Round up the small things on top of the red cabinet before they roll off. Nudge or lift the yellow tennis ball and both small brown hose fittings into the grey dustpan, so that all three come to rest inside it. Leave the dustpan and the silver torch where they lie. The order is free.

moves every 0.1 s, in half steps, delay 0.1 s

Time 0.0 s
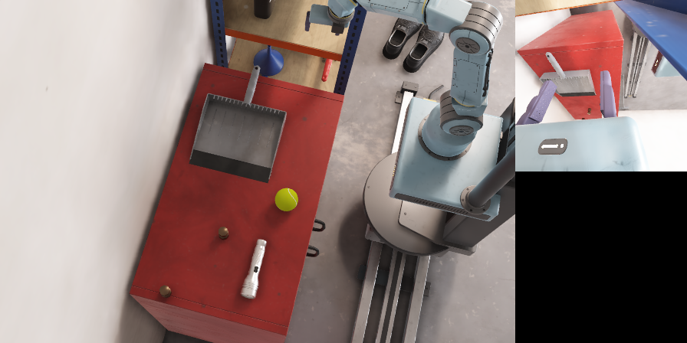C571 R547906496498600503599503485072e617837456

hold
R490502494500498500500
R476504484502494502500
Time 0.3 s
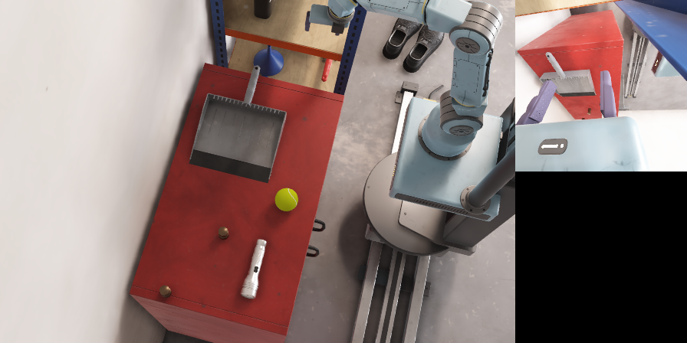C571 R547906496498600503599503485072e617837456

R458510474506486504500
R444514464508480508496
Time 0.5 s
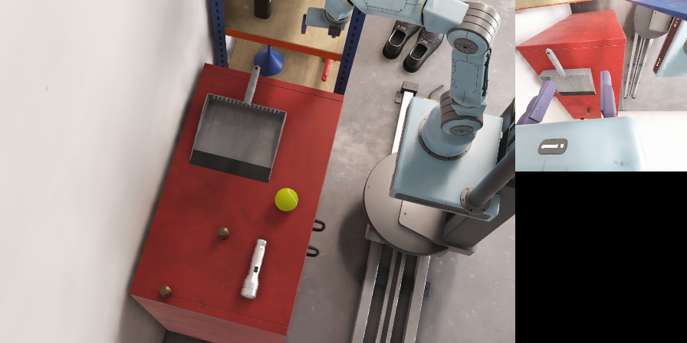C571 R544907495497600504599503487072e615837456

R432518453508474510500
R428520449510470510500
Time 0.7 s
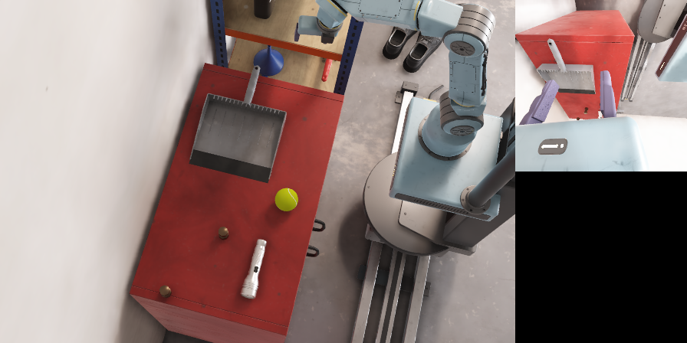C571 R536909490493600507600507497068e613838455

R426522445512468510500
R426524443512468510497
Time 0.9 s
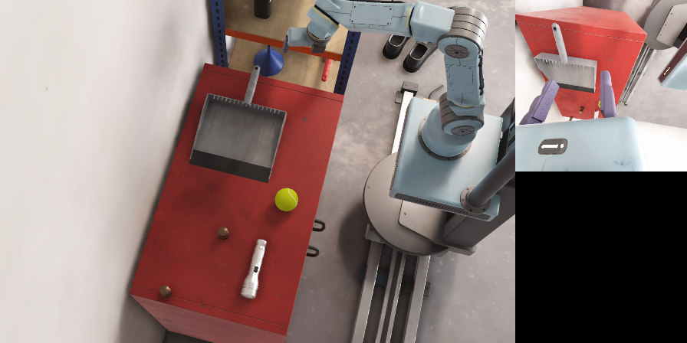C571 R530910485490599509599510506068e609839454

R430526443512468512500
R431526441510468512500
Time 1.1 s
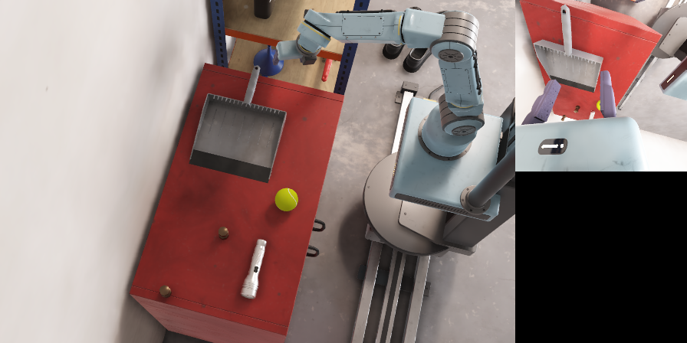C571 R520914478483598513597513522065e605840453

R433526439510468510500
R433528439512468512496
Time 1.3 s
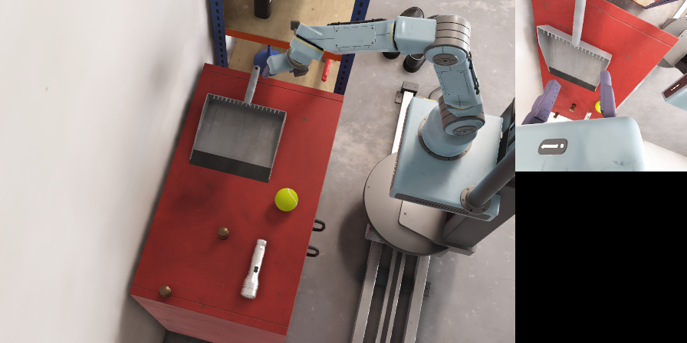C571 R513916471478596514592516534065e601842451

R435528437512468512500
R435528437512468512500
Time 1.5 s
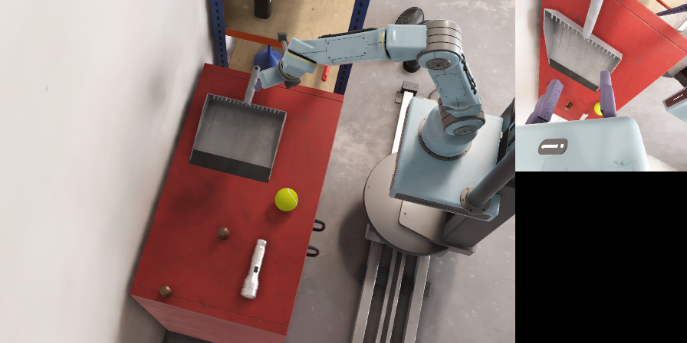C571 R507919466473595516588518544061e596843449

R435530437510468512500
R437530435510468510497
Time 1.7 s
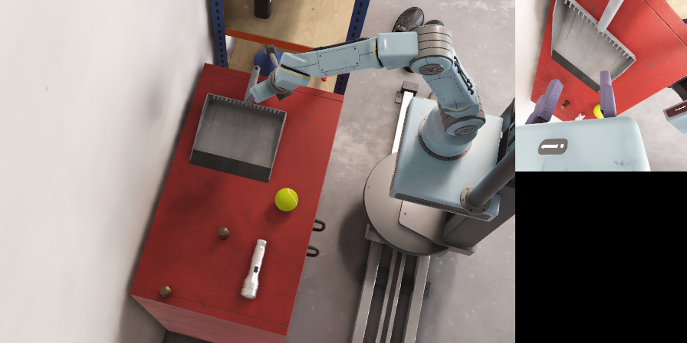C571 R498923458466593516580519558061e592845447

R439528435512468510500
R439528433512468512500e460528468
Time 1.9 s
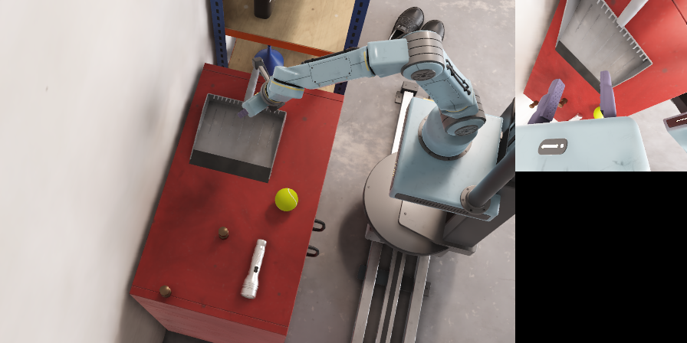C571 R491926451461591515571519568058e587848445

R441528433510470512500
R441528433510470512496
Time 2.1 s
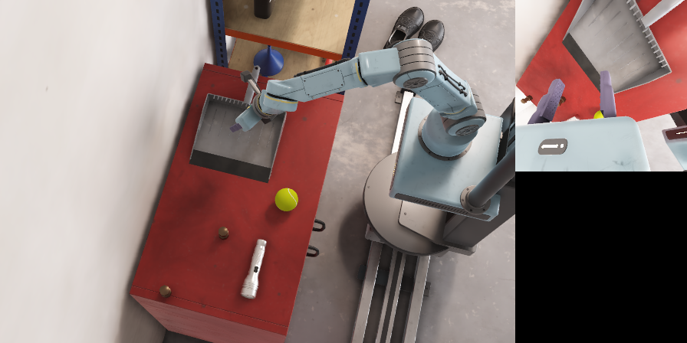C571 R484929443455588514561519577058e582851441

R441528431512468512500
R443528430512468510500
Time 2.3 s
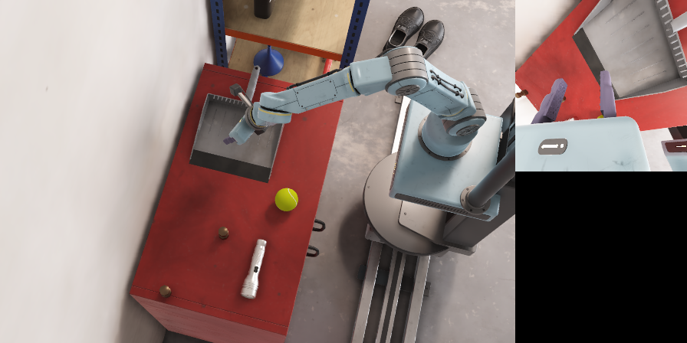C571 R477932436450586512551518584054e578855439

R445528430510468510500
R445528432510468512497
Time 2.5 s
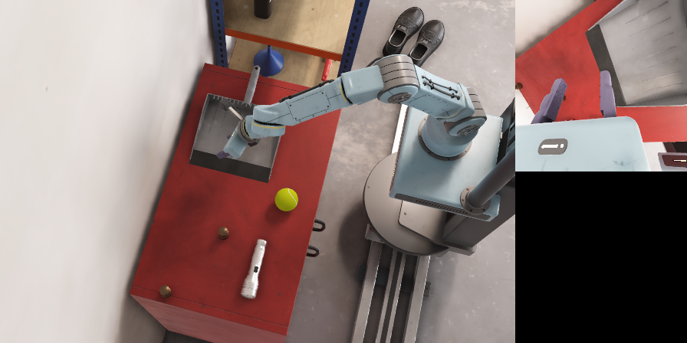C571 R471935428445583510540516590054e573859436

R445528430512468512500
R445528426512468512500
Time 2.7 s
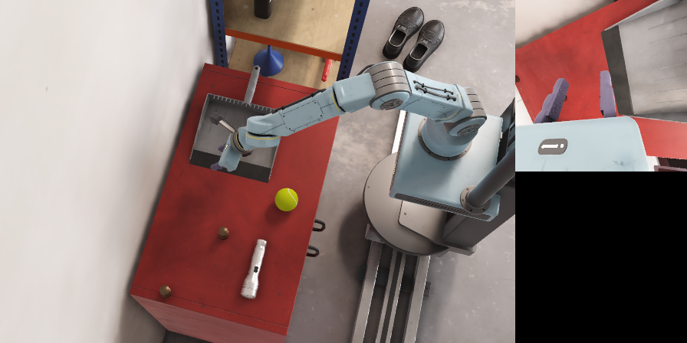C571 R465938420441580506528513595051e568863433

R449526428510468510500
R453522432510468510500
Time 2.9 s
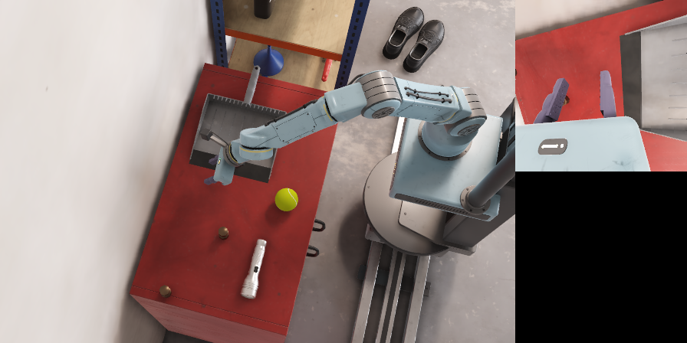C571 R460941414438578503518510598051e564869430

R457520440510470512500
R464518448510472510497
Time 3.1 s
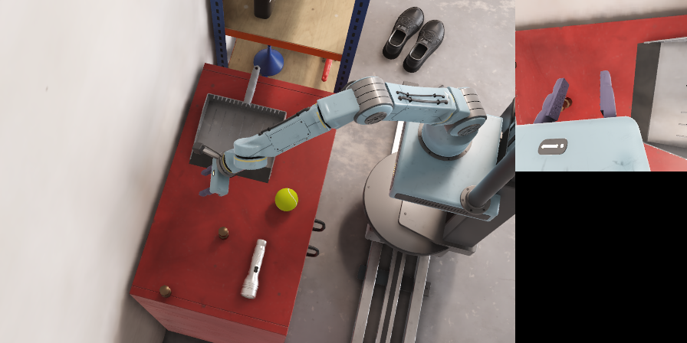C571 R453944404434575497503506600051e560874429

R474512462508478508500
R480508472504484506500
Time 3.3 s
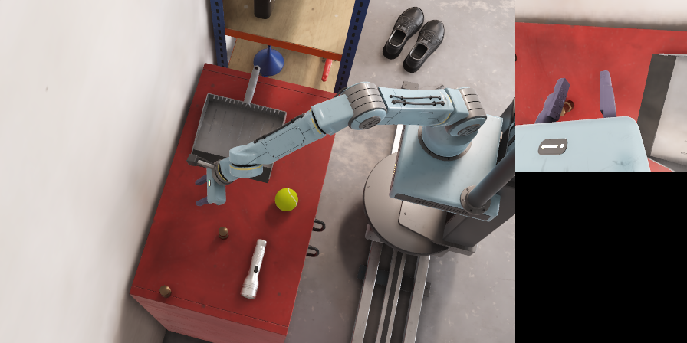C571 R450946399432573493493502600048e556879428

R488504480502490504500
hold
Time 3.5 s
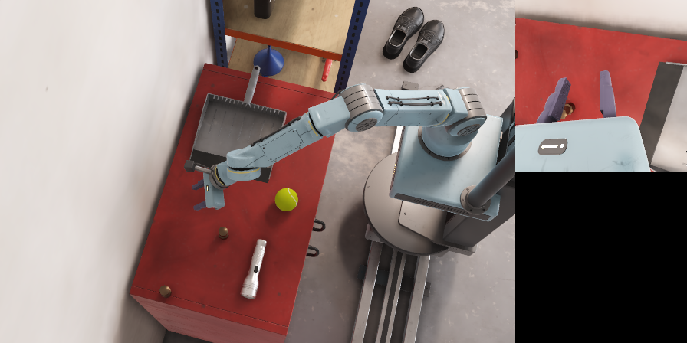C571 R448946396431572491487501599048e554881427

hold
hold
B500503500
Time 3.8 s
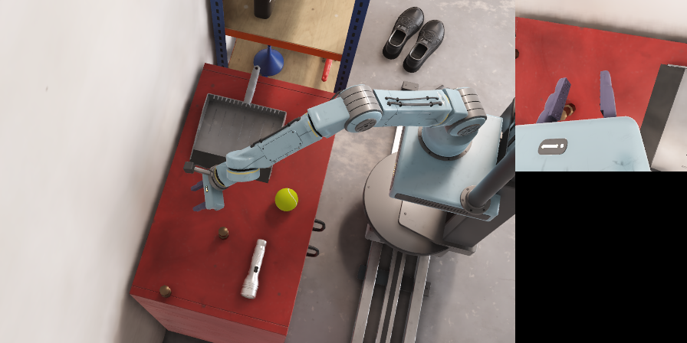C571 R448946396431572490486500599048e554882427

B500513500
B500525500
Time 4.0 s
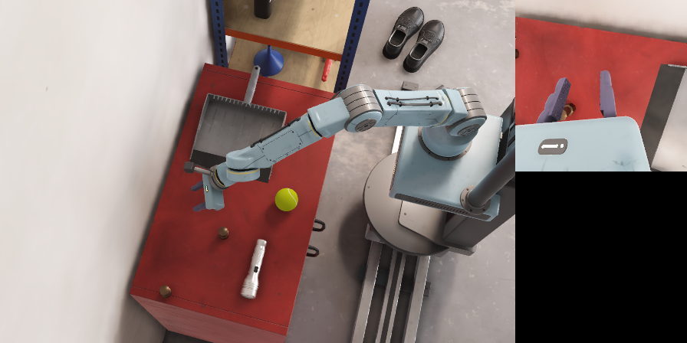C571 R448946395431572490486500599048e554882427

B500537500
B500547500
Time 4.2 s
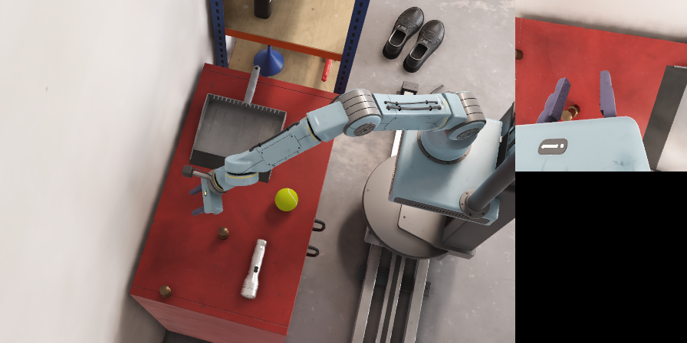C571 R446946391431572490487500599048e553882422

B500554500
B500558500
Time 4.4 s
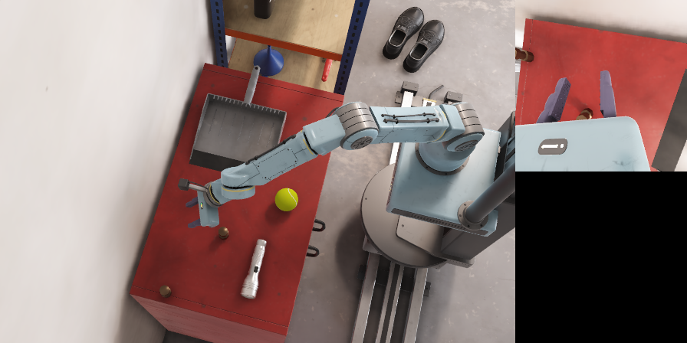C571 R444946381431572490486500599048e550882412

B500560500
B500560500
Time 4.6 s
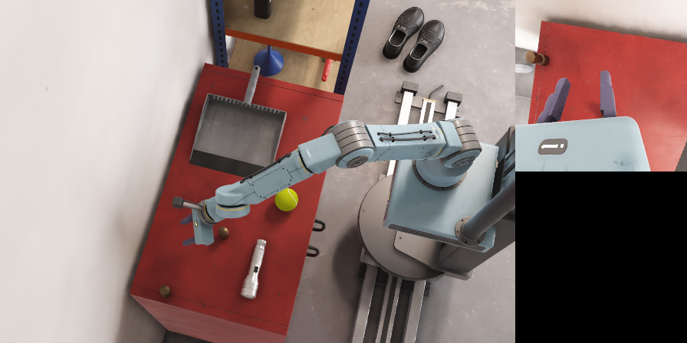C571 R440946368431572490486500599048e547882400

B500556501
B500551501
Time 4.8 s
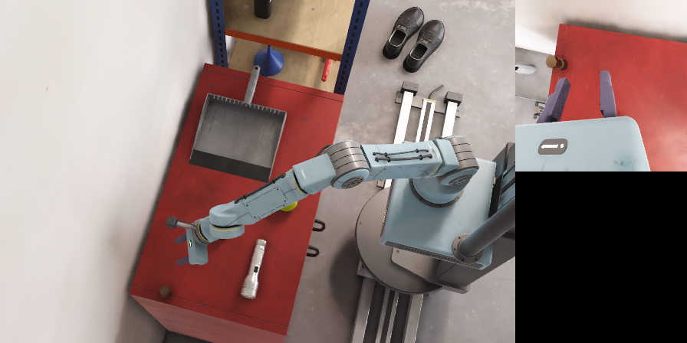C571 R437947355431572490487500599048e543882387

B500542500
B500531500
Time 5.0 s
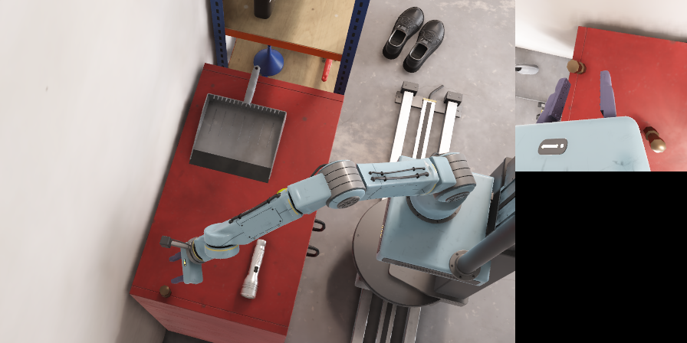C571 R434947343431572490486500599048e540882375

B500520500
B500509500
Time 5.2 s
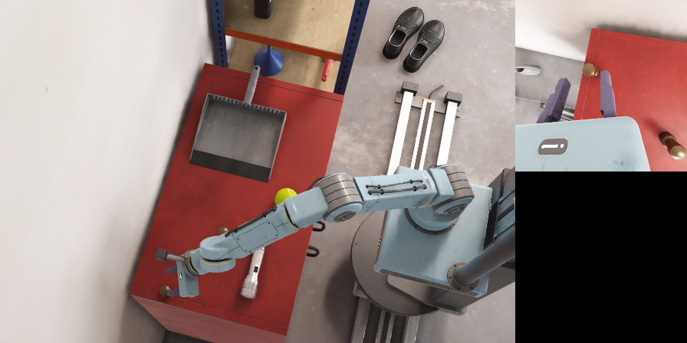C571 R432947336431572490486500599048e538882368

hold
hold
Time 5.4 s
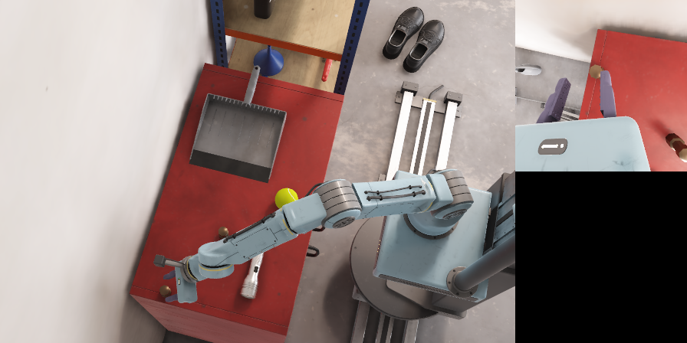C571 R431947334431572490486500599048e538882366

hold
hold
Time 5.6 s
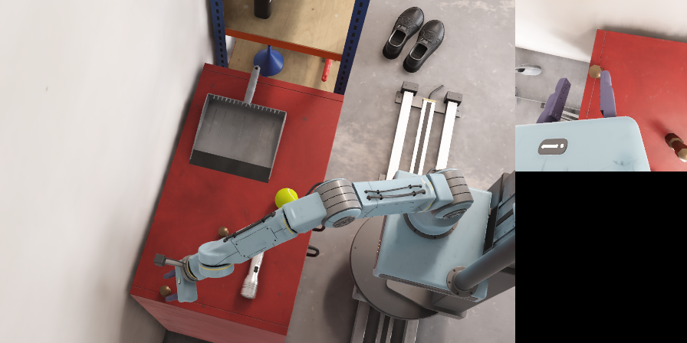C571 R431946334431572490486500599048e538882366

hold
R488532498
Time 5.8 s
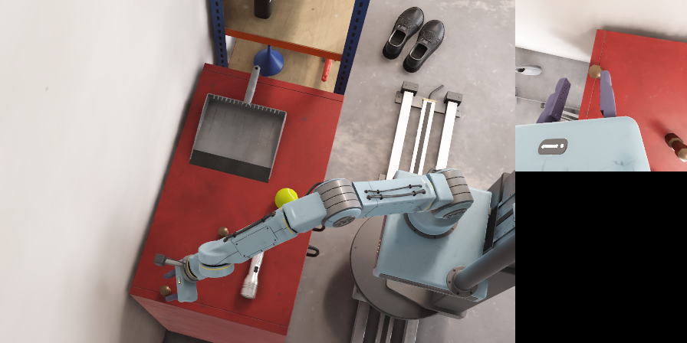C571 R431946334431572490486500599048e538882366

R476564496
R474578496
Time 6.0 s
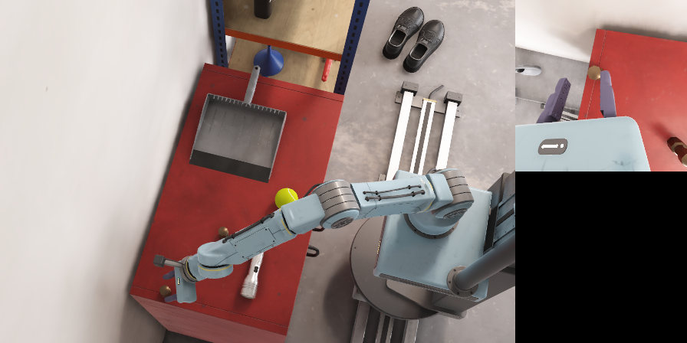C571 R430951334431572490486500599048e537884366

R480566498
R488550498
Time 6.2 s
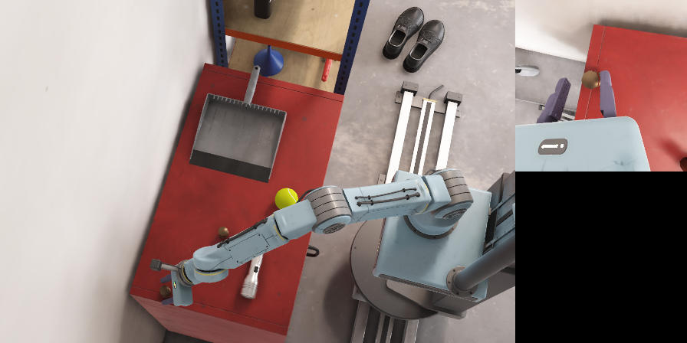C571 R427959333431572490486500599048e533890364

R492542500
R496524500
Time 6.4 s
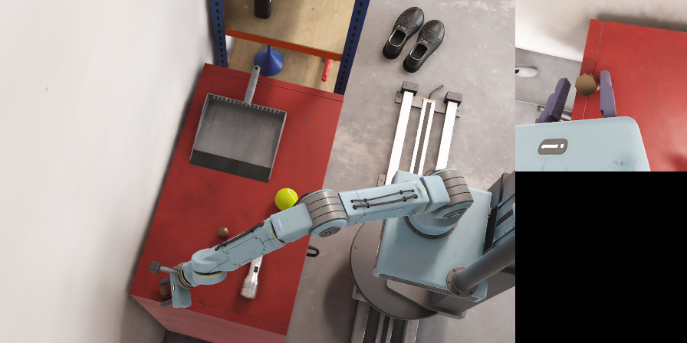C571 R426964333431572490486500599048e531895364

R498512500
R498506500
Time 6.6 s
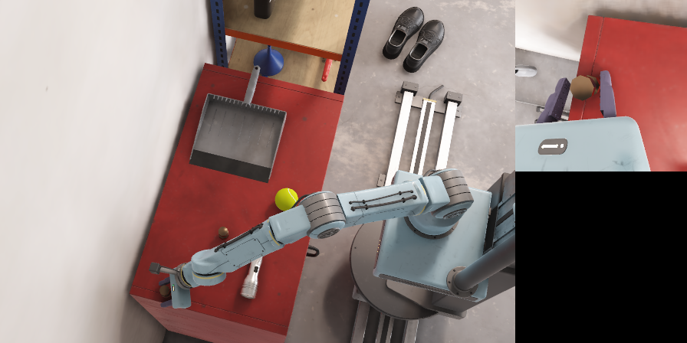C571 R425967333431572490486500599048e530897363

hold
R500500500
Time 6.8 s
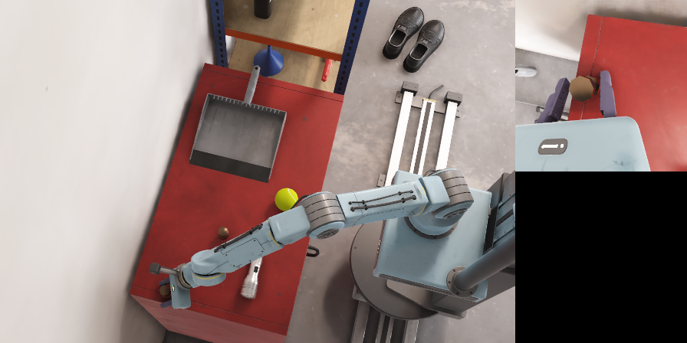C571 R425967333431572490486500599048e530897363

R500498500500500500460
R500500500500500500460
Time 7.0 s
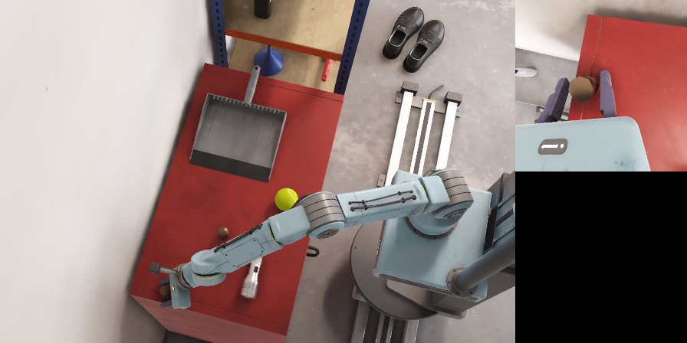C571 R425967333431572490486500599048e530897363

R500500500500500500460
R500500500500500500463
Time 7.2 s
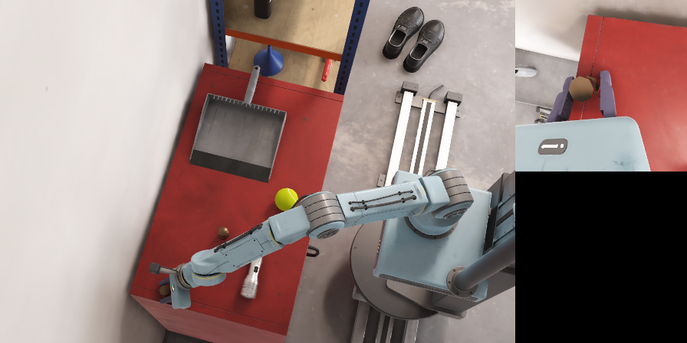C571 R425967333431572490486500599031e530897363

hold
hold
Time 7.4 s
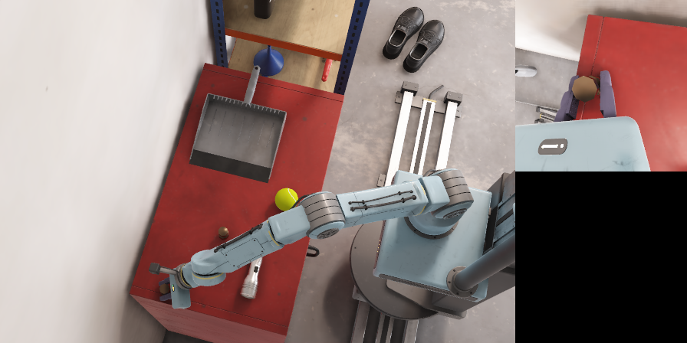C571 R425967333431572490486500599029e530897363

hold
hold
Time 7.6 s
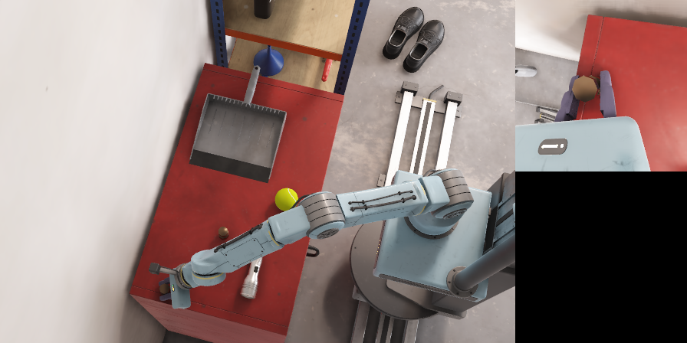C571 R425967333431572490486500599028e530897363

R504474500
R510446504
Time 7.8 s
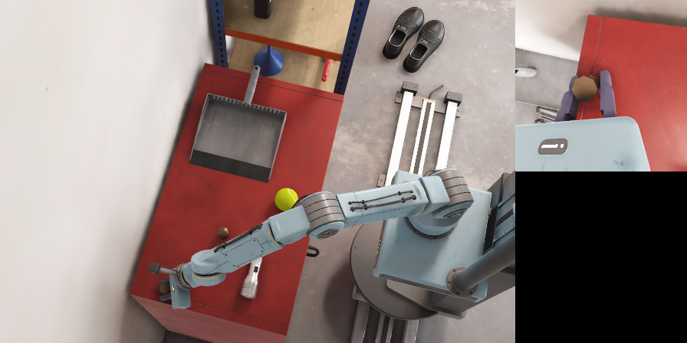C571 R425967333431572490486500599028e530897363

R518424520
R524422538500502500500
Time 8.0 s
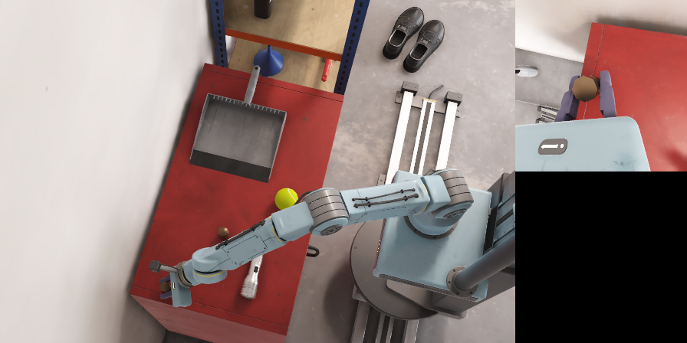C571 R427959334431572490486500599028e532893364

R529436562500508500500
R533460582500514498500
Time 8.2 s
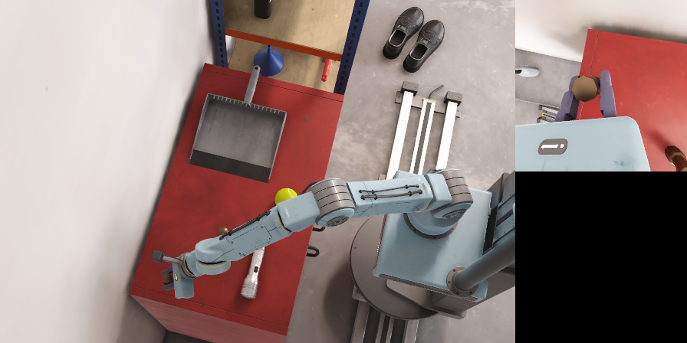C571 R430951339431571491488500599028e535886368

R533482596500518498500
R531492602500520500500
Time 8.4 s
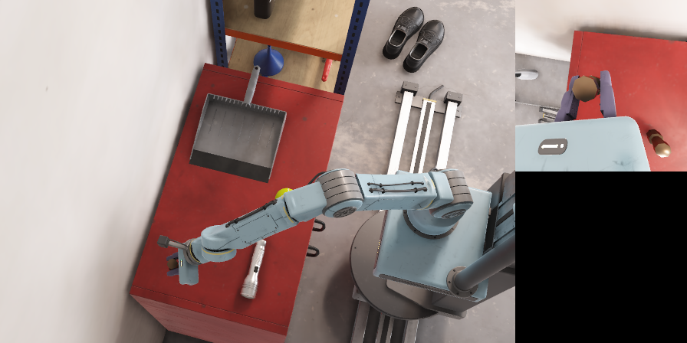C571 R433948349431572495494500600028e539879371

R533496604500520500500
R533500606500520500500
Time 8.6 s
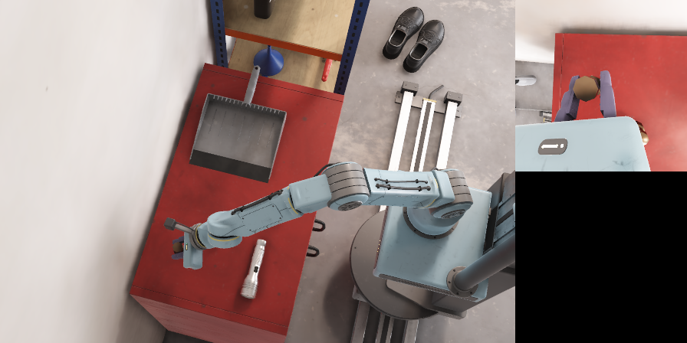C571 R437947361430572501501501600026e542874374

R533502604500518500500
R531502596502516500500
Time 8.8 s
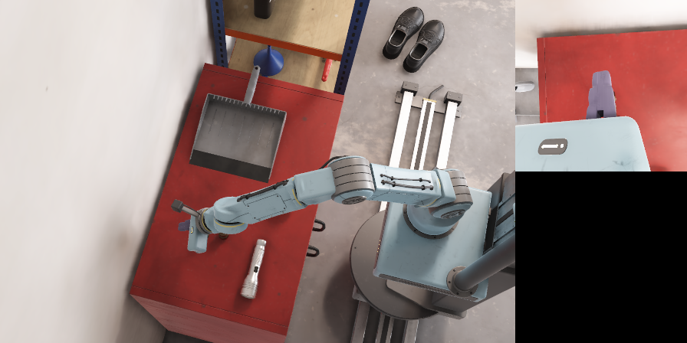C571 R441947373431572505509501600000e545870376

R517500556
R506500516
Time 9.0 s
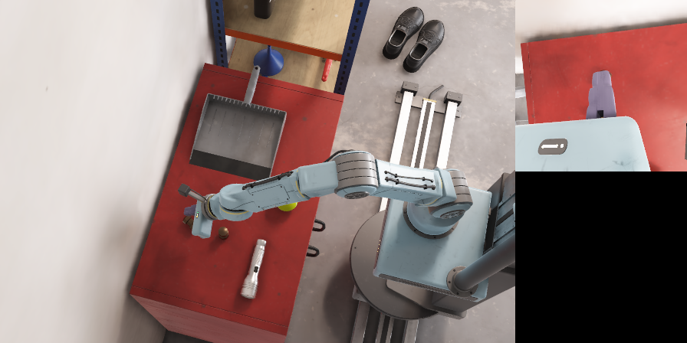C571 R444947382431572510514500599000e547867378

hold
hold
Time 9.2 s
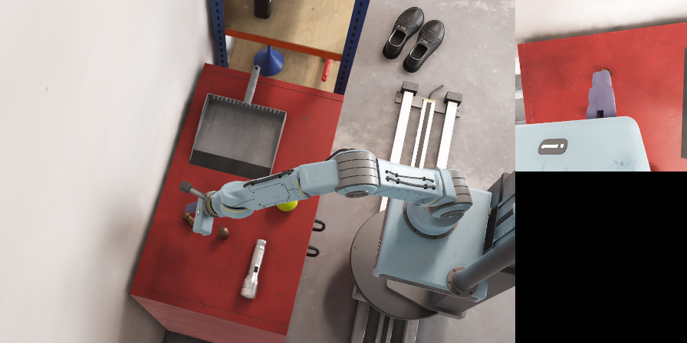C571 R444947383431572510514500599000e547866379

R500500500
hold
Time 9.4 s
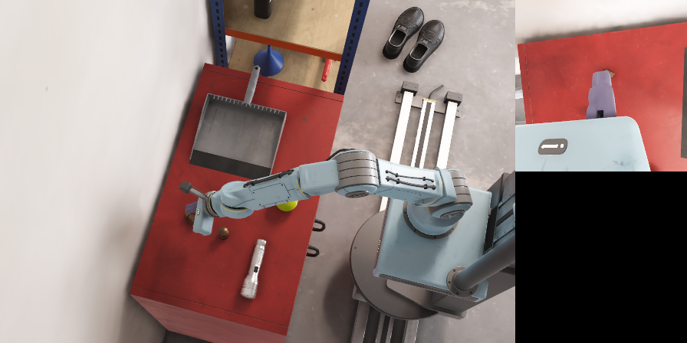C571 R444947383431572510514500599000e547866379

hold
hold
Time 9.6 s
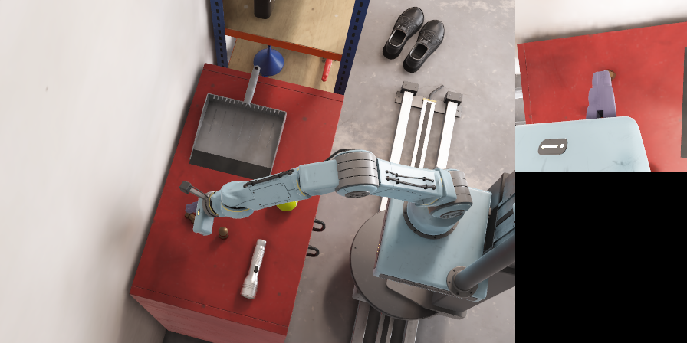C571 R444947383431572510514500599000e547866379

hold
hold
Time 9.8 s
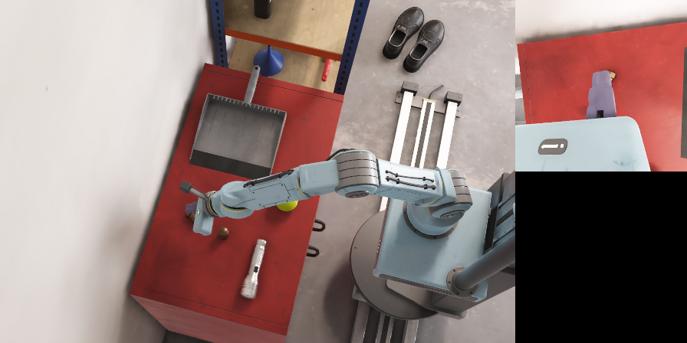C571 R444947383431572510514500599000e547866379

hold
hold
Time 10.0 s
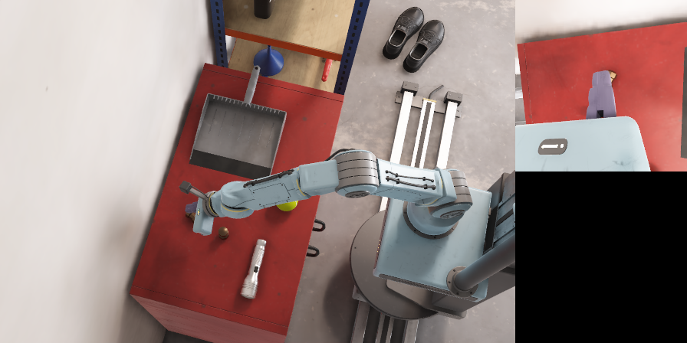C571 R444947383431572510514500599000e547866379

R506504502498510498510
R512508502498520496520
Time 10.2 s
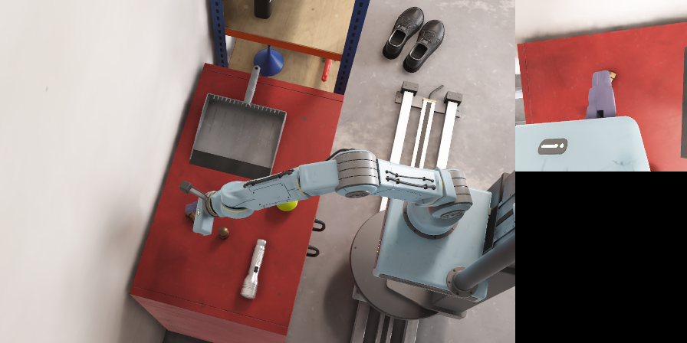C571 R444947383431572510515500599000e547866379

R516510500498526494500
R518510502498530494524
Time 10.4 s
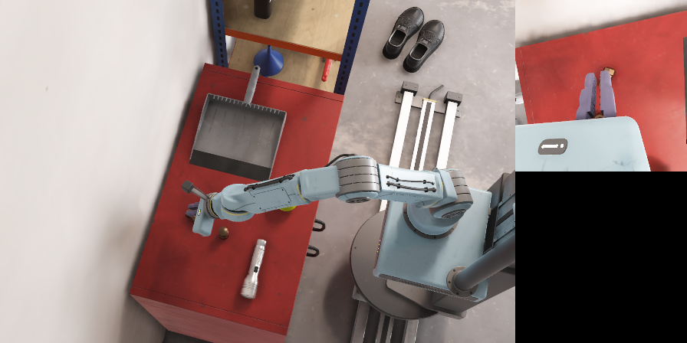C571 R446948383434573516524501597014e548867376

R520510504498532494500
R520510502498534494514
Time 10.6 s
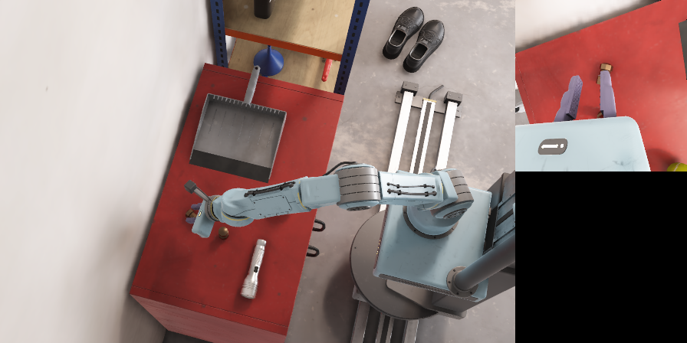C571 R448949384437575522535501594032e548867371

R520510504498532494500
R520510502498530494511
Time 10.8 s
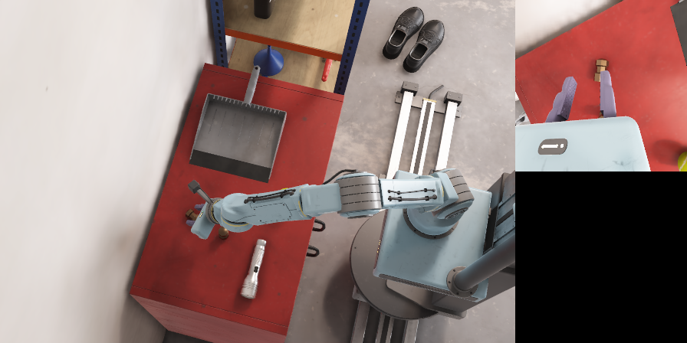C571 R450950384442576529547501588043e548869366

R516508502498526494500
R512506500498518496500
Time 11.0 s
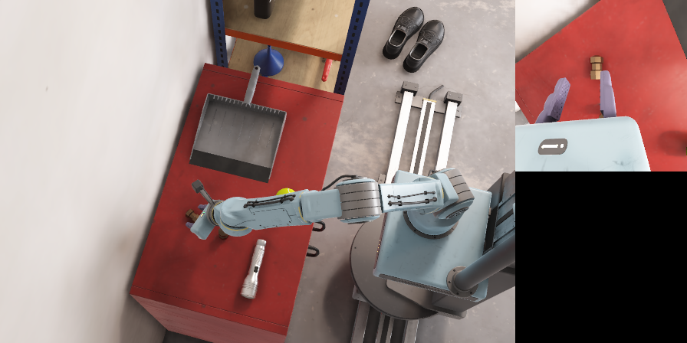C571 R452951384448578535556501583049e548870363

R508506502500512496500
R506504502500508498500
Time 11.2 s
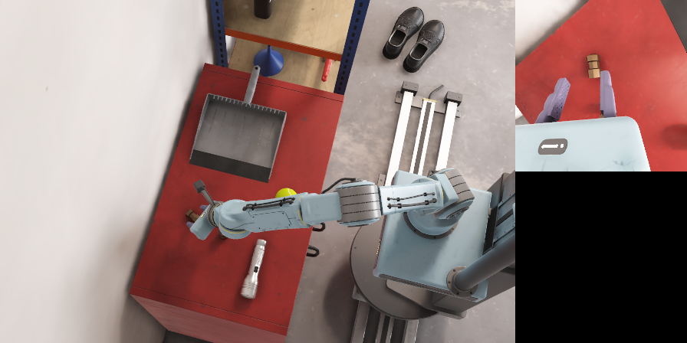C571 R454952384451579537561501579049e548870362

hold
R500500500500502500503
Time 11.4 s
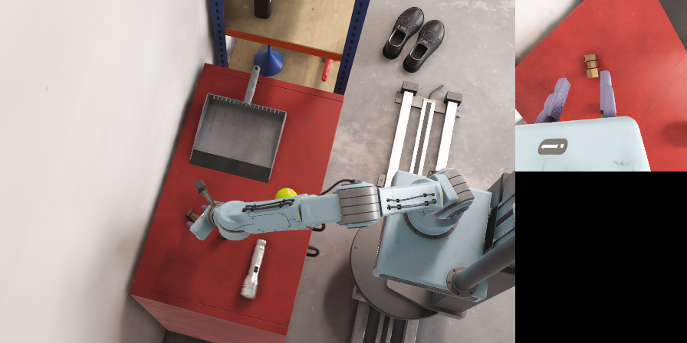C571 R454952385452579539563500578049e548871361

R500500500
hold
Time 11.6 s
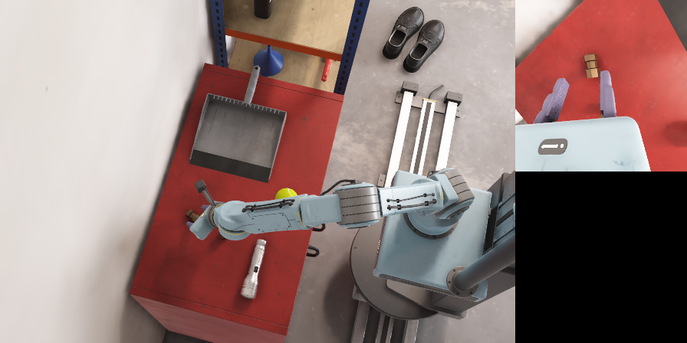C571 R454952385453579539563500577052e548871361

hold
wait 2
R494512502494504494500
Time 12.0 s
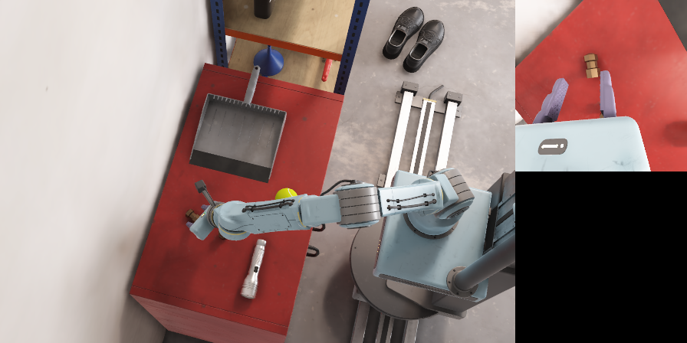C571 R454952385453579539563500577052e548871361

R486526504488510488500
R482536508488512486500
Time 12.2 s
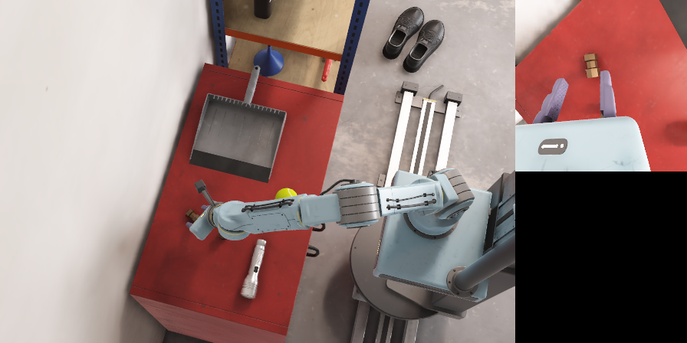C571 R454953384454580538564500577052e547872362

R486540506490510488500
R488544506494506492500
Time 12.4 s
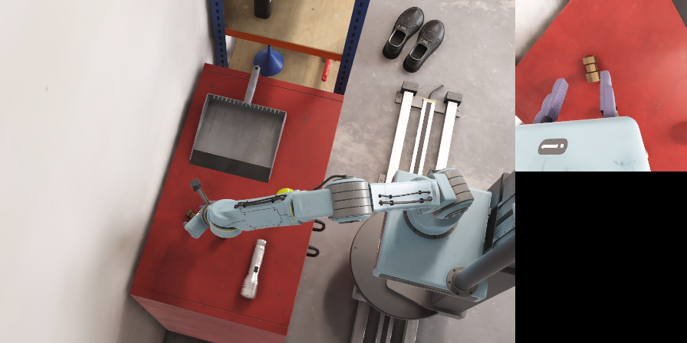C571 R451957385461584536568500573052e543875366

R490544508
R494534506
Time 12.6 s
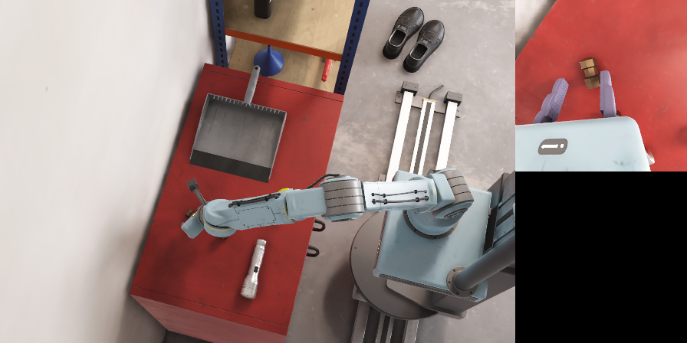C571 R450962386464587535570500572052e539879367

R496524502
R498516502
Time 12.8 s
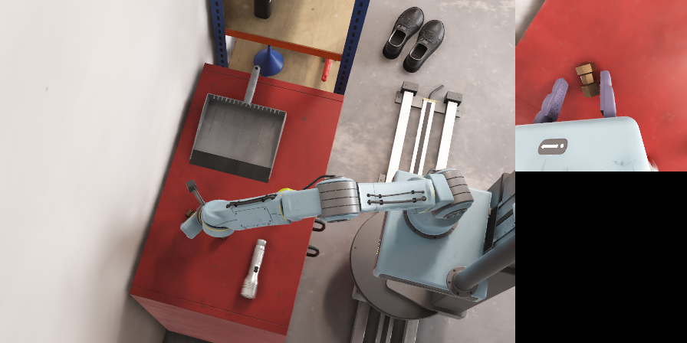C571 R449966387465587535570499572052e538881368

R498508502
R500502502
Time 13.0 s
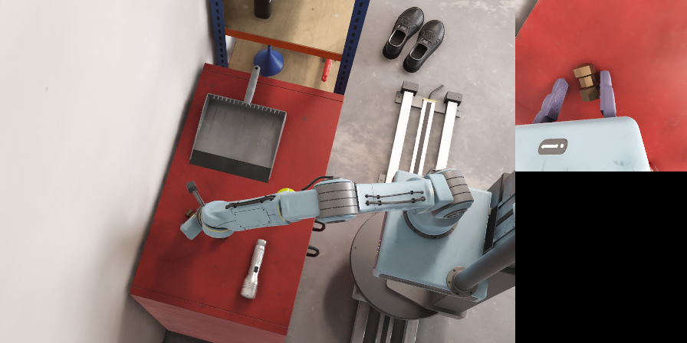C571 R449968387465587535570499572052e537883368

R500502500
hold
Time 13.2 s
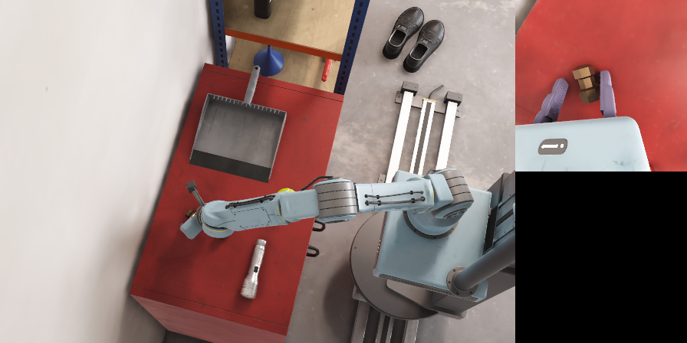C571 R449968387464587535570500572052e537883368

R500500500500500500460
R500500500500500500460
R500500500500500500460
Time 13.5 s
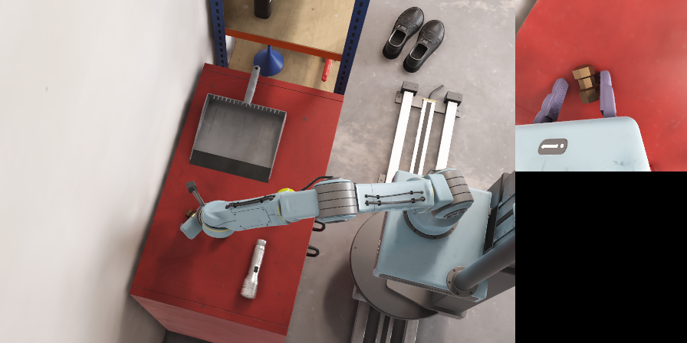C571 R449968387464587535570500572051e537883368

R500500500500500500460
hold
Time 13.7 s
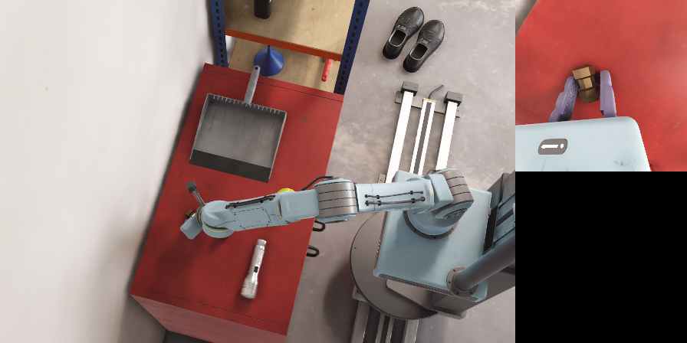C571 R449968387464587535570500572030e537883368

hold
hold
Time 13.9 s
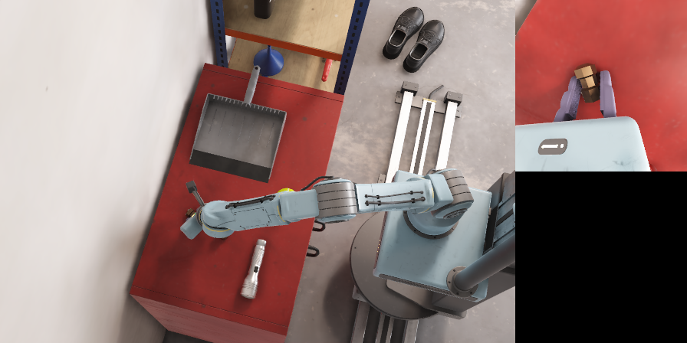C571 R449968387464587535570499572029e537883368

hold
R502474496
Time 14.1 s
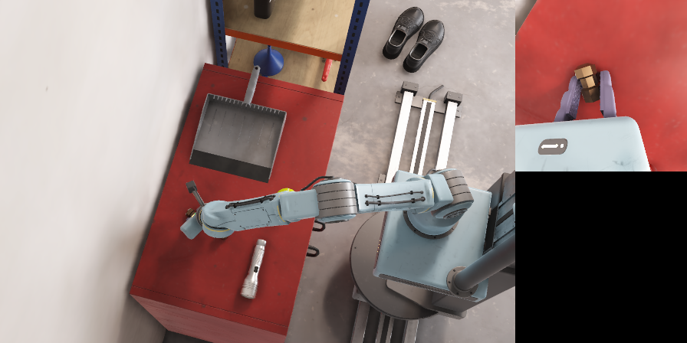C571 R449968387464587535570499572029e537883368

R506444496
R516422514e532452510
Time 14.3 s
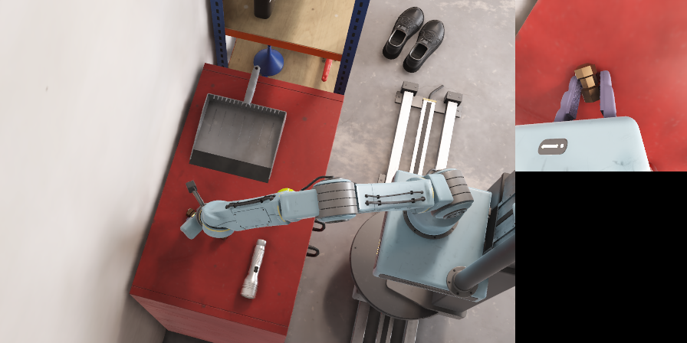C571 R449966387465587535570499572029e537882368

R522418538e538446522
R529436568e534448540
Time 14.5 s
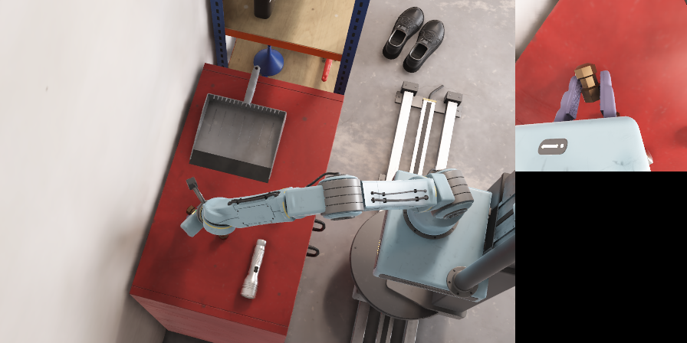C571 R451958388464586535570500572029e541877369

R531462592e527458552
R531482604e521468556
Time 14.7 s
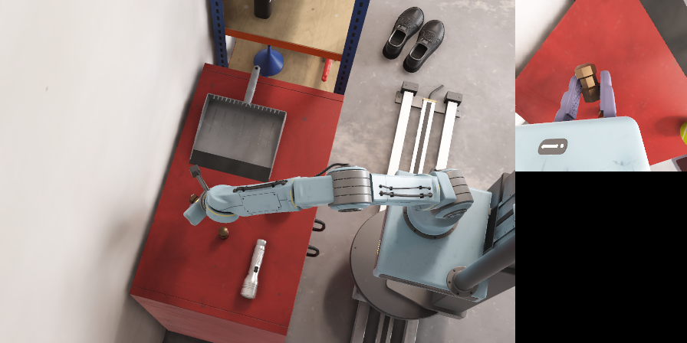C571 R454950395464587535570500572029e545871373

R531494604e515476556
R531500606
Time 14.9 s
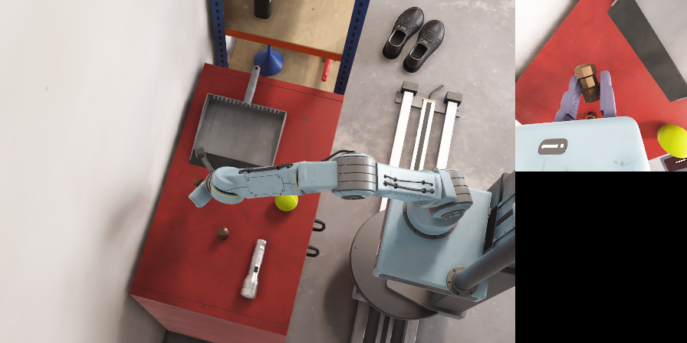C571 R457948406464587535570500572029e547867379

R531500606
R533498608
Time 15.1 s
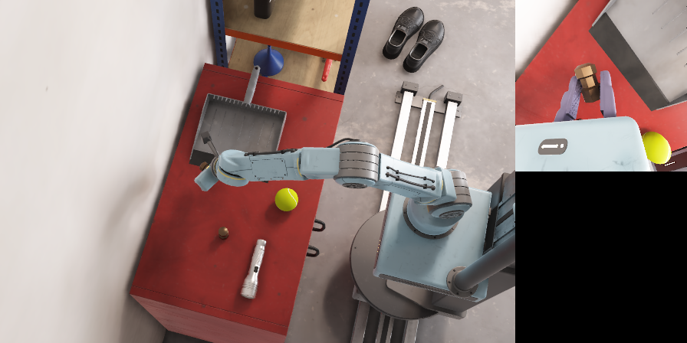C571 R461948418465587535570500572029e548865386

R531500604
R531502606
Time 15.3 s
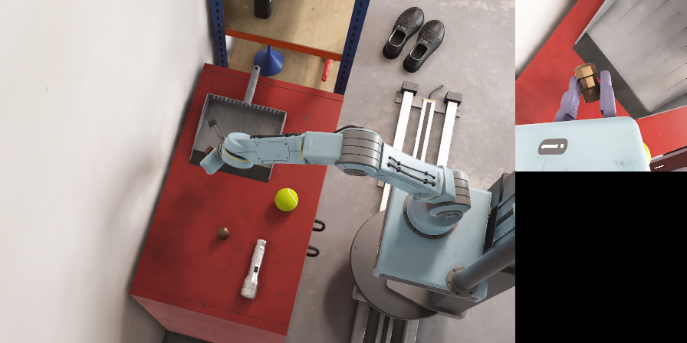C571 R464948429465587535570500572029e550863393

R531504604
R527510590500500502500
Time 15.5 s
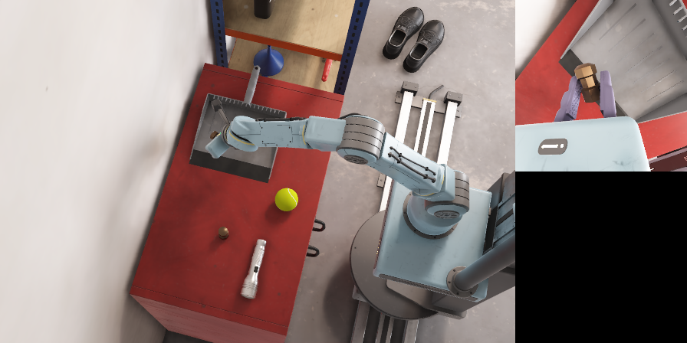C571 R468948441465587535570499572029e551863400

R521518572
R514522546
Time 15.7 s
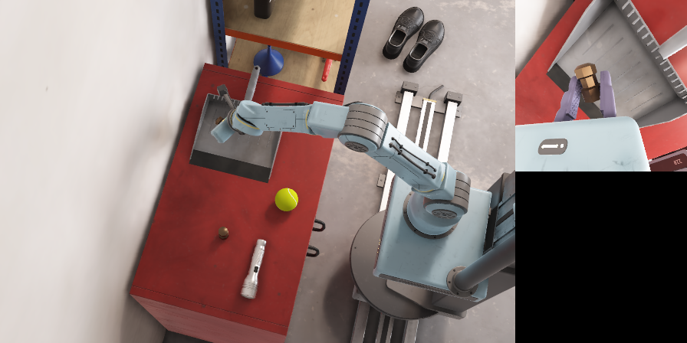C571 R471949452464587535570500572029e553863407

R506520520
R502512504
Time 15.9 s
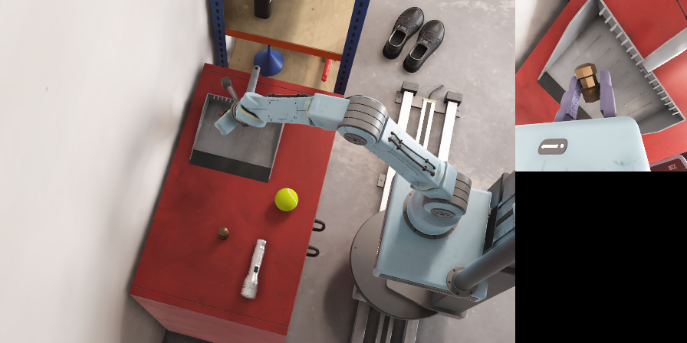C571 R473952457464587535570500572029e553864411

hold
hold
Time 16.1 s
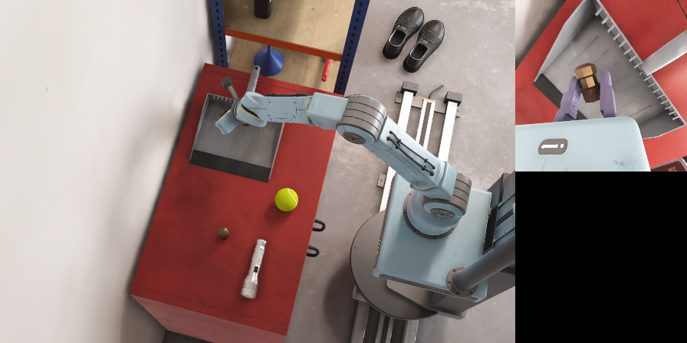C571 R473953458464587535570500572029e552864412

hold
R500526498
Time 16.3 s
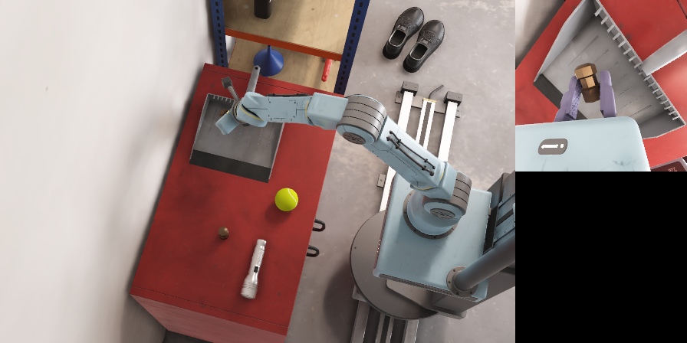C571 R473953458464586535570500572029e552864412

R502552496
R502558498e474524492
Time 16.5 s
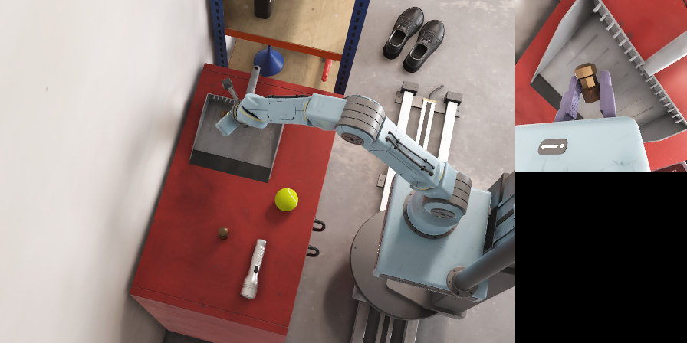C571 R473957458464587535570500572029e551865412

R502546498
R502532500
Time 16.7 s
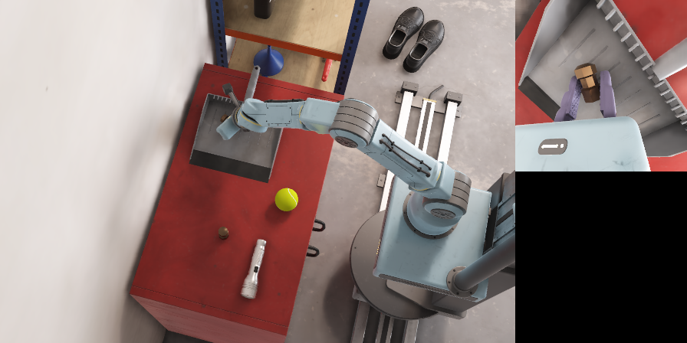C571 R473963457464587535570500572029e548868411

R502522500
R500510500
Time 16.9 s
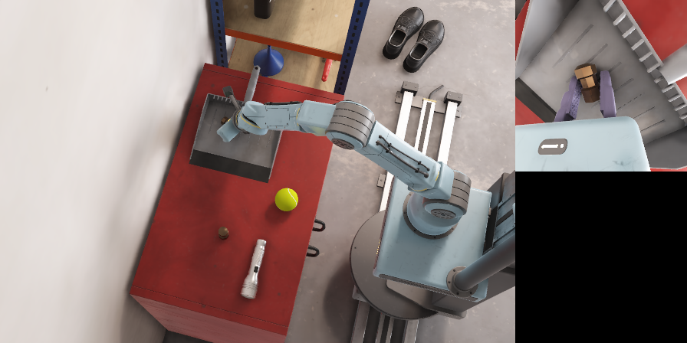C571 R473966458464586535570500572029e547870411

R500504500500500500517
hold
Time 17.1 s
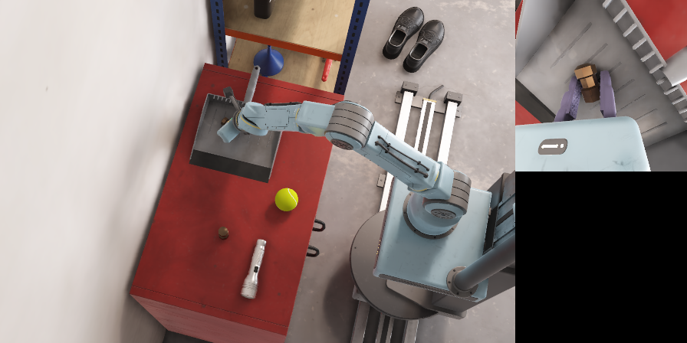C571 R473967457464586535570500572029e546870411

hold
hold
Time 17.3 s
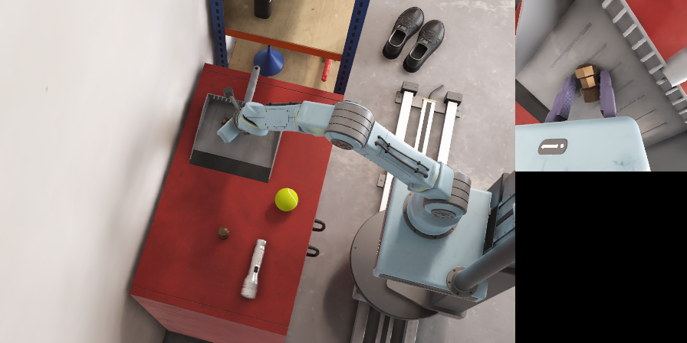C571 R473967458464586535570500572039e546871411

hold
hold
R502490500
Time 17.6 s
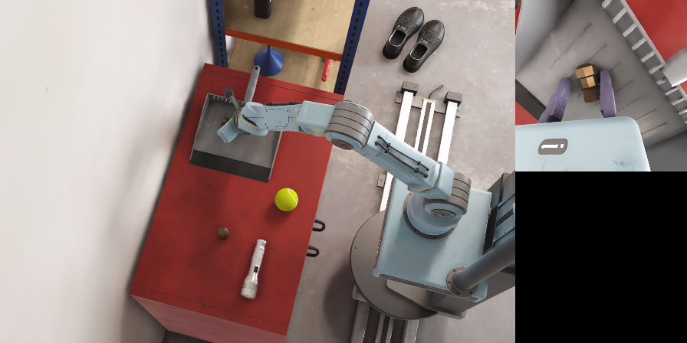C571 R473967457464586535570500572046e546871411

R506474500
R510452496
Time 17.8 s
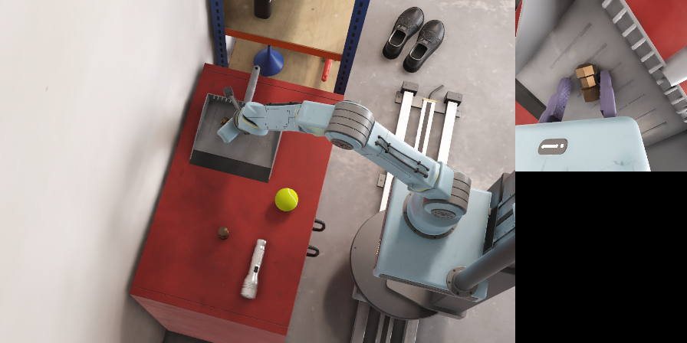C571 R474967457464586535570500572046e546870411

R510434488
R510428466
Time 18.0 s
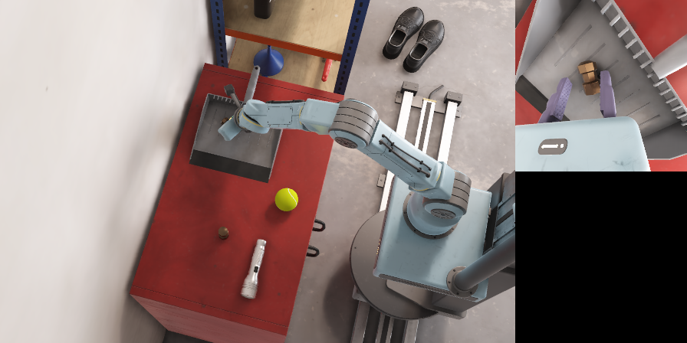C571 R475962457464586535570500572046e549867410

R509432444500498500500
R503452434500488502500
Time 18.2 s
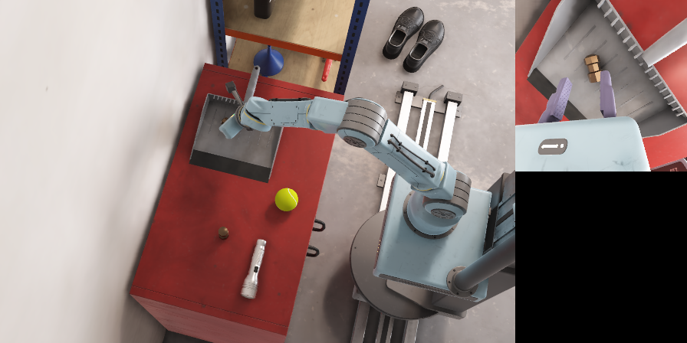C571 R476954454464586535570500572046e554862408

R499474436502476504500
R495488432502468504500
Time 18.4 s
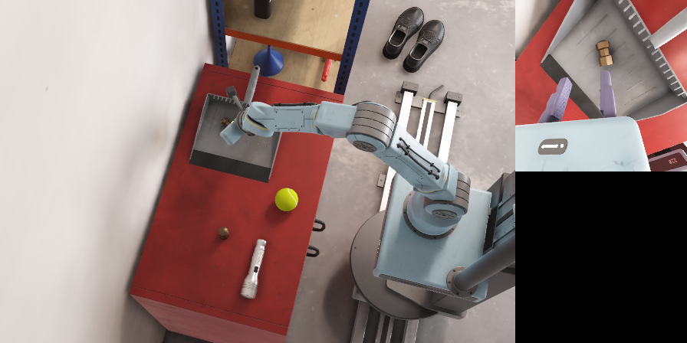C571 R476948446462586534567501575046e558858404

R493492418502466506500
R493496410502466508500
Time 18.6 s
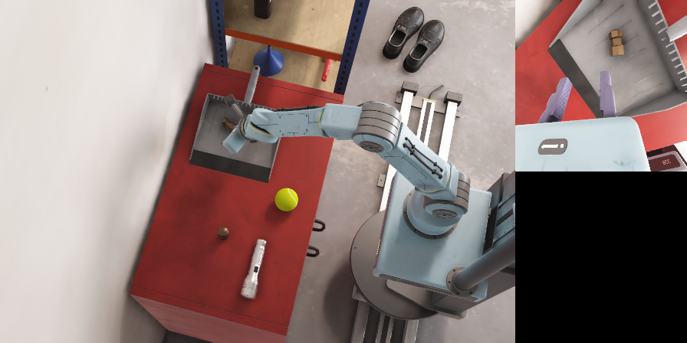C571 R476946439456585529557501582046e560856403

R493498398502466506500
R493500398502466506500
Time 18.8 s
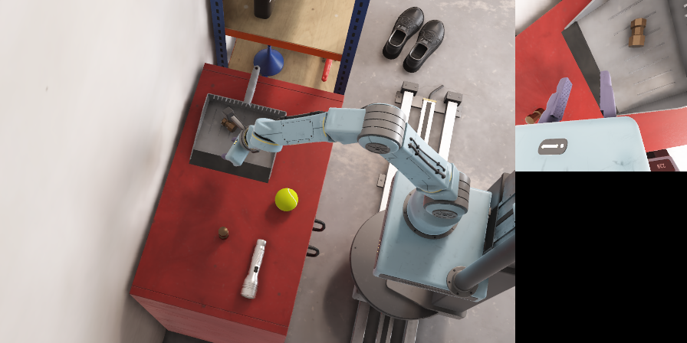C571 R475946429450583524546502589046e563854401

R491500396502466506500
R493500396502466506500
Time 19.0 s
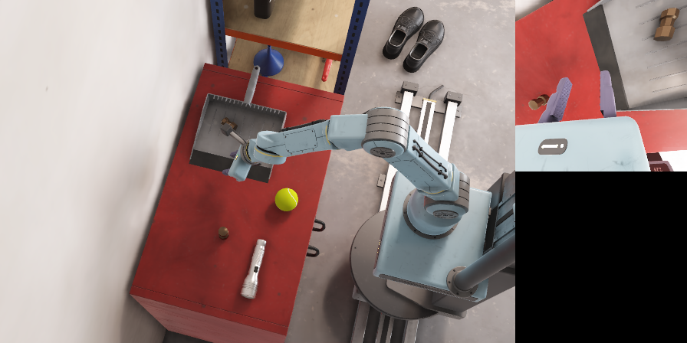C571 R474946418446582518534502594046e564853398

R493498398502466508500
R495500402500464508500
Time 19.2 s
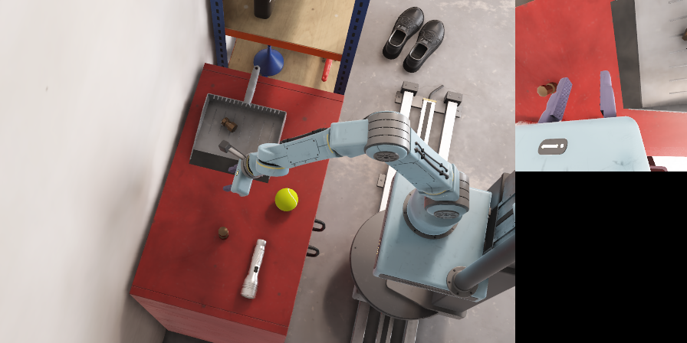C571 R474946406442581512521501598046e564852395

R495500414502466506503
R495502430502468506500
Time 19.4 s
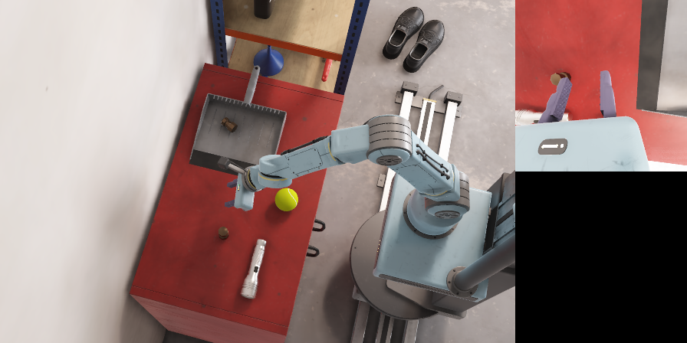C571 R473946395439579504508501600046e565852394

R495504440500472506500
R493512448500482502500
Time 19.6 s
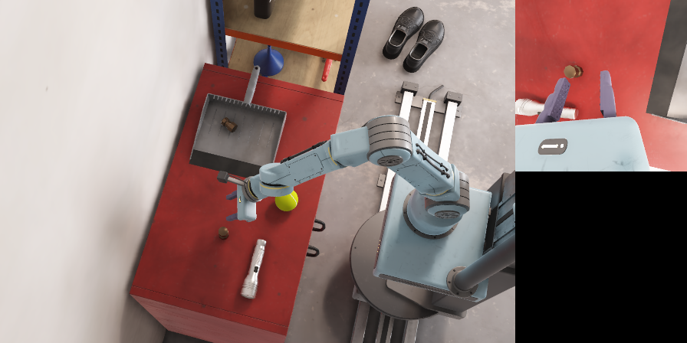C571 R472946387437578497495500600049e564852393

R492520452
R492520464
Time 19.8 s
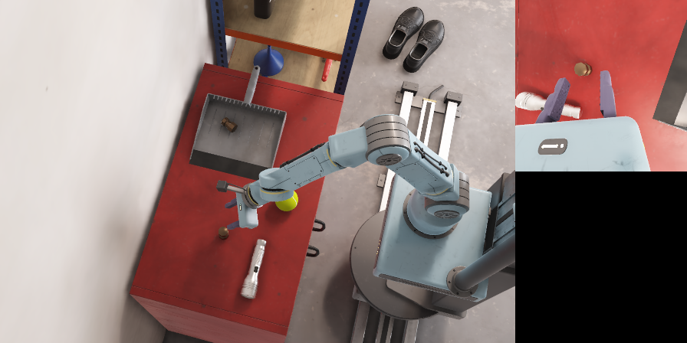C571 R472947381437577492487500599049e563853393

R494516486
R498510498
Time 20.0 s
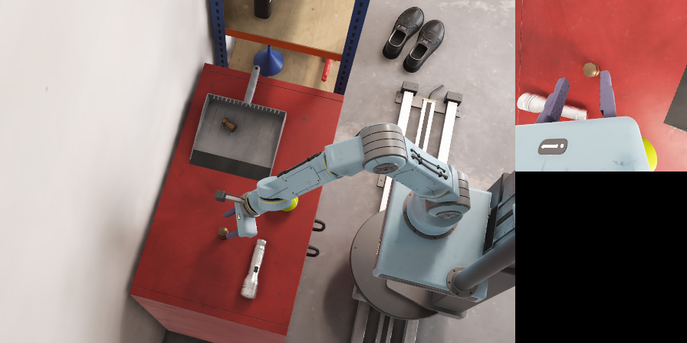C571 R471949377437577492487500599049e561854389

hold
hold
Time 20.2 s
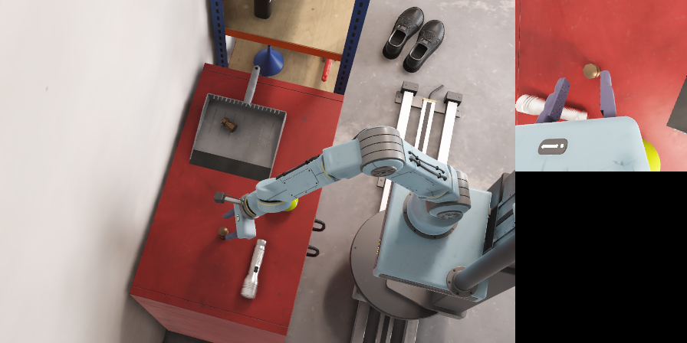C571 R470950377437577492487500599049e560855388

hold
R488526494
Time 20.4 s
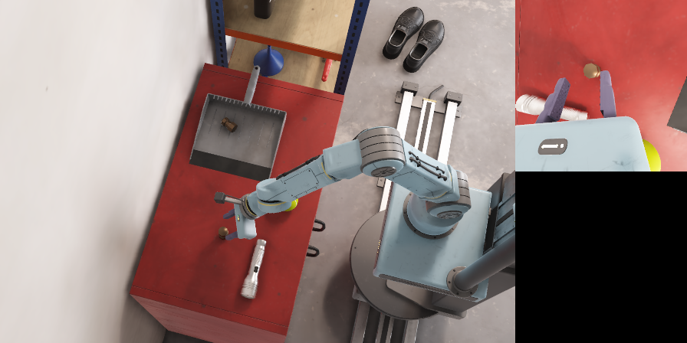C571 R470950376437577492487500599049e560855388

R480552488
R478562488
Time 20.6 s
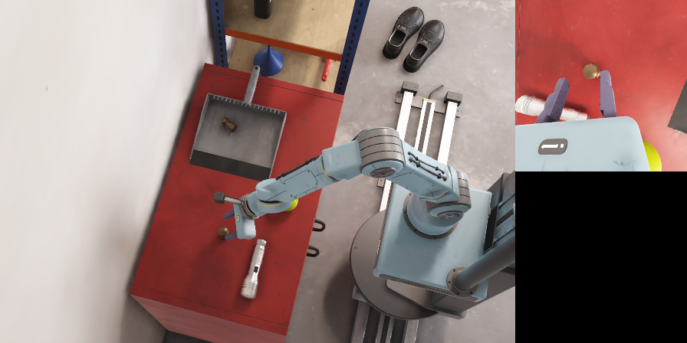C571 R470952376437577492487500599049e559856386

R484554494
R490542498
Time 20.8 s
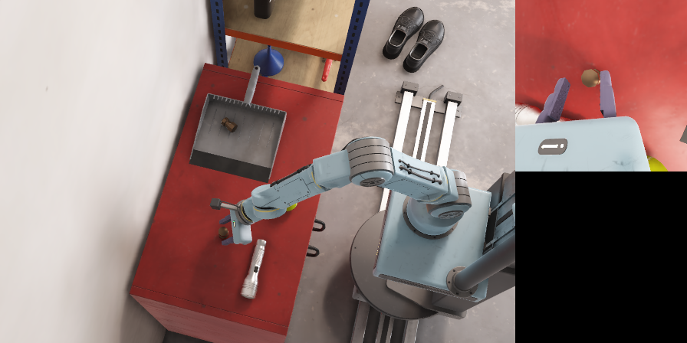C571 R467959374437577492487500599049e554860383

R494530500
R498518500
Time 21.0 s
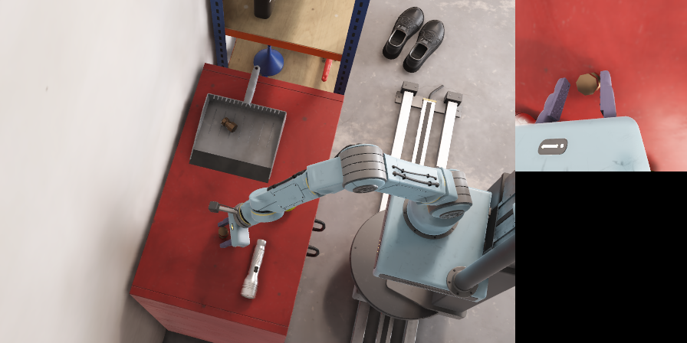C571 R466964374437577492487500599049e550863380

R498512500
hold
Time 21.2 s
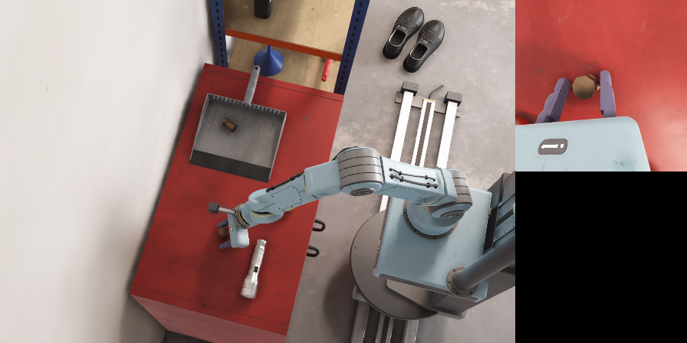C571 R465966374437577492487500599049e549865379

R500500500
R500500500500500500460
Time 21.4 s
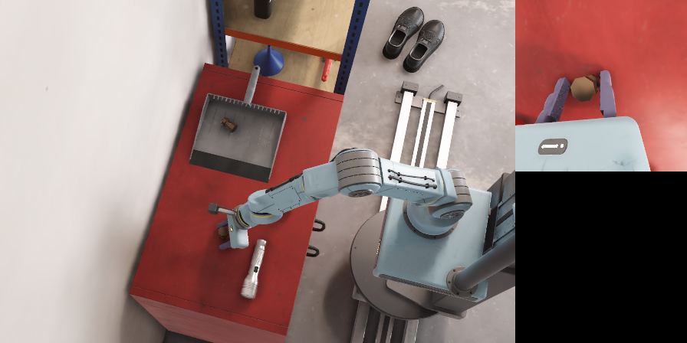C571 R465967374437577492487500599049e549865379

R500500500500500500460
R500500500500500500460
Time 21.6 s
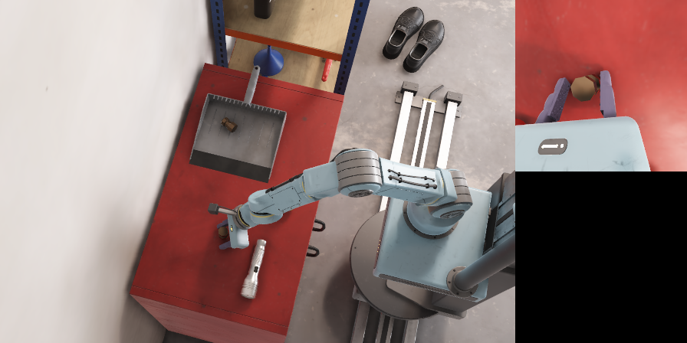C571 R465967374437577492487500599047e549865379

R500500500500500500462
hold
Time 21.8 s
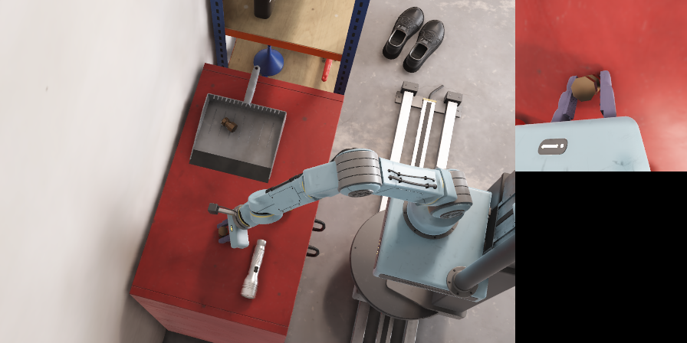C571 R465967374437577492487500599029e549865379

hold
hold
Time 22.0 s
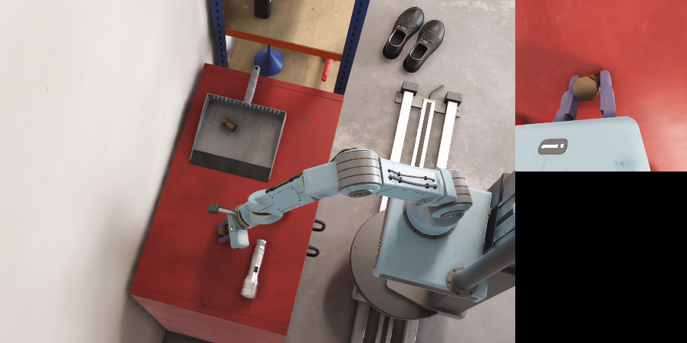C571 R465967374437577492487500599028e549865379

hold
R504474500
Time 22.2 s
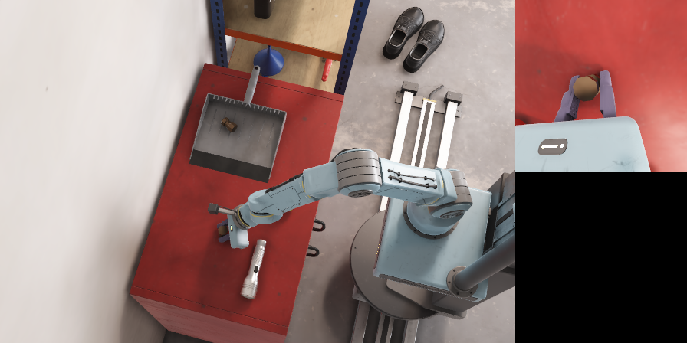C571 R465967374437577492487500599028e549865379

R508448504
R516428520
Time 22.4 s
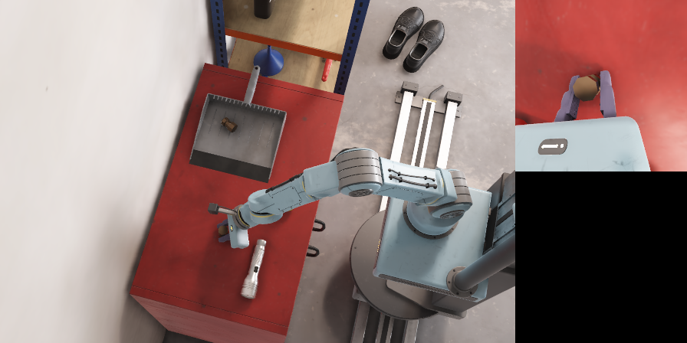C571 R465965374437577492487500599028e550864380

R518422536500502500500
R519436552500510500500
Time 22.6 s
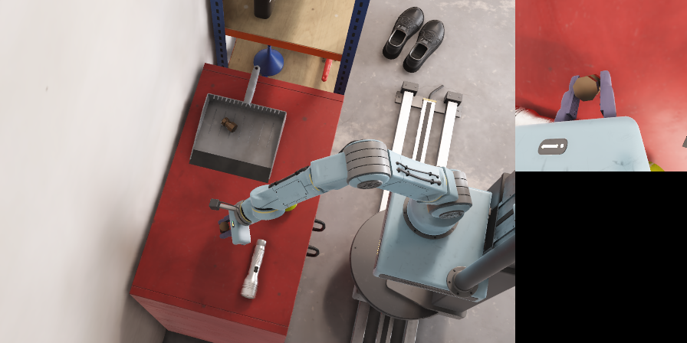C571 R467958376437577492487500599028e555859384

R517460560500518500500
R513482564500526500500
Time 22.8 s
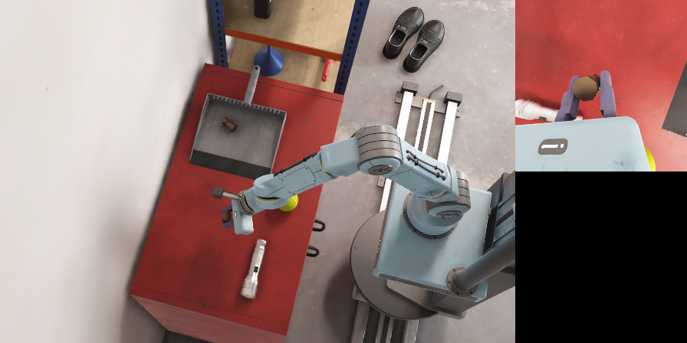C571 R469950382436577494490500600028e560855390

R515490572500534500500
R517494582500536500500
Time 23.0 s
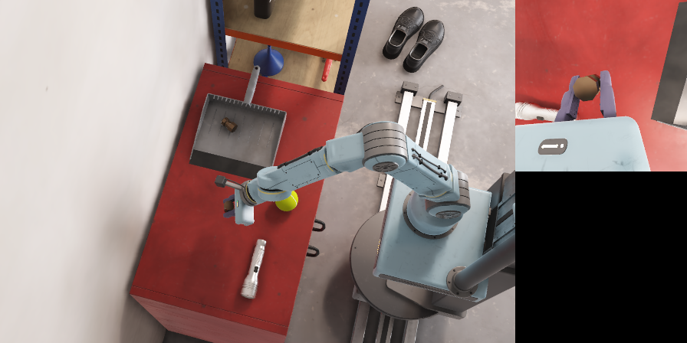C571 R471948389436577500500500600028e563853390

R517496594502536500500
R519500604502536500500
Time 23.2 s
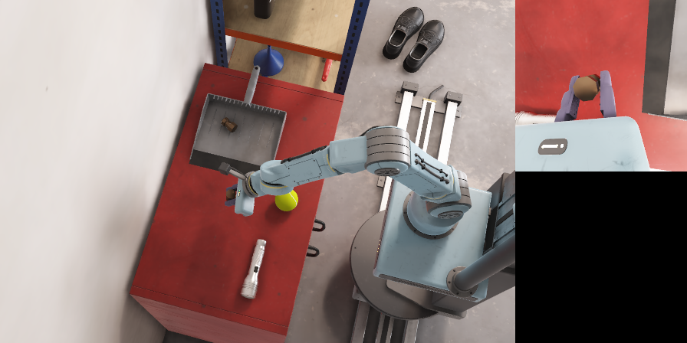C571 R473947397437577508514500599028e564852387

R521500602500534500500
R521500602500536500500
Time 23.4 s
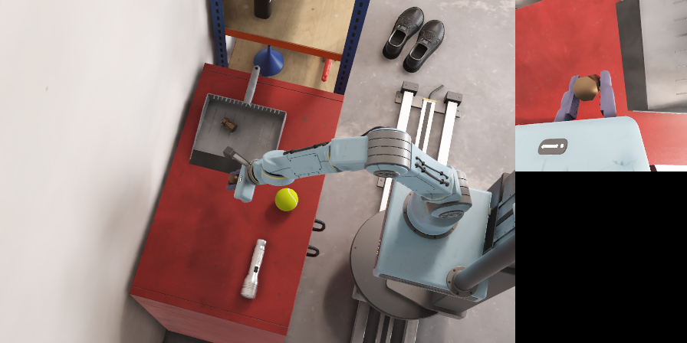C571 R475947409438577518527500596028e564852386

R521500604500536500500
R519500592500534500500
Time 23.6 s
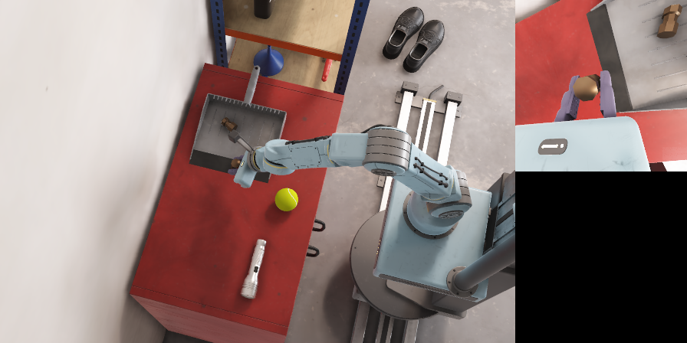C571 R477947420441577526540500592028e563853387

R519502586500536500500
R515504568502536500500
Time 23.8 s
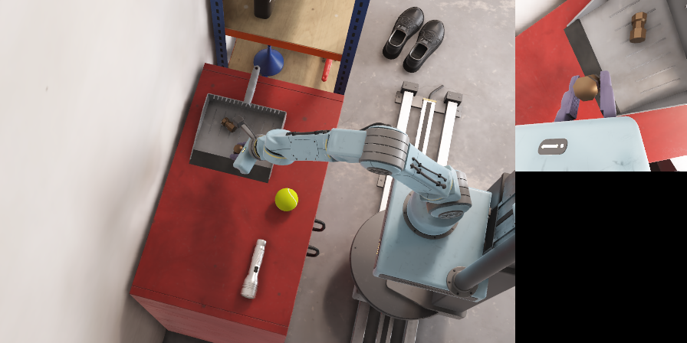C571 R480947431445577533552501586028e562853388

R511506556502532500500
R513510556500520500500
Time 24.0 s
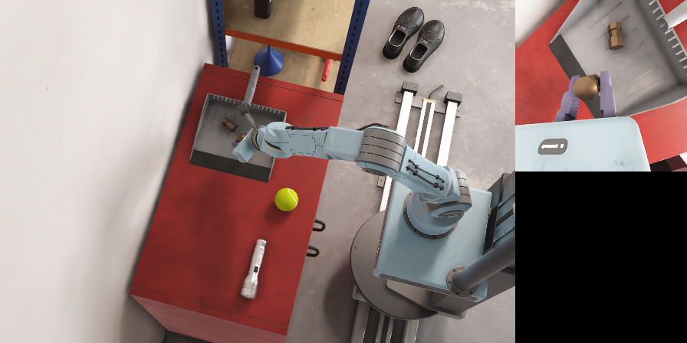C571 R481947439450577540563500578028e560855387

R513516558
R508520540
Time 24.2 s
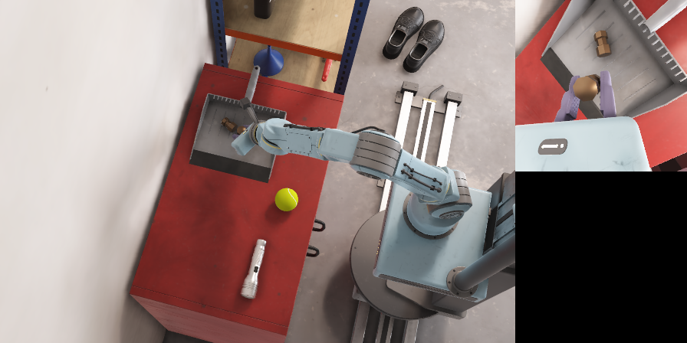C571 R483948445454577545570500572028e558857388

R504520516
R500512502
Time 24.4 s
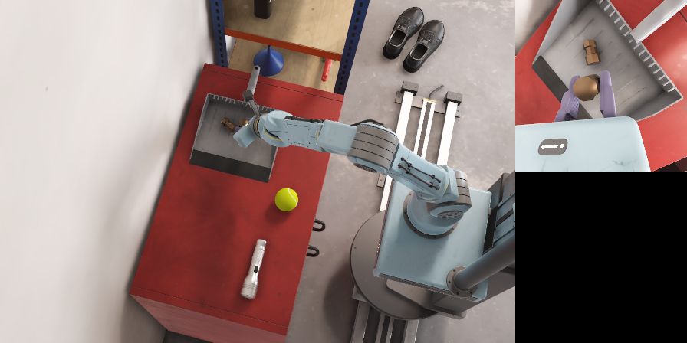C571 R484951450454577545570500572028e556858391

hold
hold
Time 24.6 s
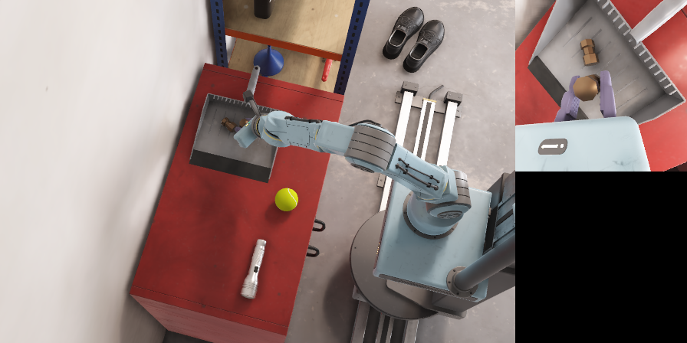C571 R484952450454577545570500572028e555859391

hold
R502526500
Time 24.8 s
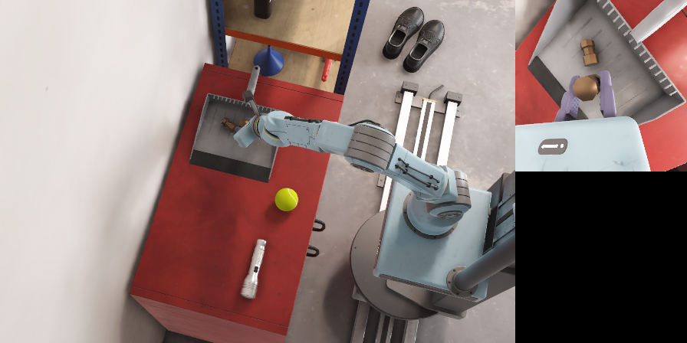C571 R484952450454577545570500572028e555859392

R502552500
R500558498
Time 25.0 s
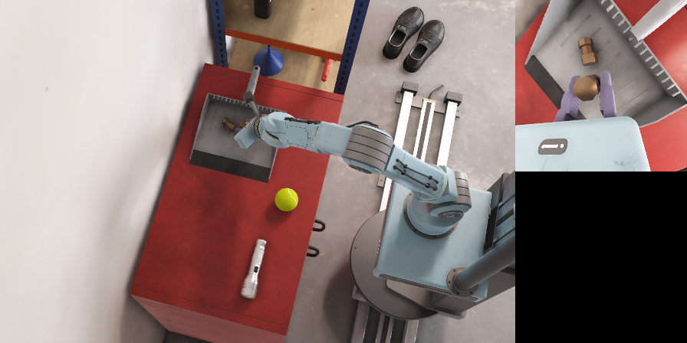C571 R484956450454577544570500572028e554860391

R500546498
R500532500
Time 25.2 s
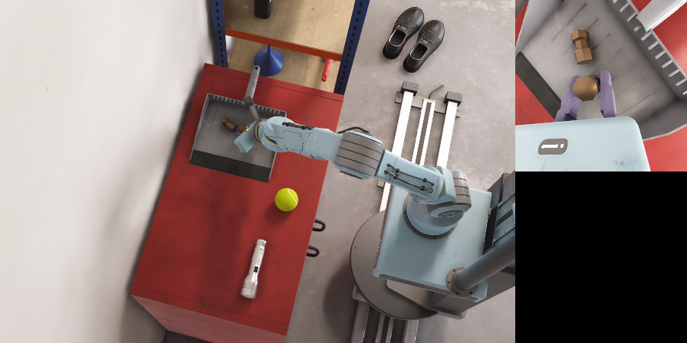C571 R484962450454577545570500572028e550864389

R500522500
R500512500
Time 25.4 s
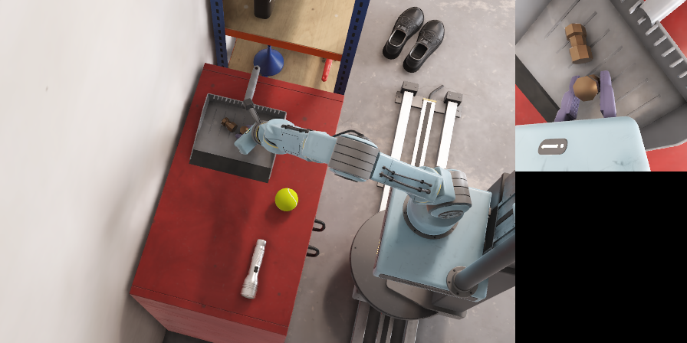C571 R484965450454577545570500572028e547866388

R500504500500500500517
R500502500
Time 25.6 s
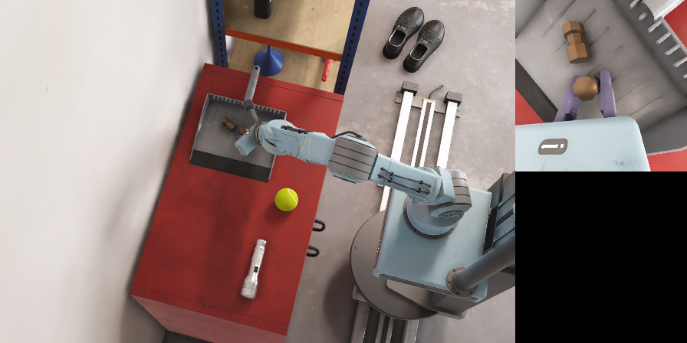C571 R484966450454577545570500572028e546867388

hold
hold
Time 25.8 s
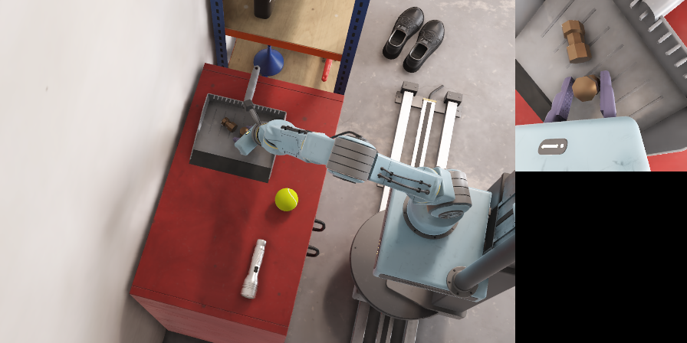C571 R484966450454577545570500572045e546867388

hold
hold
R504488502
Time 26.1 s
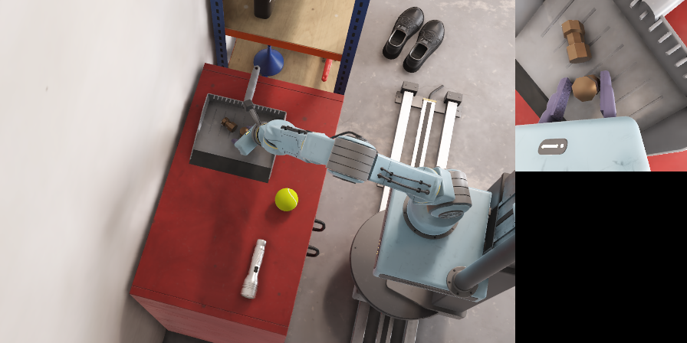C571 R484966450454577545570500572045e546868388

R508474502
R510454496
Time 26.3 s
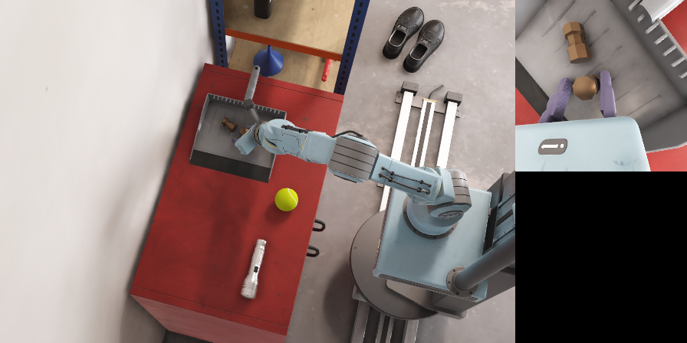C571 R485964451454577545570500572045e546867388

R512436488
R524426470
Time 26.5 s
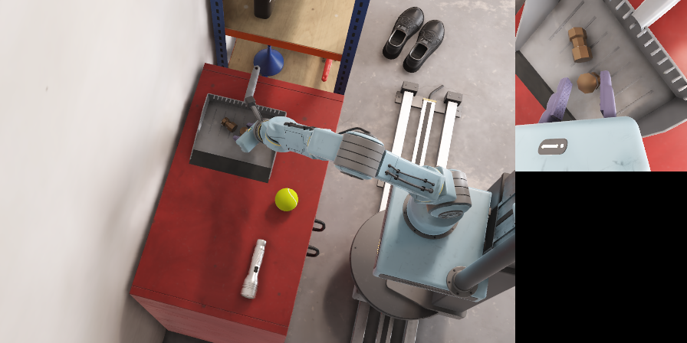C571 R486959450454577545570500572045e550863389

R536428450500498498507
R547448432498490496500
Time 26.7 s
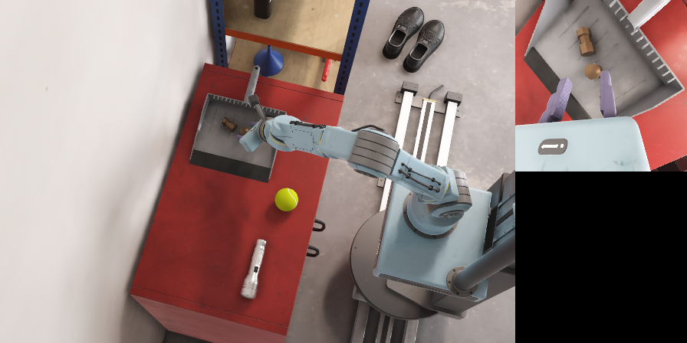C571 R489951446454577544569500572045e557857388

R555470423496480492512
R561486415496476492500
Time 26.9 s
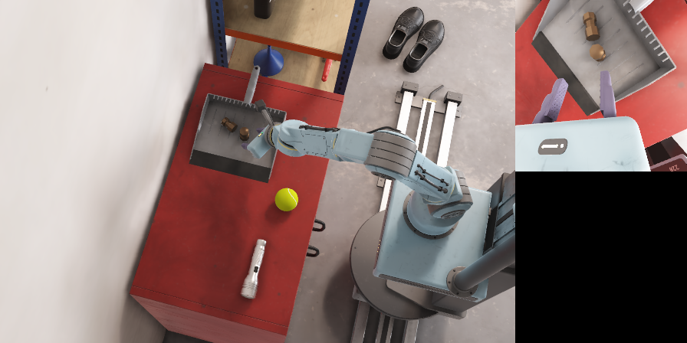C571 R494946438453578541565500576054e565852384

R561494411496476492505
R561500411496478492500
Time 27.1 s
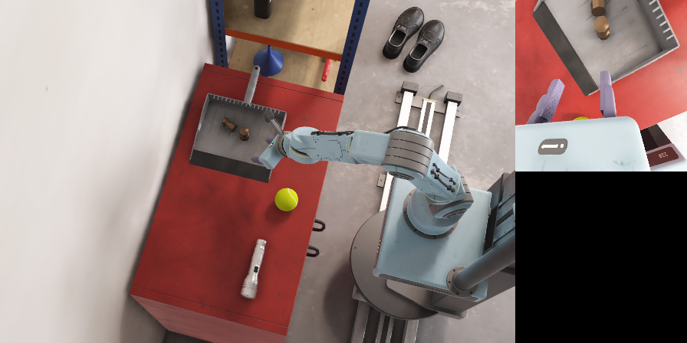C571 R501944428451580535558499581061e574847383

R561500415494480494508
R557502417494476492500
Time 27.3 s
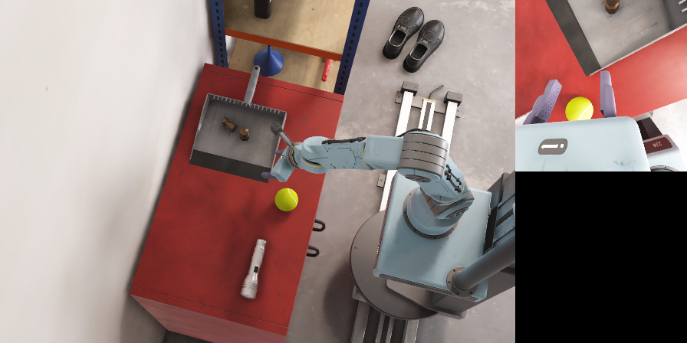C571 R508944419451582530551499586065e581844380

R553506425494474492500
R541512440496484494500
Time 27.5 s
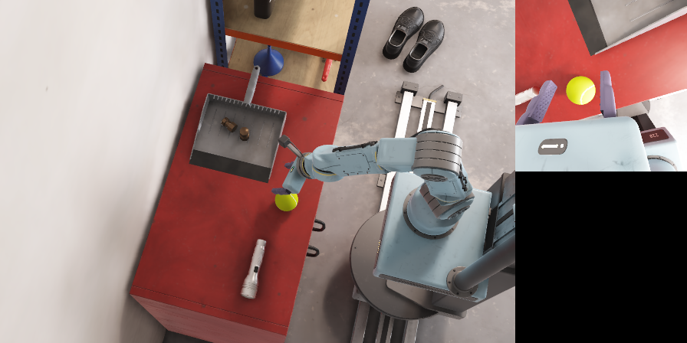C571 R514945410451584523542500591072e588841380

R530516450
R516520468
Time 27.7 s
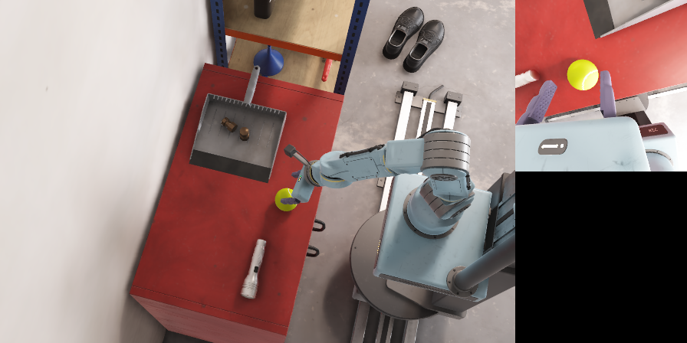C571 R518946404451585520538500592072e592840379

R506520488500500500500
R500514500
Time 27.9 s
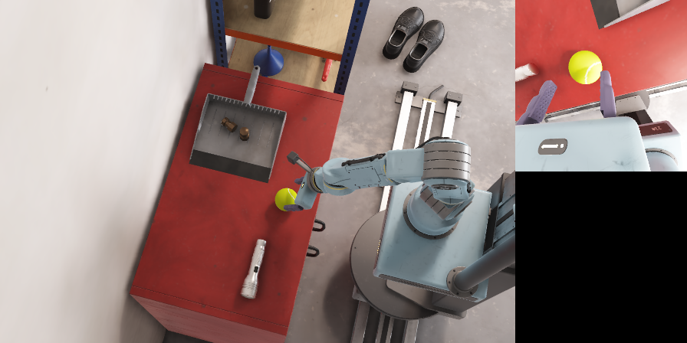C571 R520948401451585520538500592072e592840375

hold
R500500500
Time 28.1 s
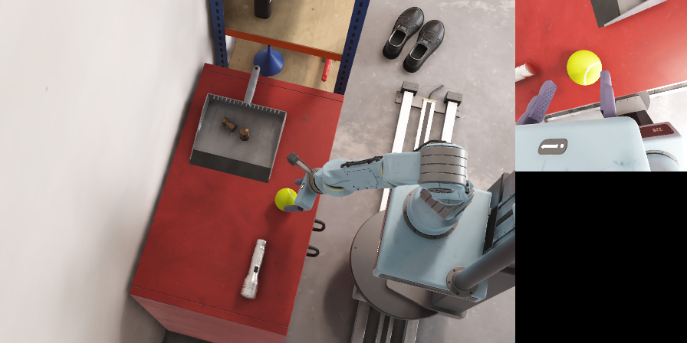C571 R520949401451585520538500592072e590841373

hold
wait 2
R488526504
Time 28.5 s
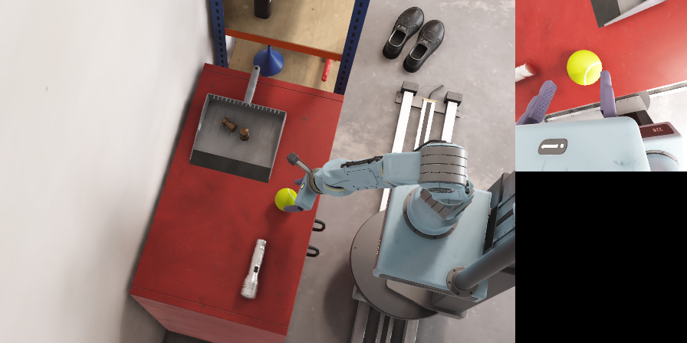C571 R520949401451585520538500592072e590841373

R478554506
R478562506
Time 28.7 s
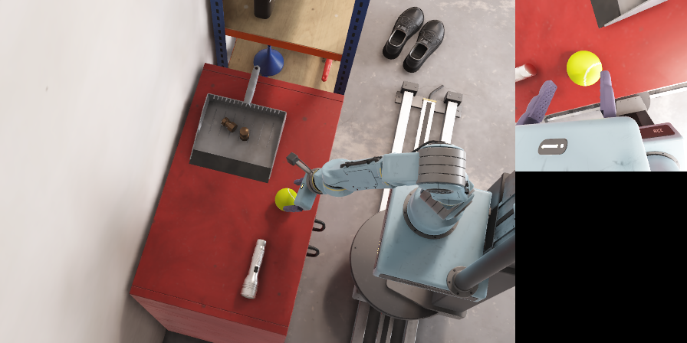C571 R519951401451585520538500592072e587842371

R486554506
R492542506
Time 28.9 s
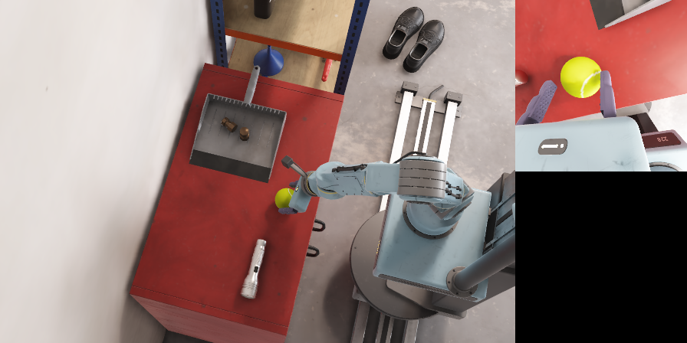C571 R516958402451585520538500592072e578847367

R494530504
R498518502
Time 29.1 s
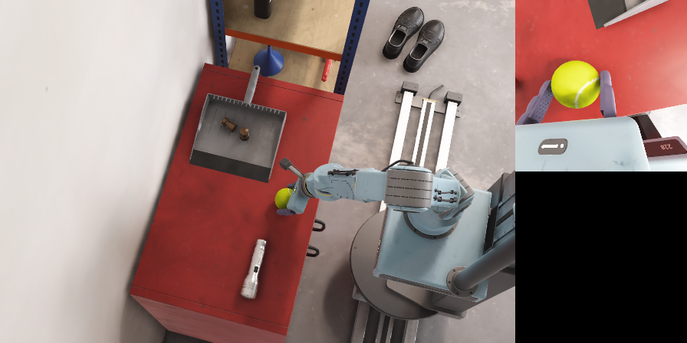C571 R515962402451585520538500592072e572851364

R498510500
hold
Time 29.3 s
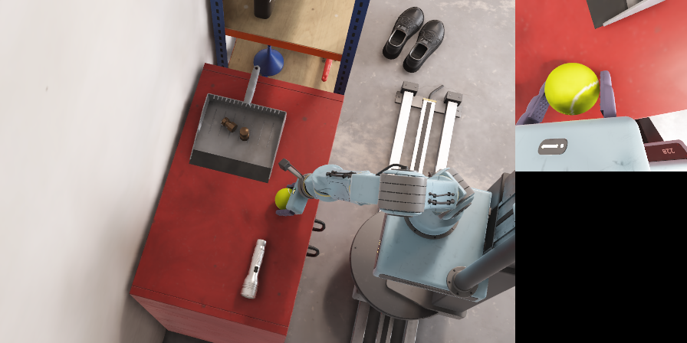C571 R515965403451585520538500592072e570853362

hold
R500500500500500500468
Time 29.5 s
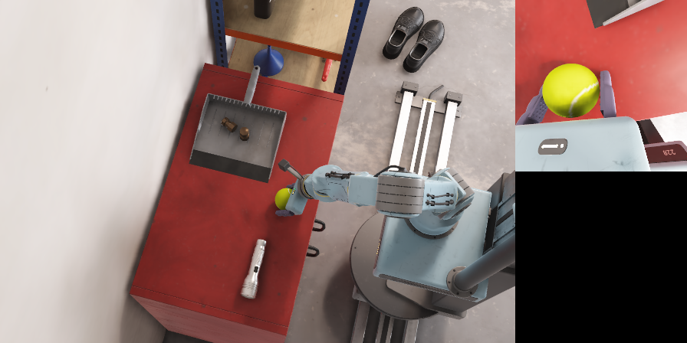C571 R515966403451585520538500592072e569853362

hold
hold
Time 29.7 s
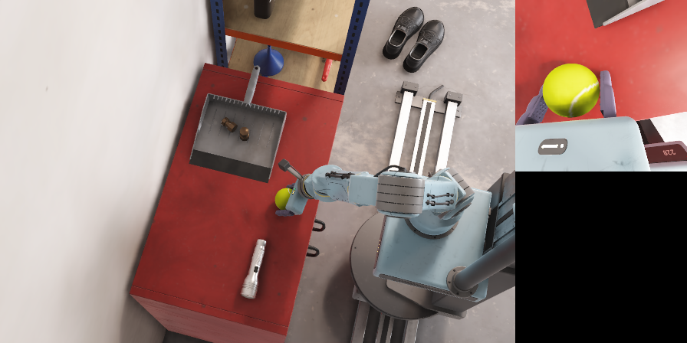C571 R515966403451585520538500592071e569853362

hold
hold
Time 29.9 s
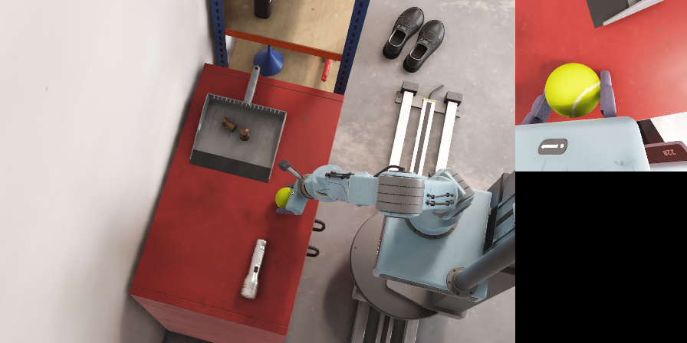C571 R515966403451585520538500592064e569853362

hold
hold
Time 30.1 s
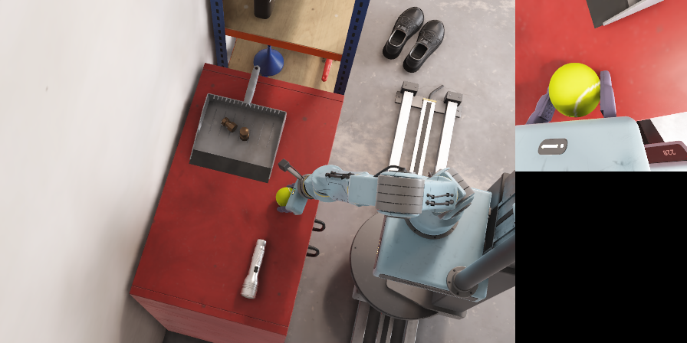C571 R515966403451585520538500592057e569853362

hold
hold
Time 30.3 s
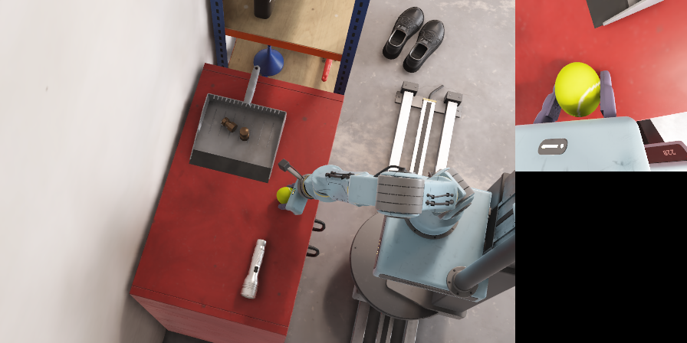C571 R515966403451585520538500592051e569853362

hold
hold
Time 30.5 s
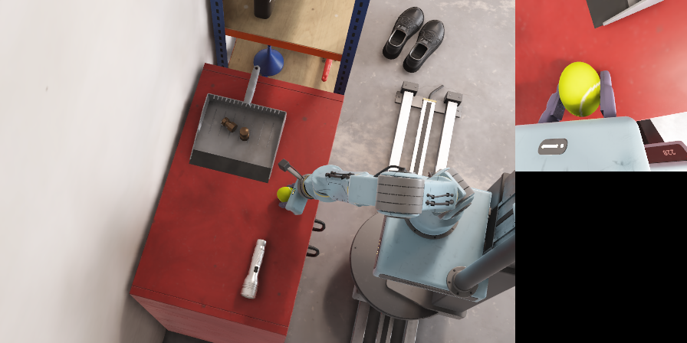C571 R515966403451585520538500592045e569853362

R504474498
R506448498
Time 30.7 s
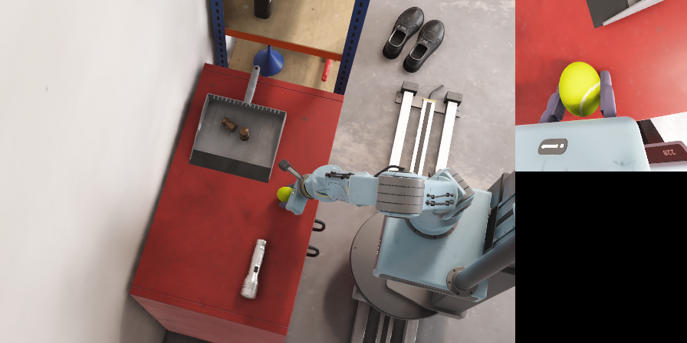C571 R515966403451585520538500592045e569853362

R504434512500500500490
R496434526
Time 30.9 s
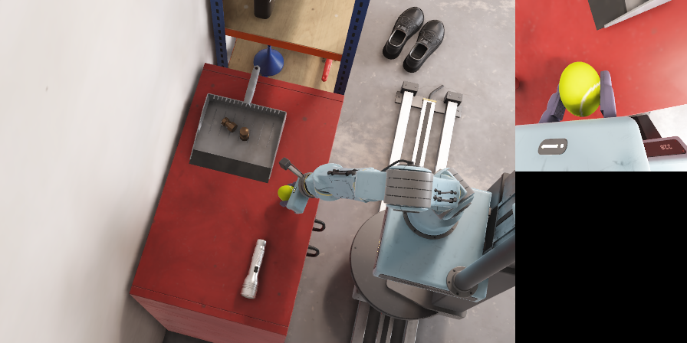C571 R515960402451585520538500592045e575849366

R490440540500504500500
R479452560504518506500
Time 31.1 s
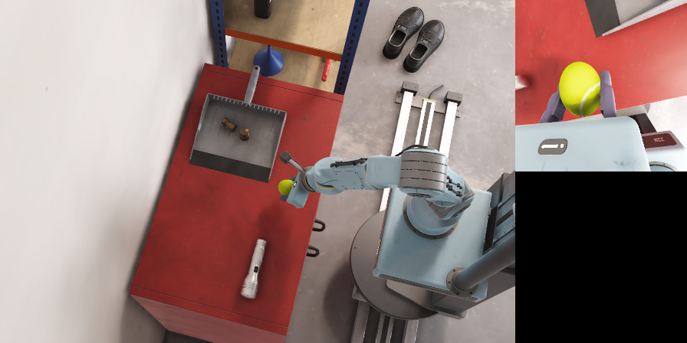C571 R515953405451585520538500592044e582844374

R467472580506528508504
R459486592506530510500
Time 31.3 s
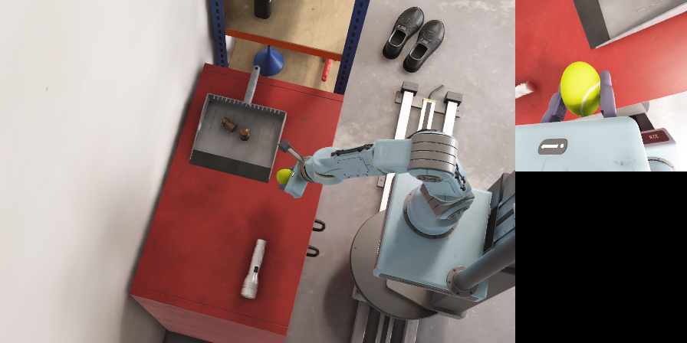C571 R513948412451584524544500590043e585842379

R459494602506530510500
R461500596508530510500
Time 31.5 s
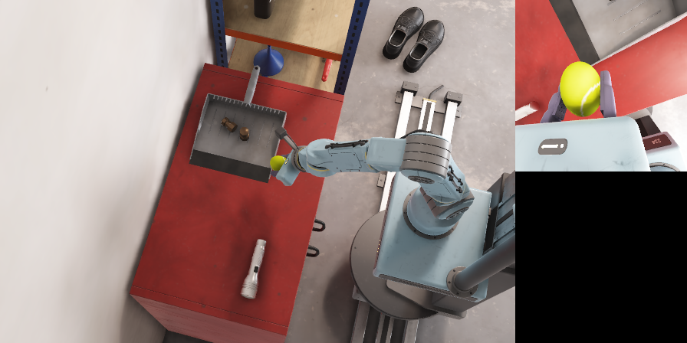C571 R509946422452582531554500584044e581844380

R465506584506528508500
R469514570504518506500
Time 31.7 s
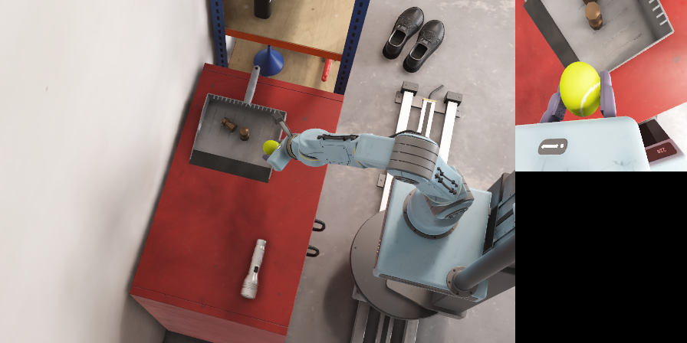C571 R505946432453579539563500578044e574847379

R477520554502508504500
R486522532
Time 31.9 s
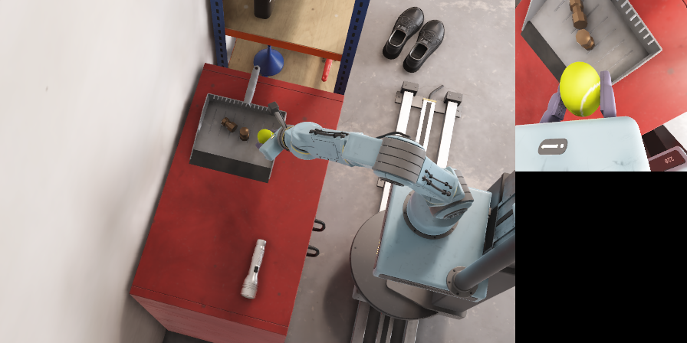C571 R502947438454578543568500573044e568850381

R494518512
hold
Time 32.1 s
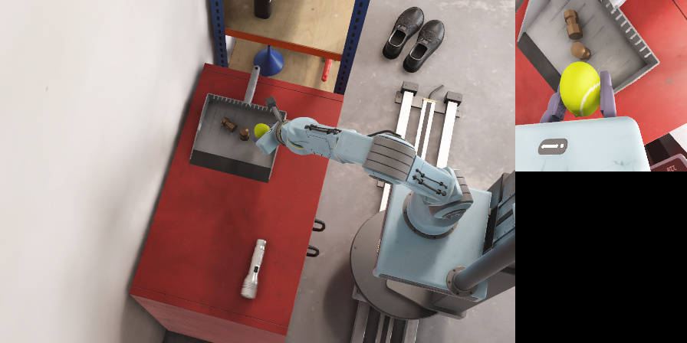C571 R499950444454577544570500572044e564853382

hold
hold
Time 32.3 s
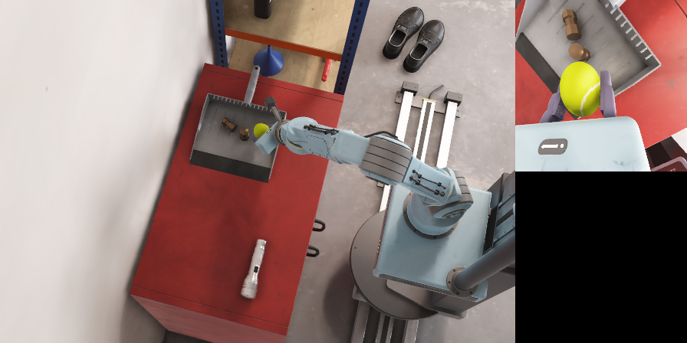C571 R499951445454577544570500572044e563853382

hold
R500526500
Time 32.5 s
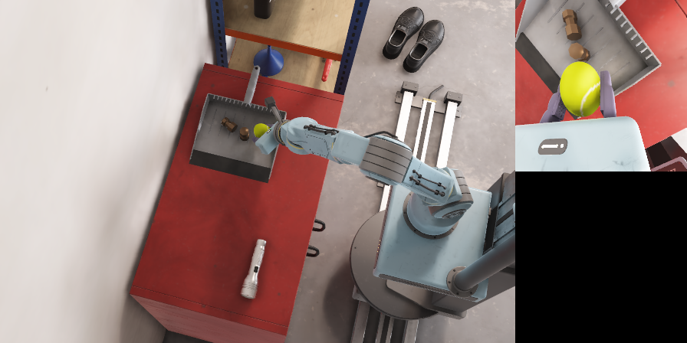C571 R499951445454577544570500572044e563853382

R500552500
R500556500
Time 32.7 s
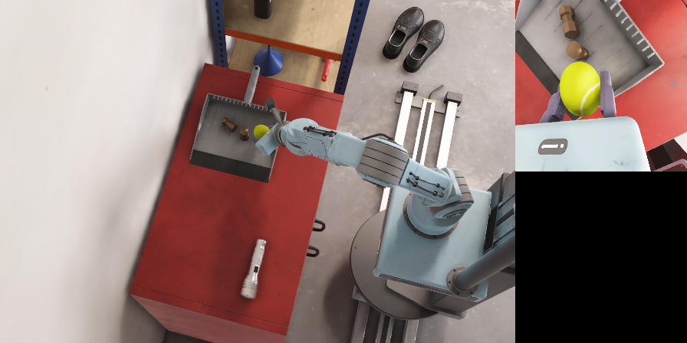C571 R499954445454577544570500572044e561855381

R502546500
R502532498e474524492
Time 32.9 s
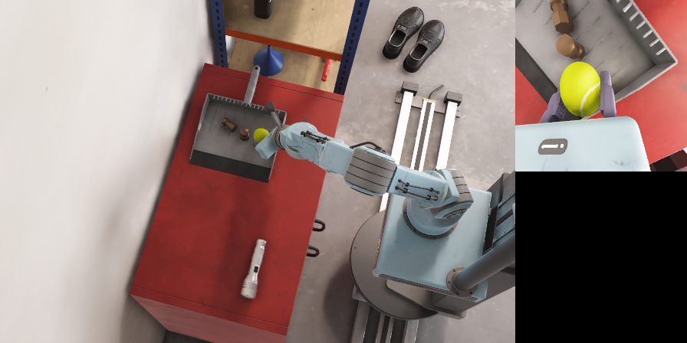C571 R499960445454577545570500572044e555860378

R500522500
R502512500
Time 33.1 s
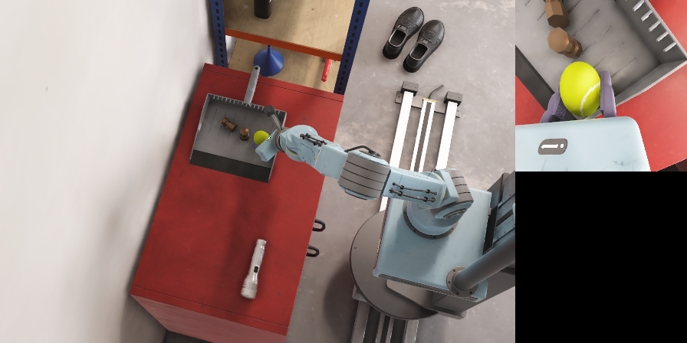C571 R499963444454577545570500572044e552863377

R500504500500500500528
R500500500
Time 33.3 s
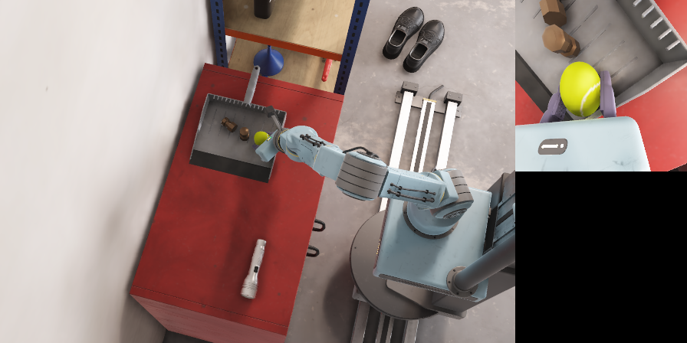C571 R499964445454577545570500572044e551864377

hold
hold
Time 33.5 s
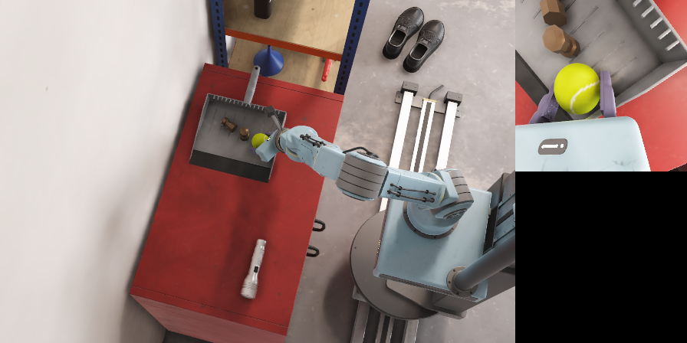C571 R499964445454577545570500572063e550864377

hold
hold
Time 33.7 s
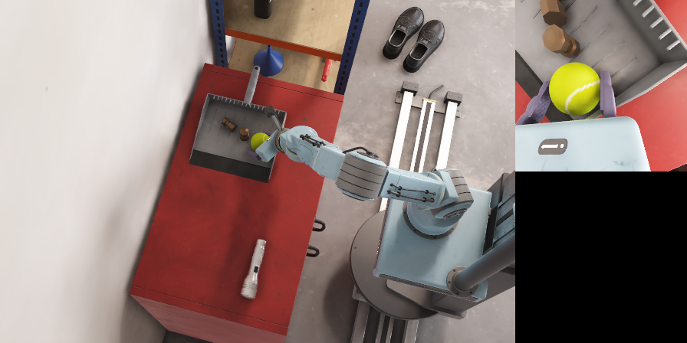C571 R499964445454577545570500572072e550864377

hold
hold
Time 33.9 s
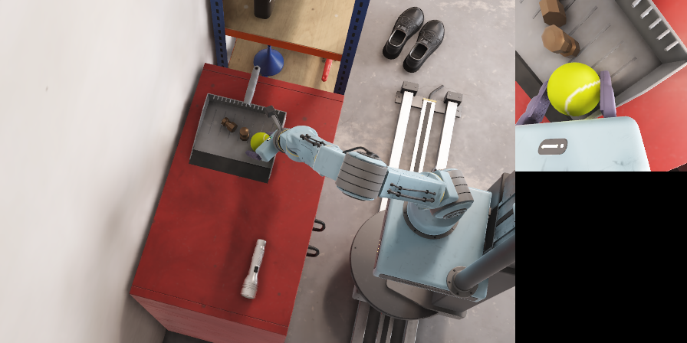C571 R499964445454577545570500572072e550864377

R502490500
R506476500
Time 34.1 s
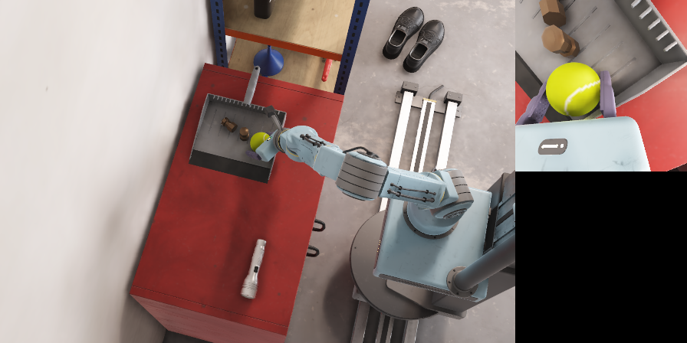C571 R499964445454577545570500572072e550864377

R510452496
R512432490
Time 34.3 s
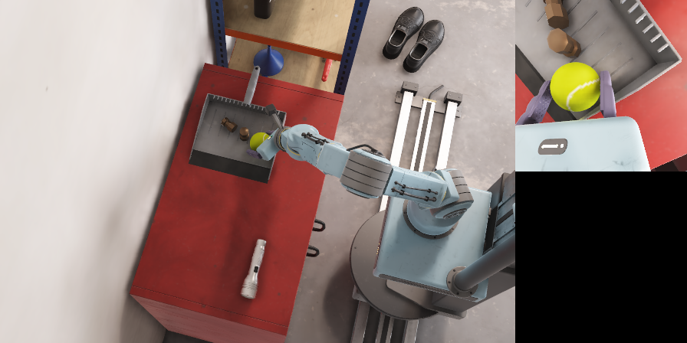C571 R500961444454577545570500572072e553862377

R518414482
R526408474
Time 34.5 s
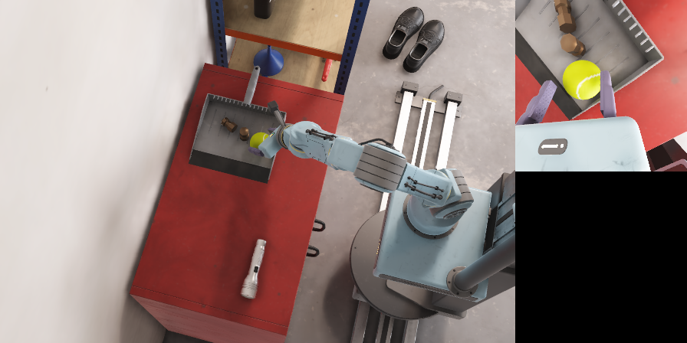C571 R502952443454577545570500572072e560856378

R534412462
R538422456
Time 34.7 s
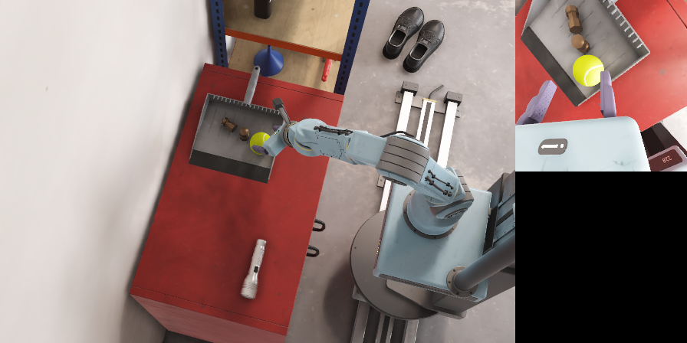C571 R505942440454577544570500572072e571848380

R532442462
R524462474
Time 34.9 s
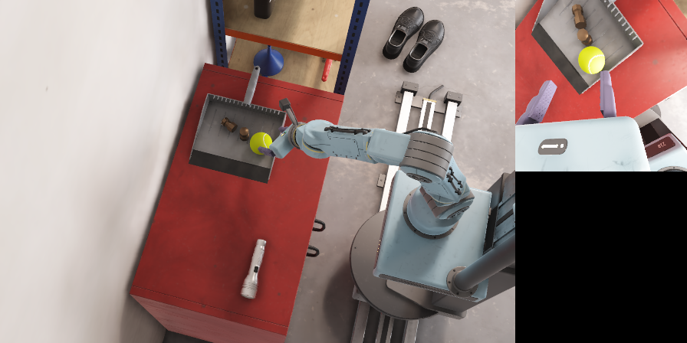C571 R509934435454577544569500572072e583843380

R512482486
hold
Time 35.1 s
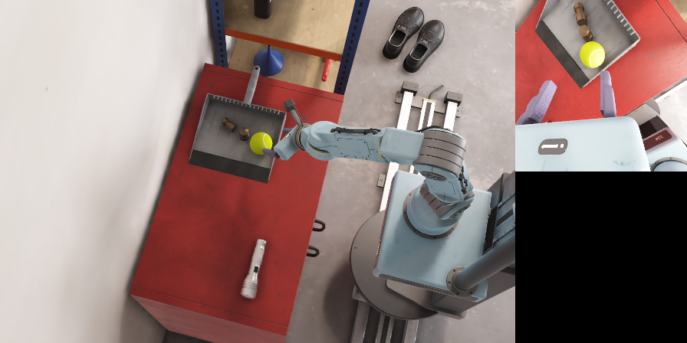C571 R512931432454577544569500572072e590840380

hold
hold
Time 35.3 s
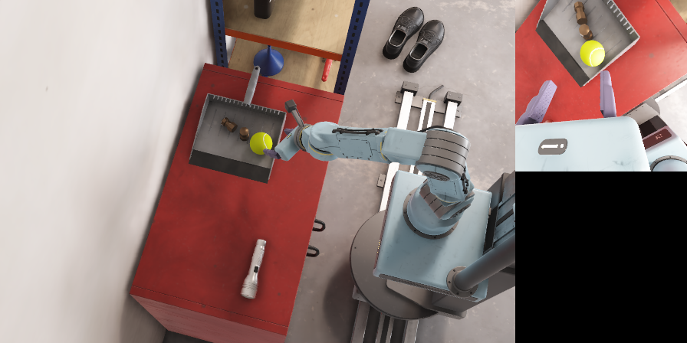C571 R512931432454577544570500572072e591840380

hold
hold
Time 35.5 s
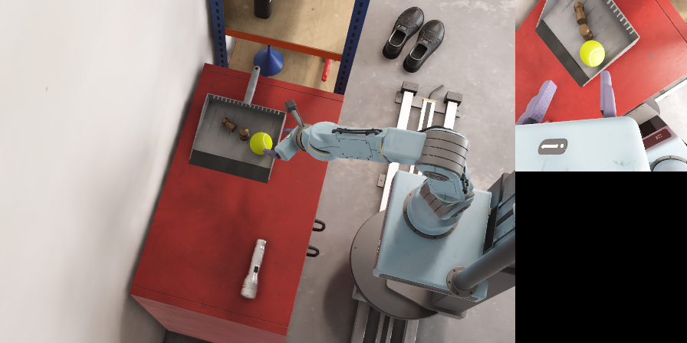C571 R512931432454577544570500572072e591840380

hold
hold
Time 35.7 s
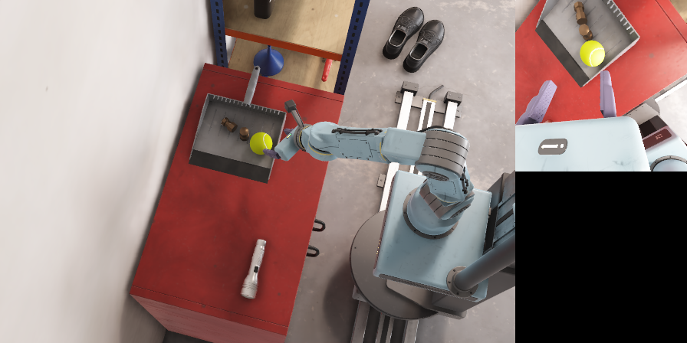C571 R512931432454577544570500572072e591840380

hold
hold
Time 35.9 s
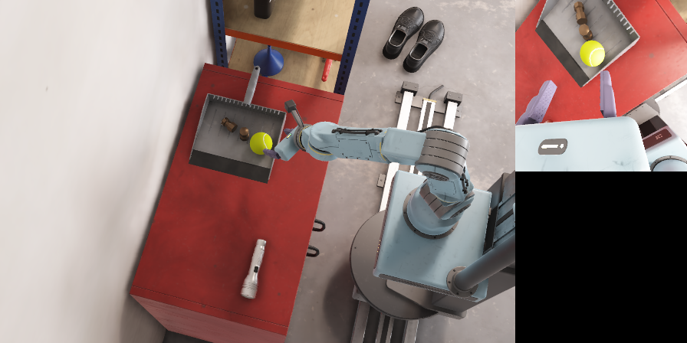C571 R512931432454577544570500572072e591840380

hold
hold
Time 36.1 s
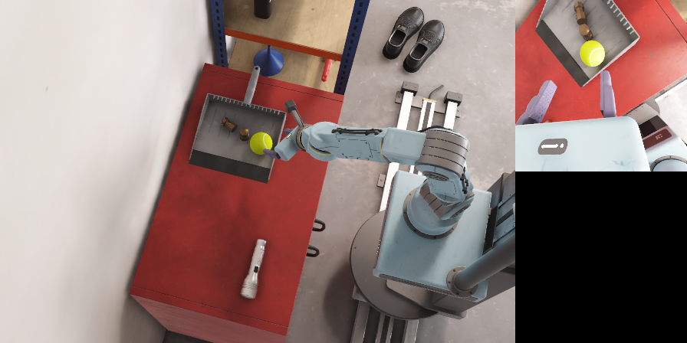C571 R512931432454577544570500572072e591840380

done
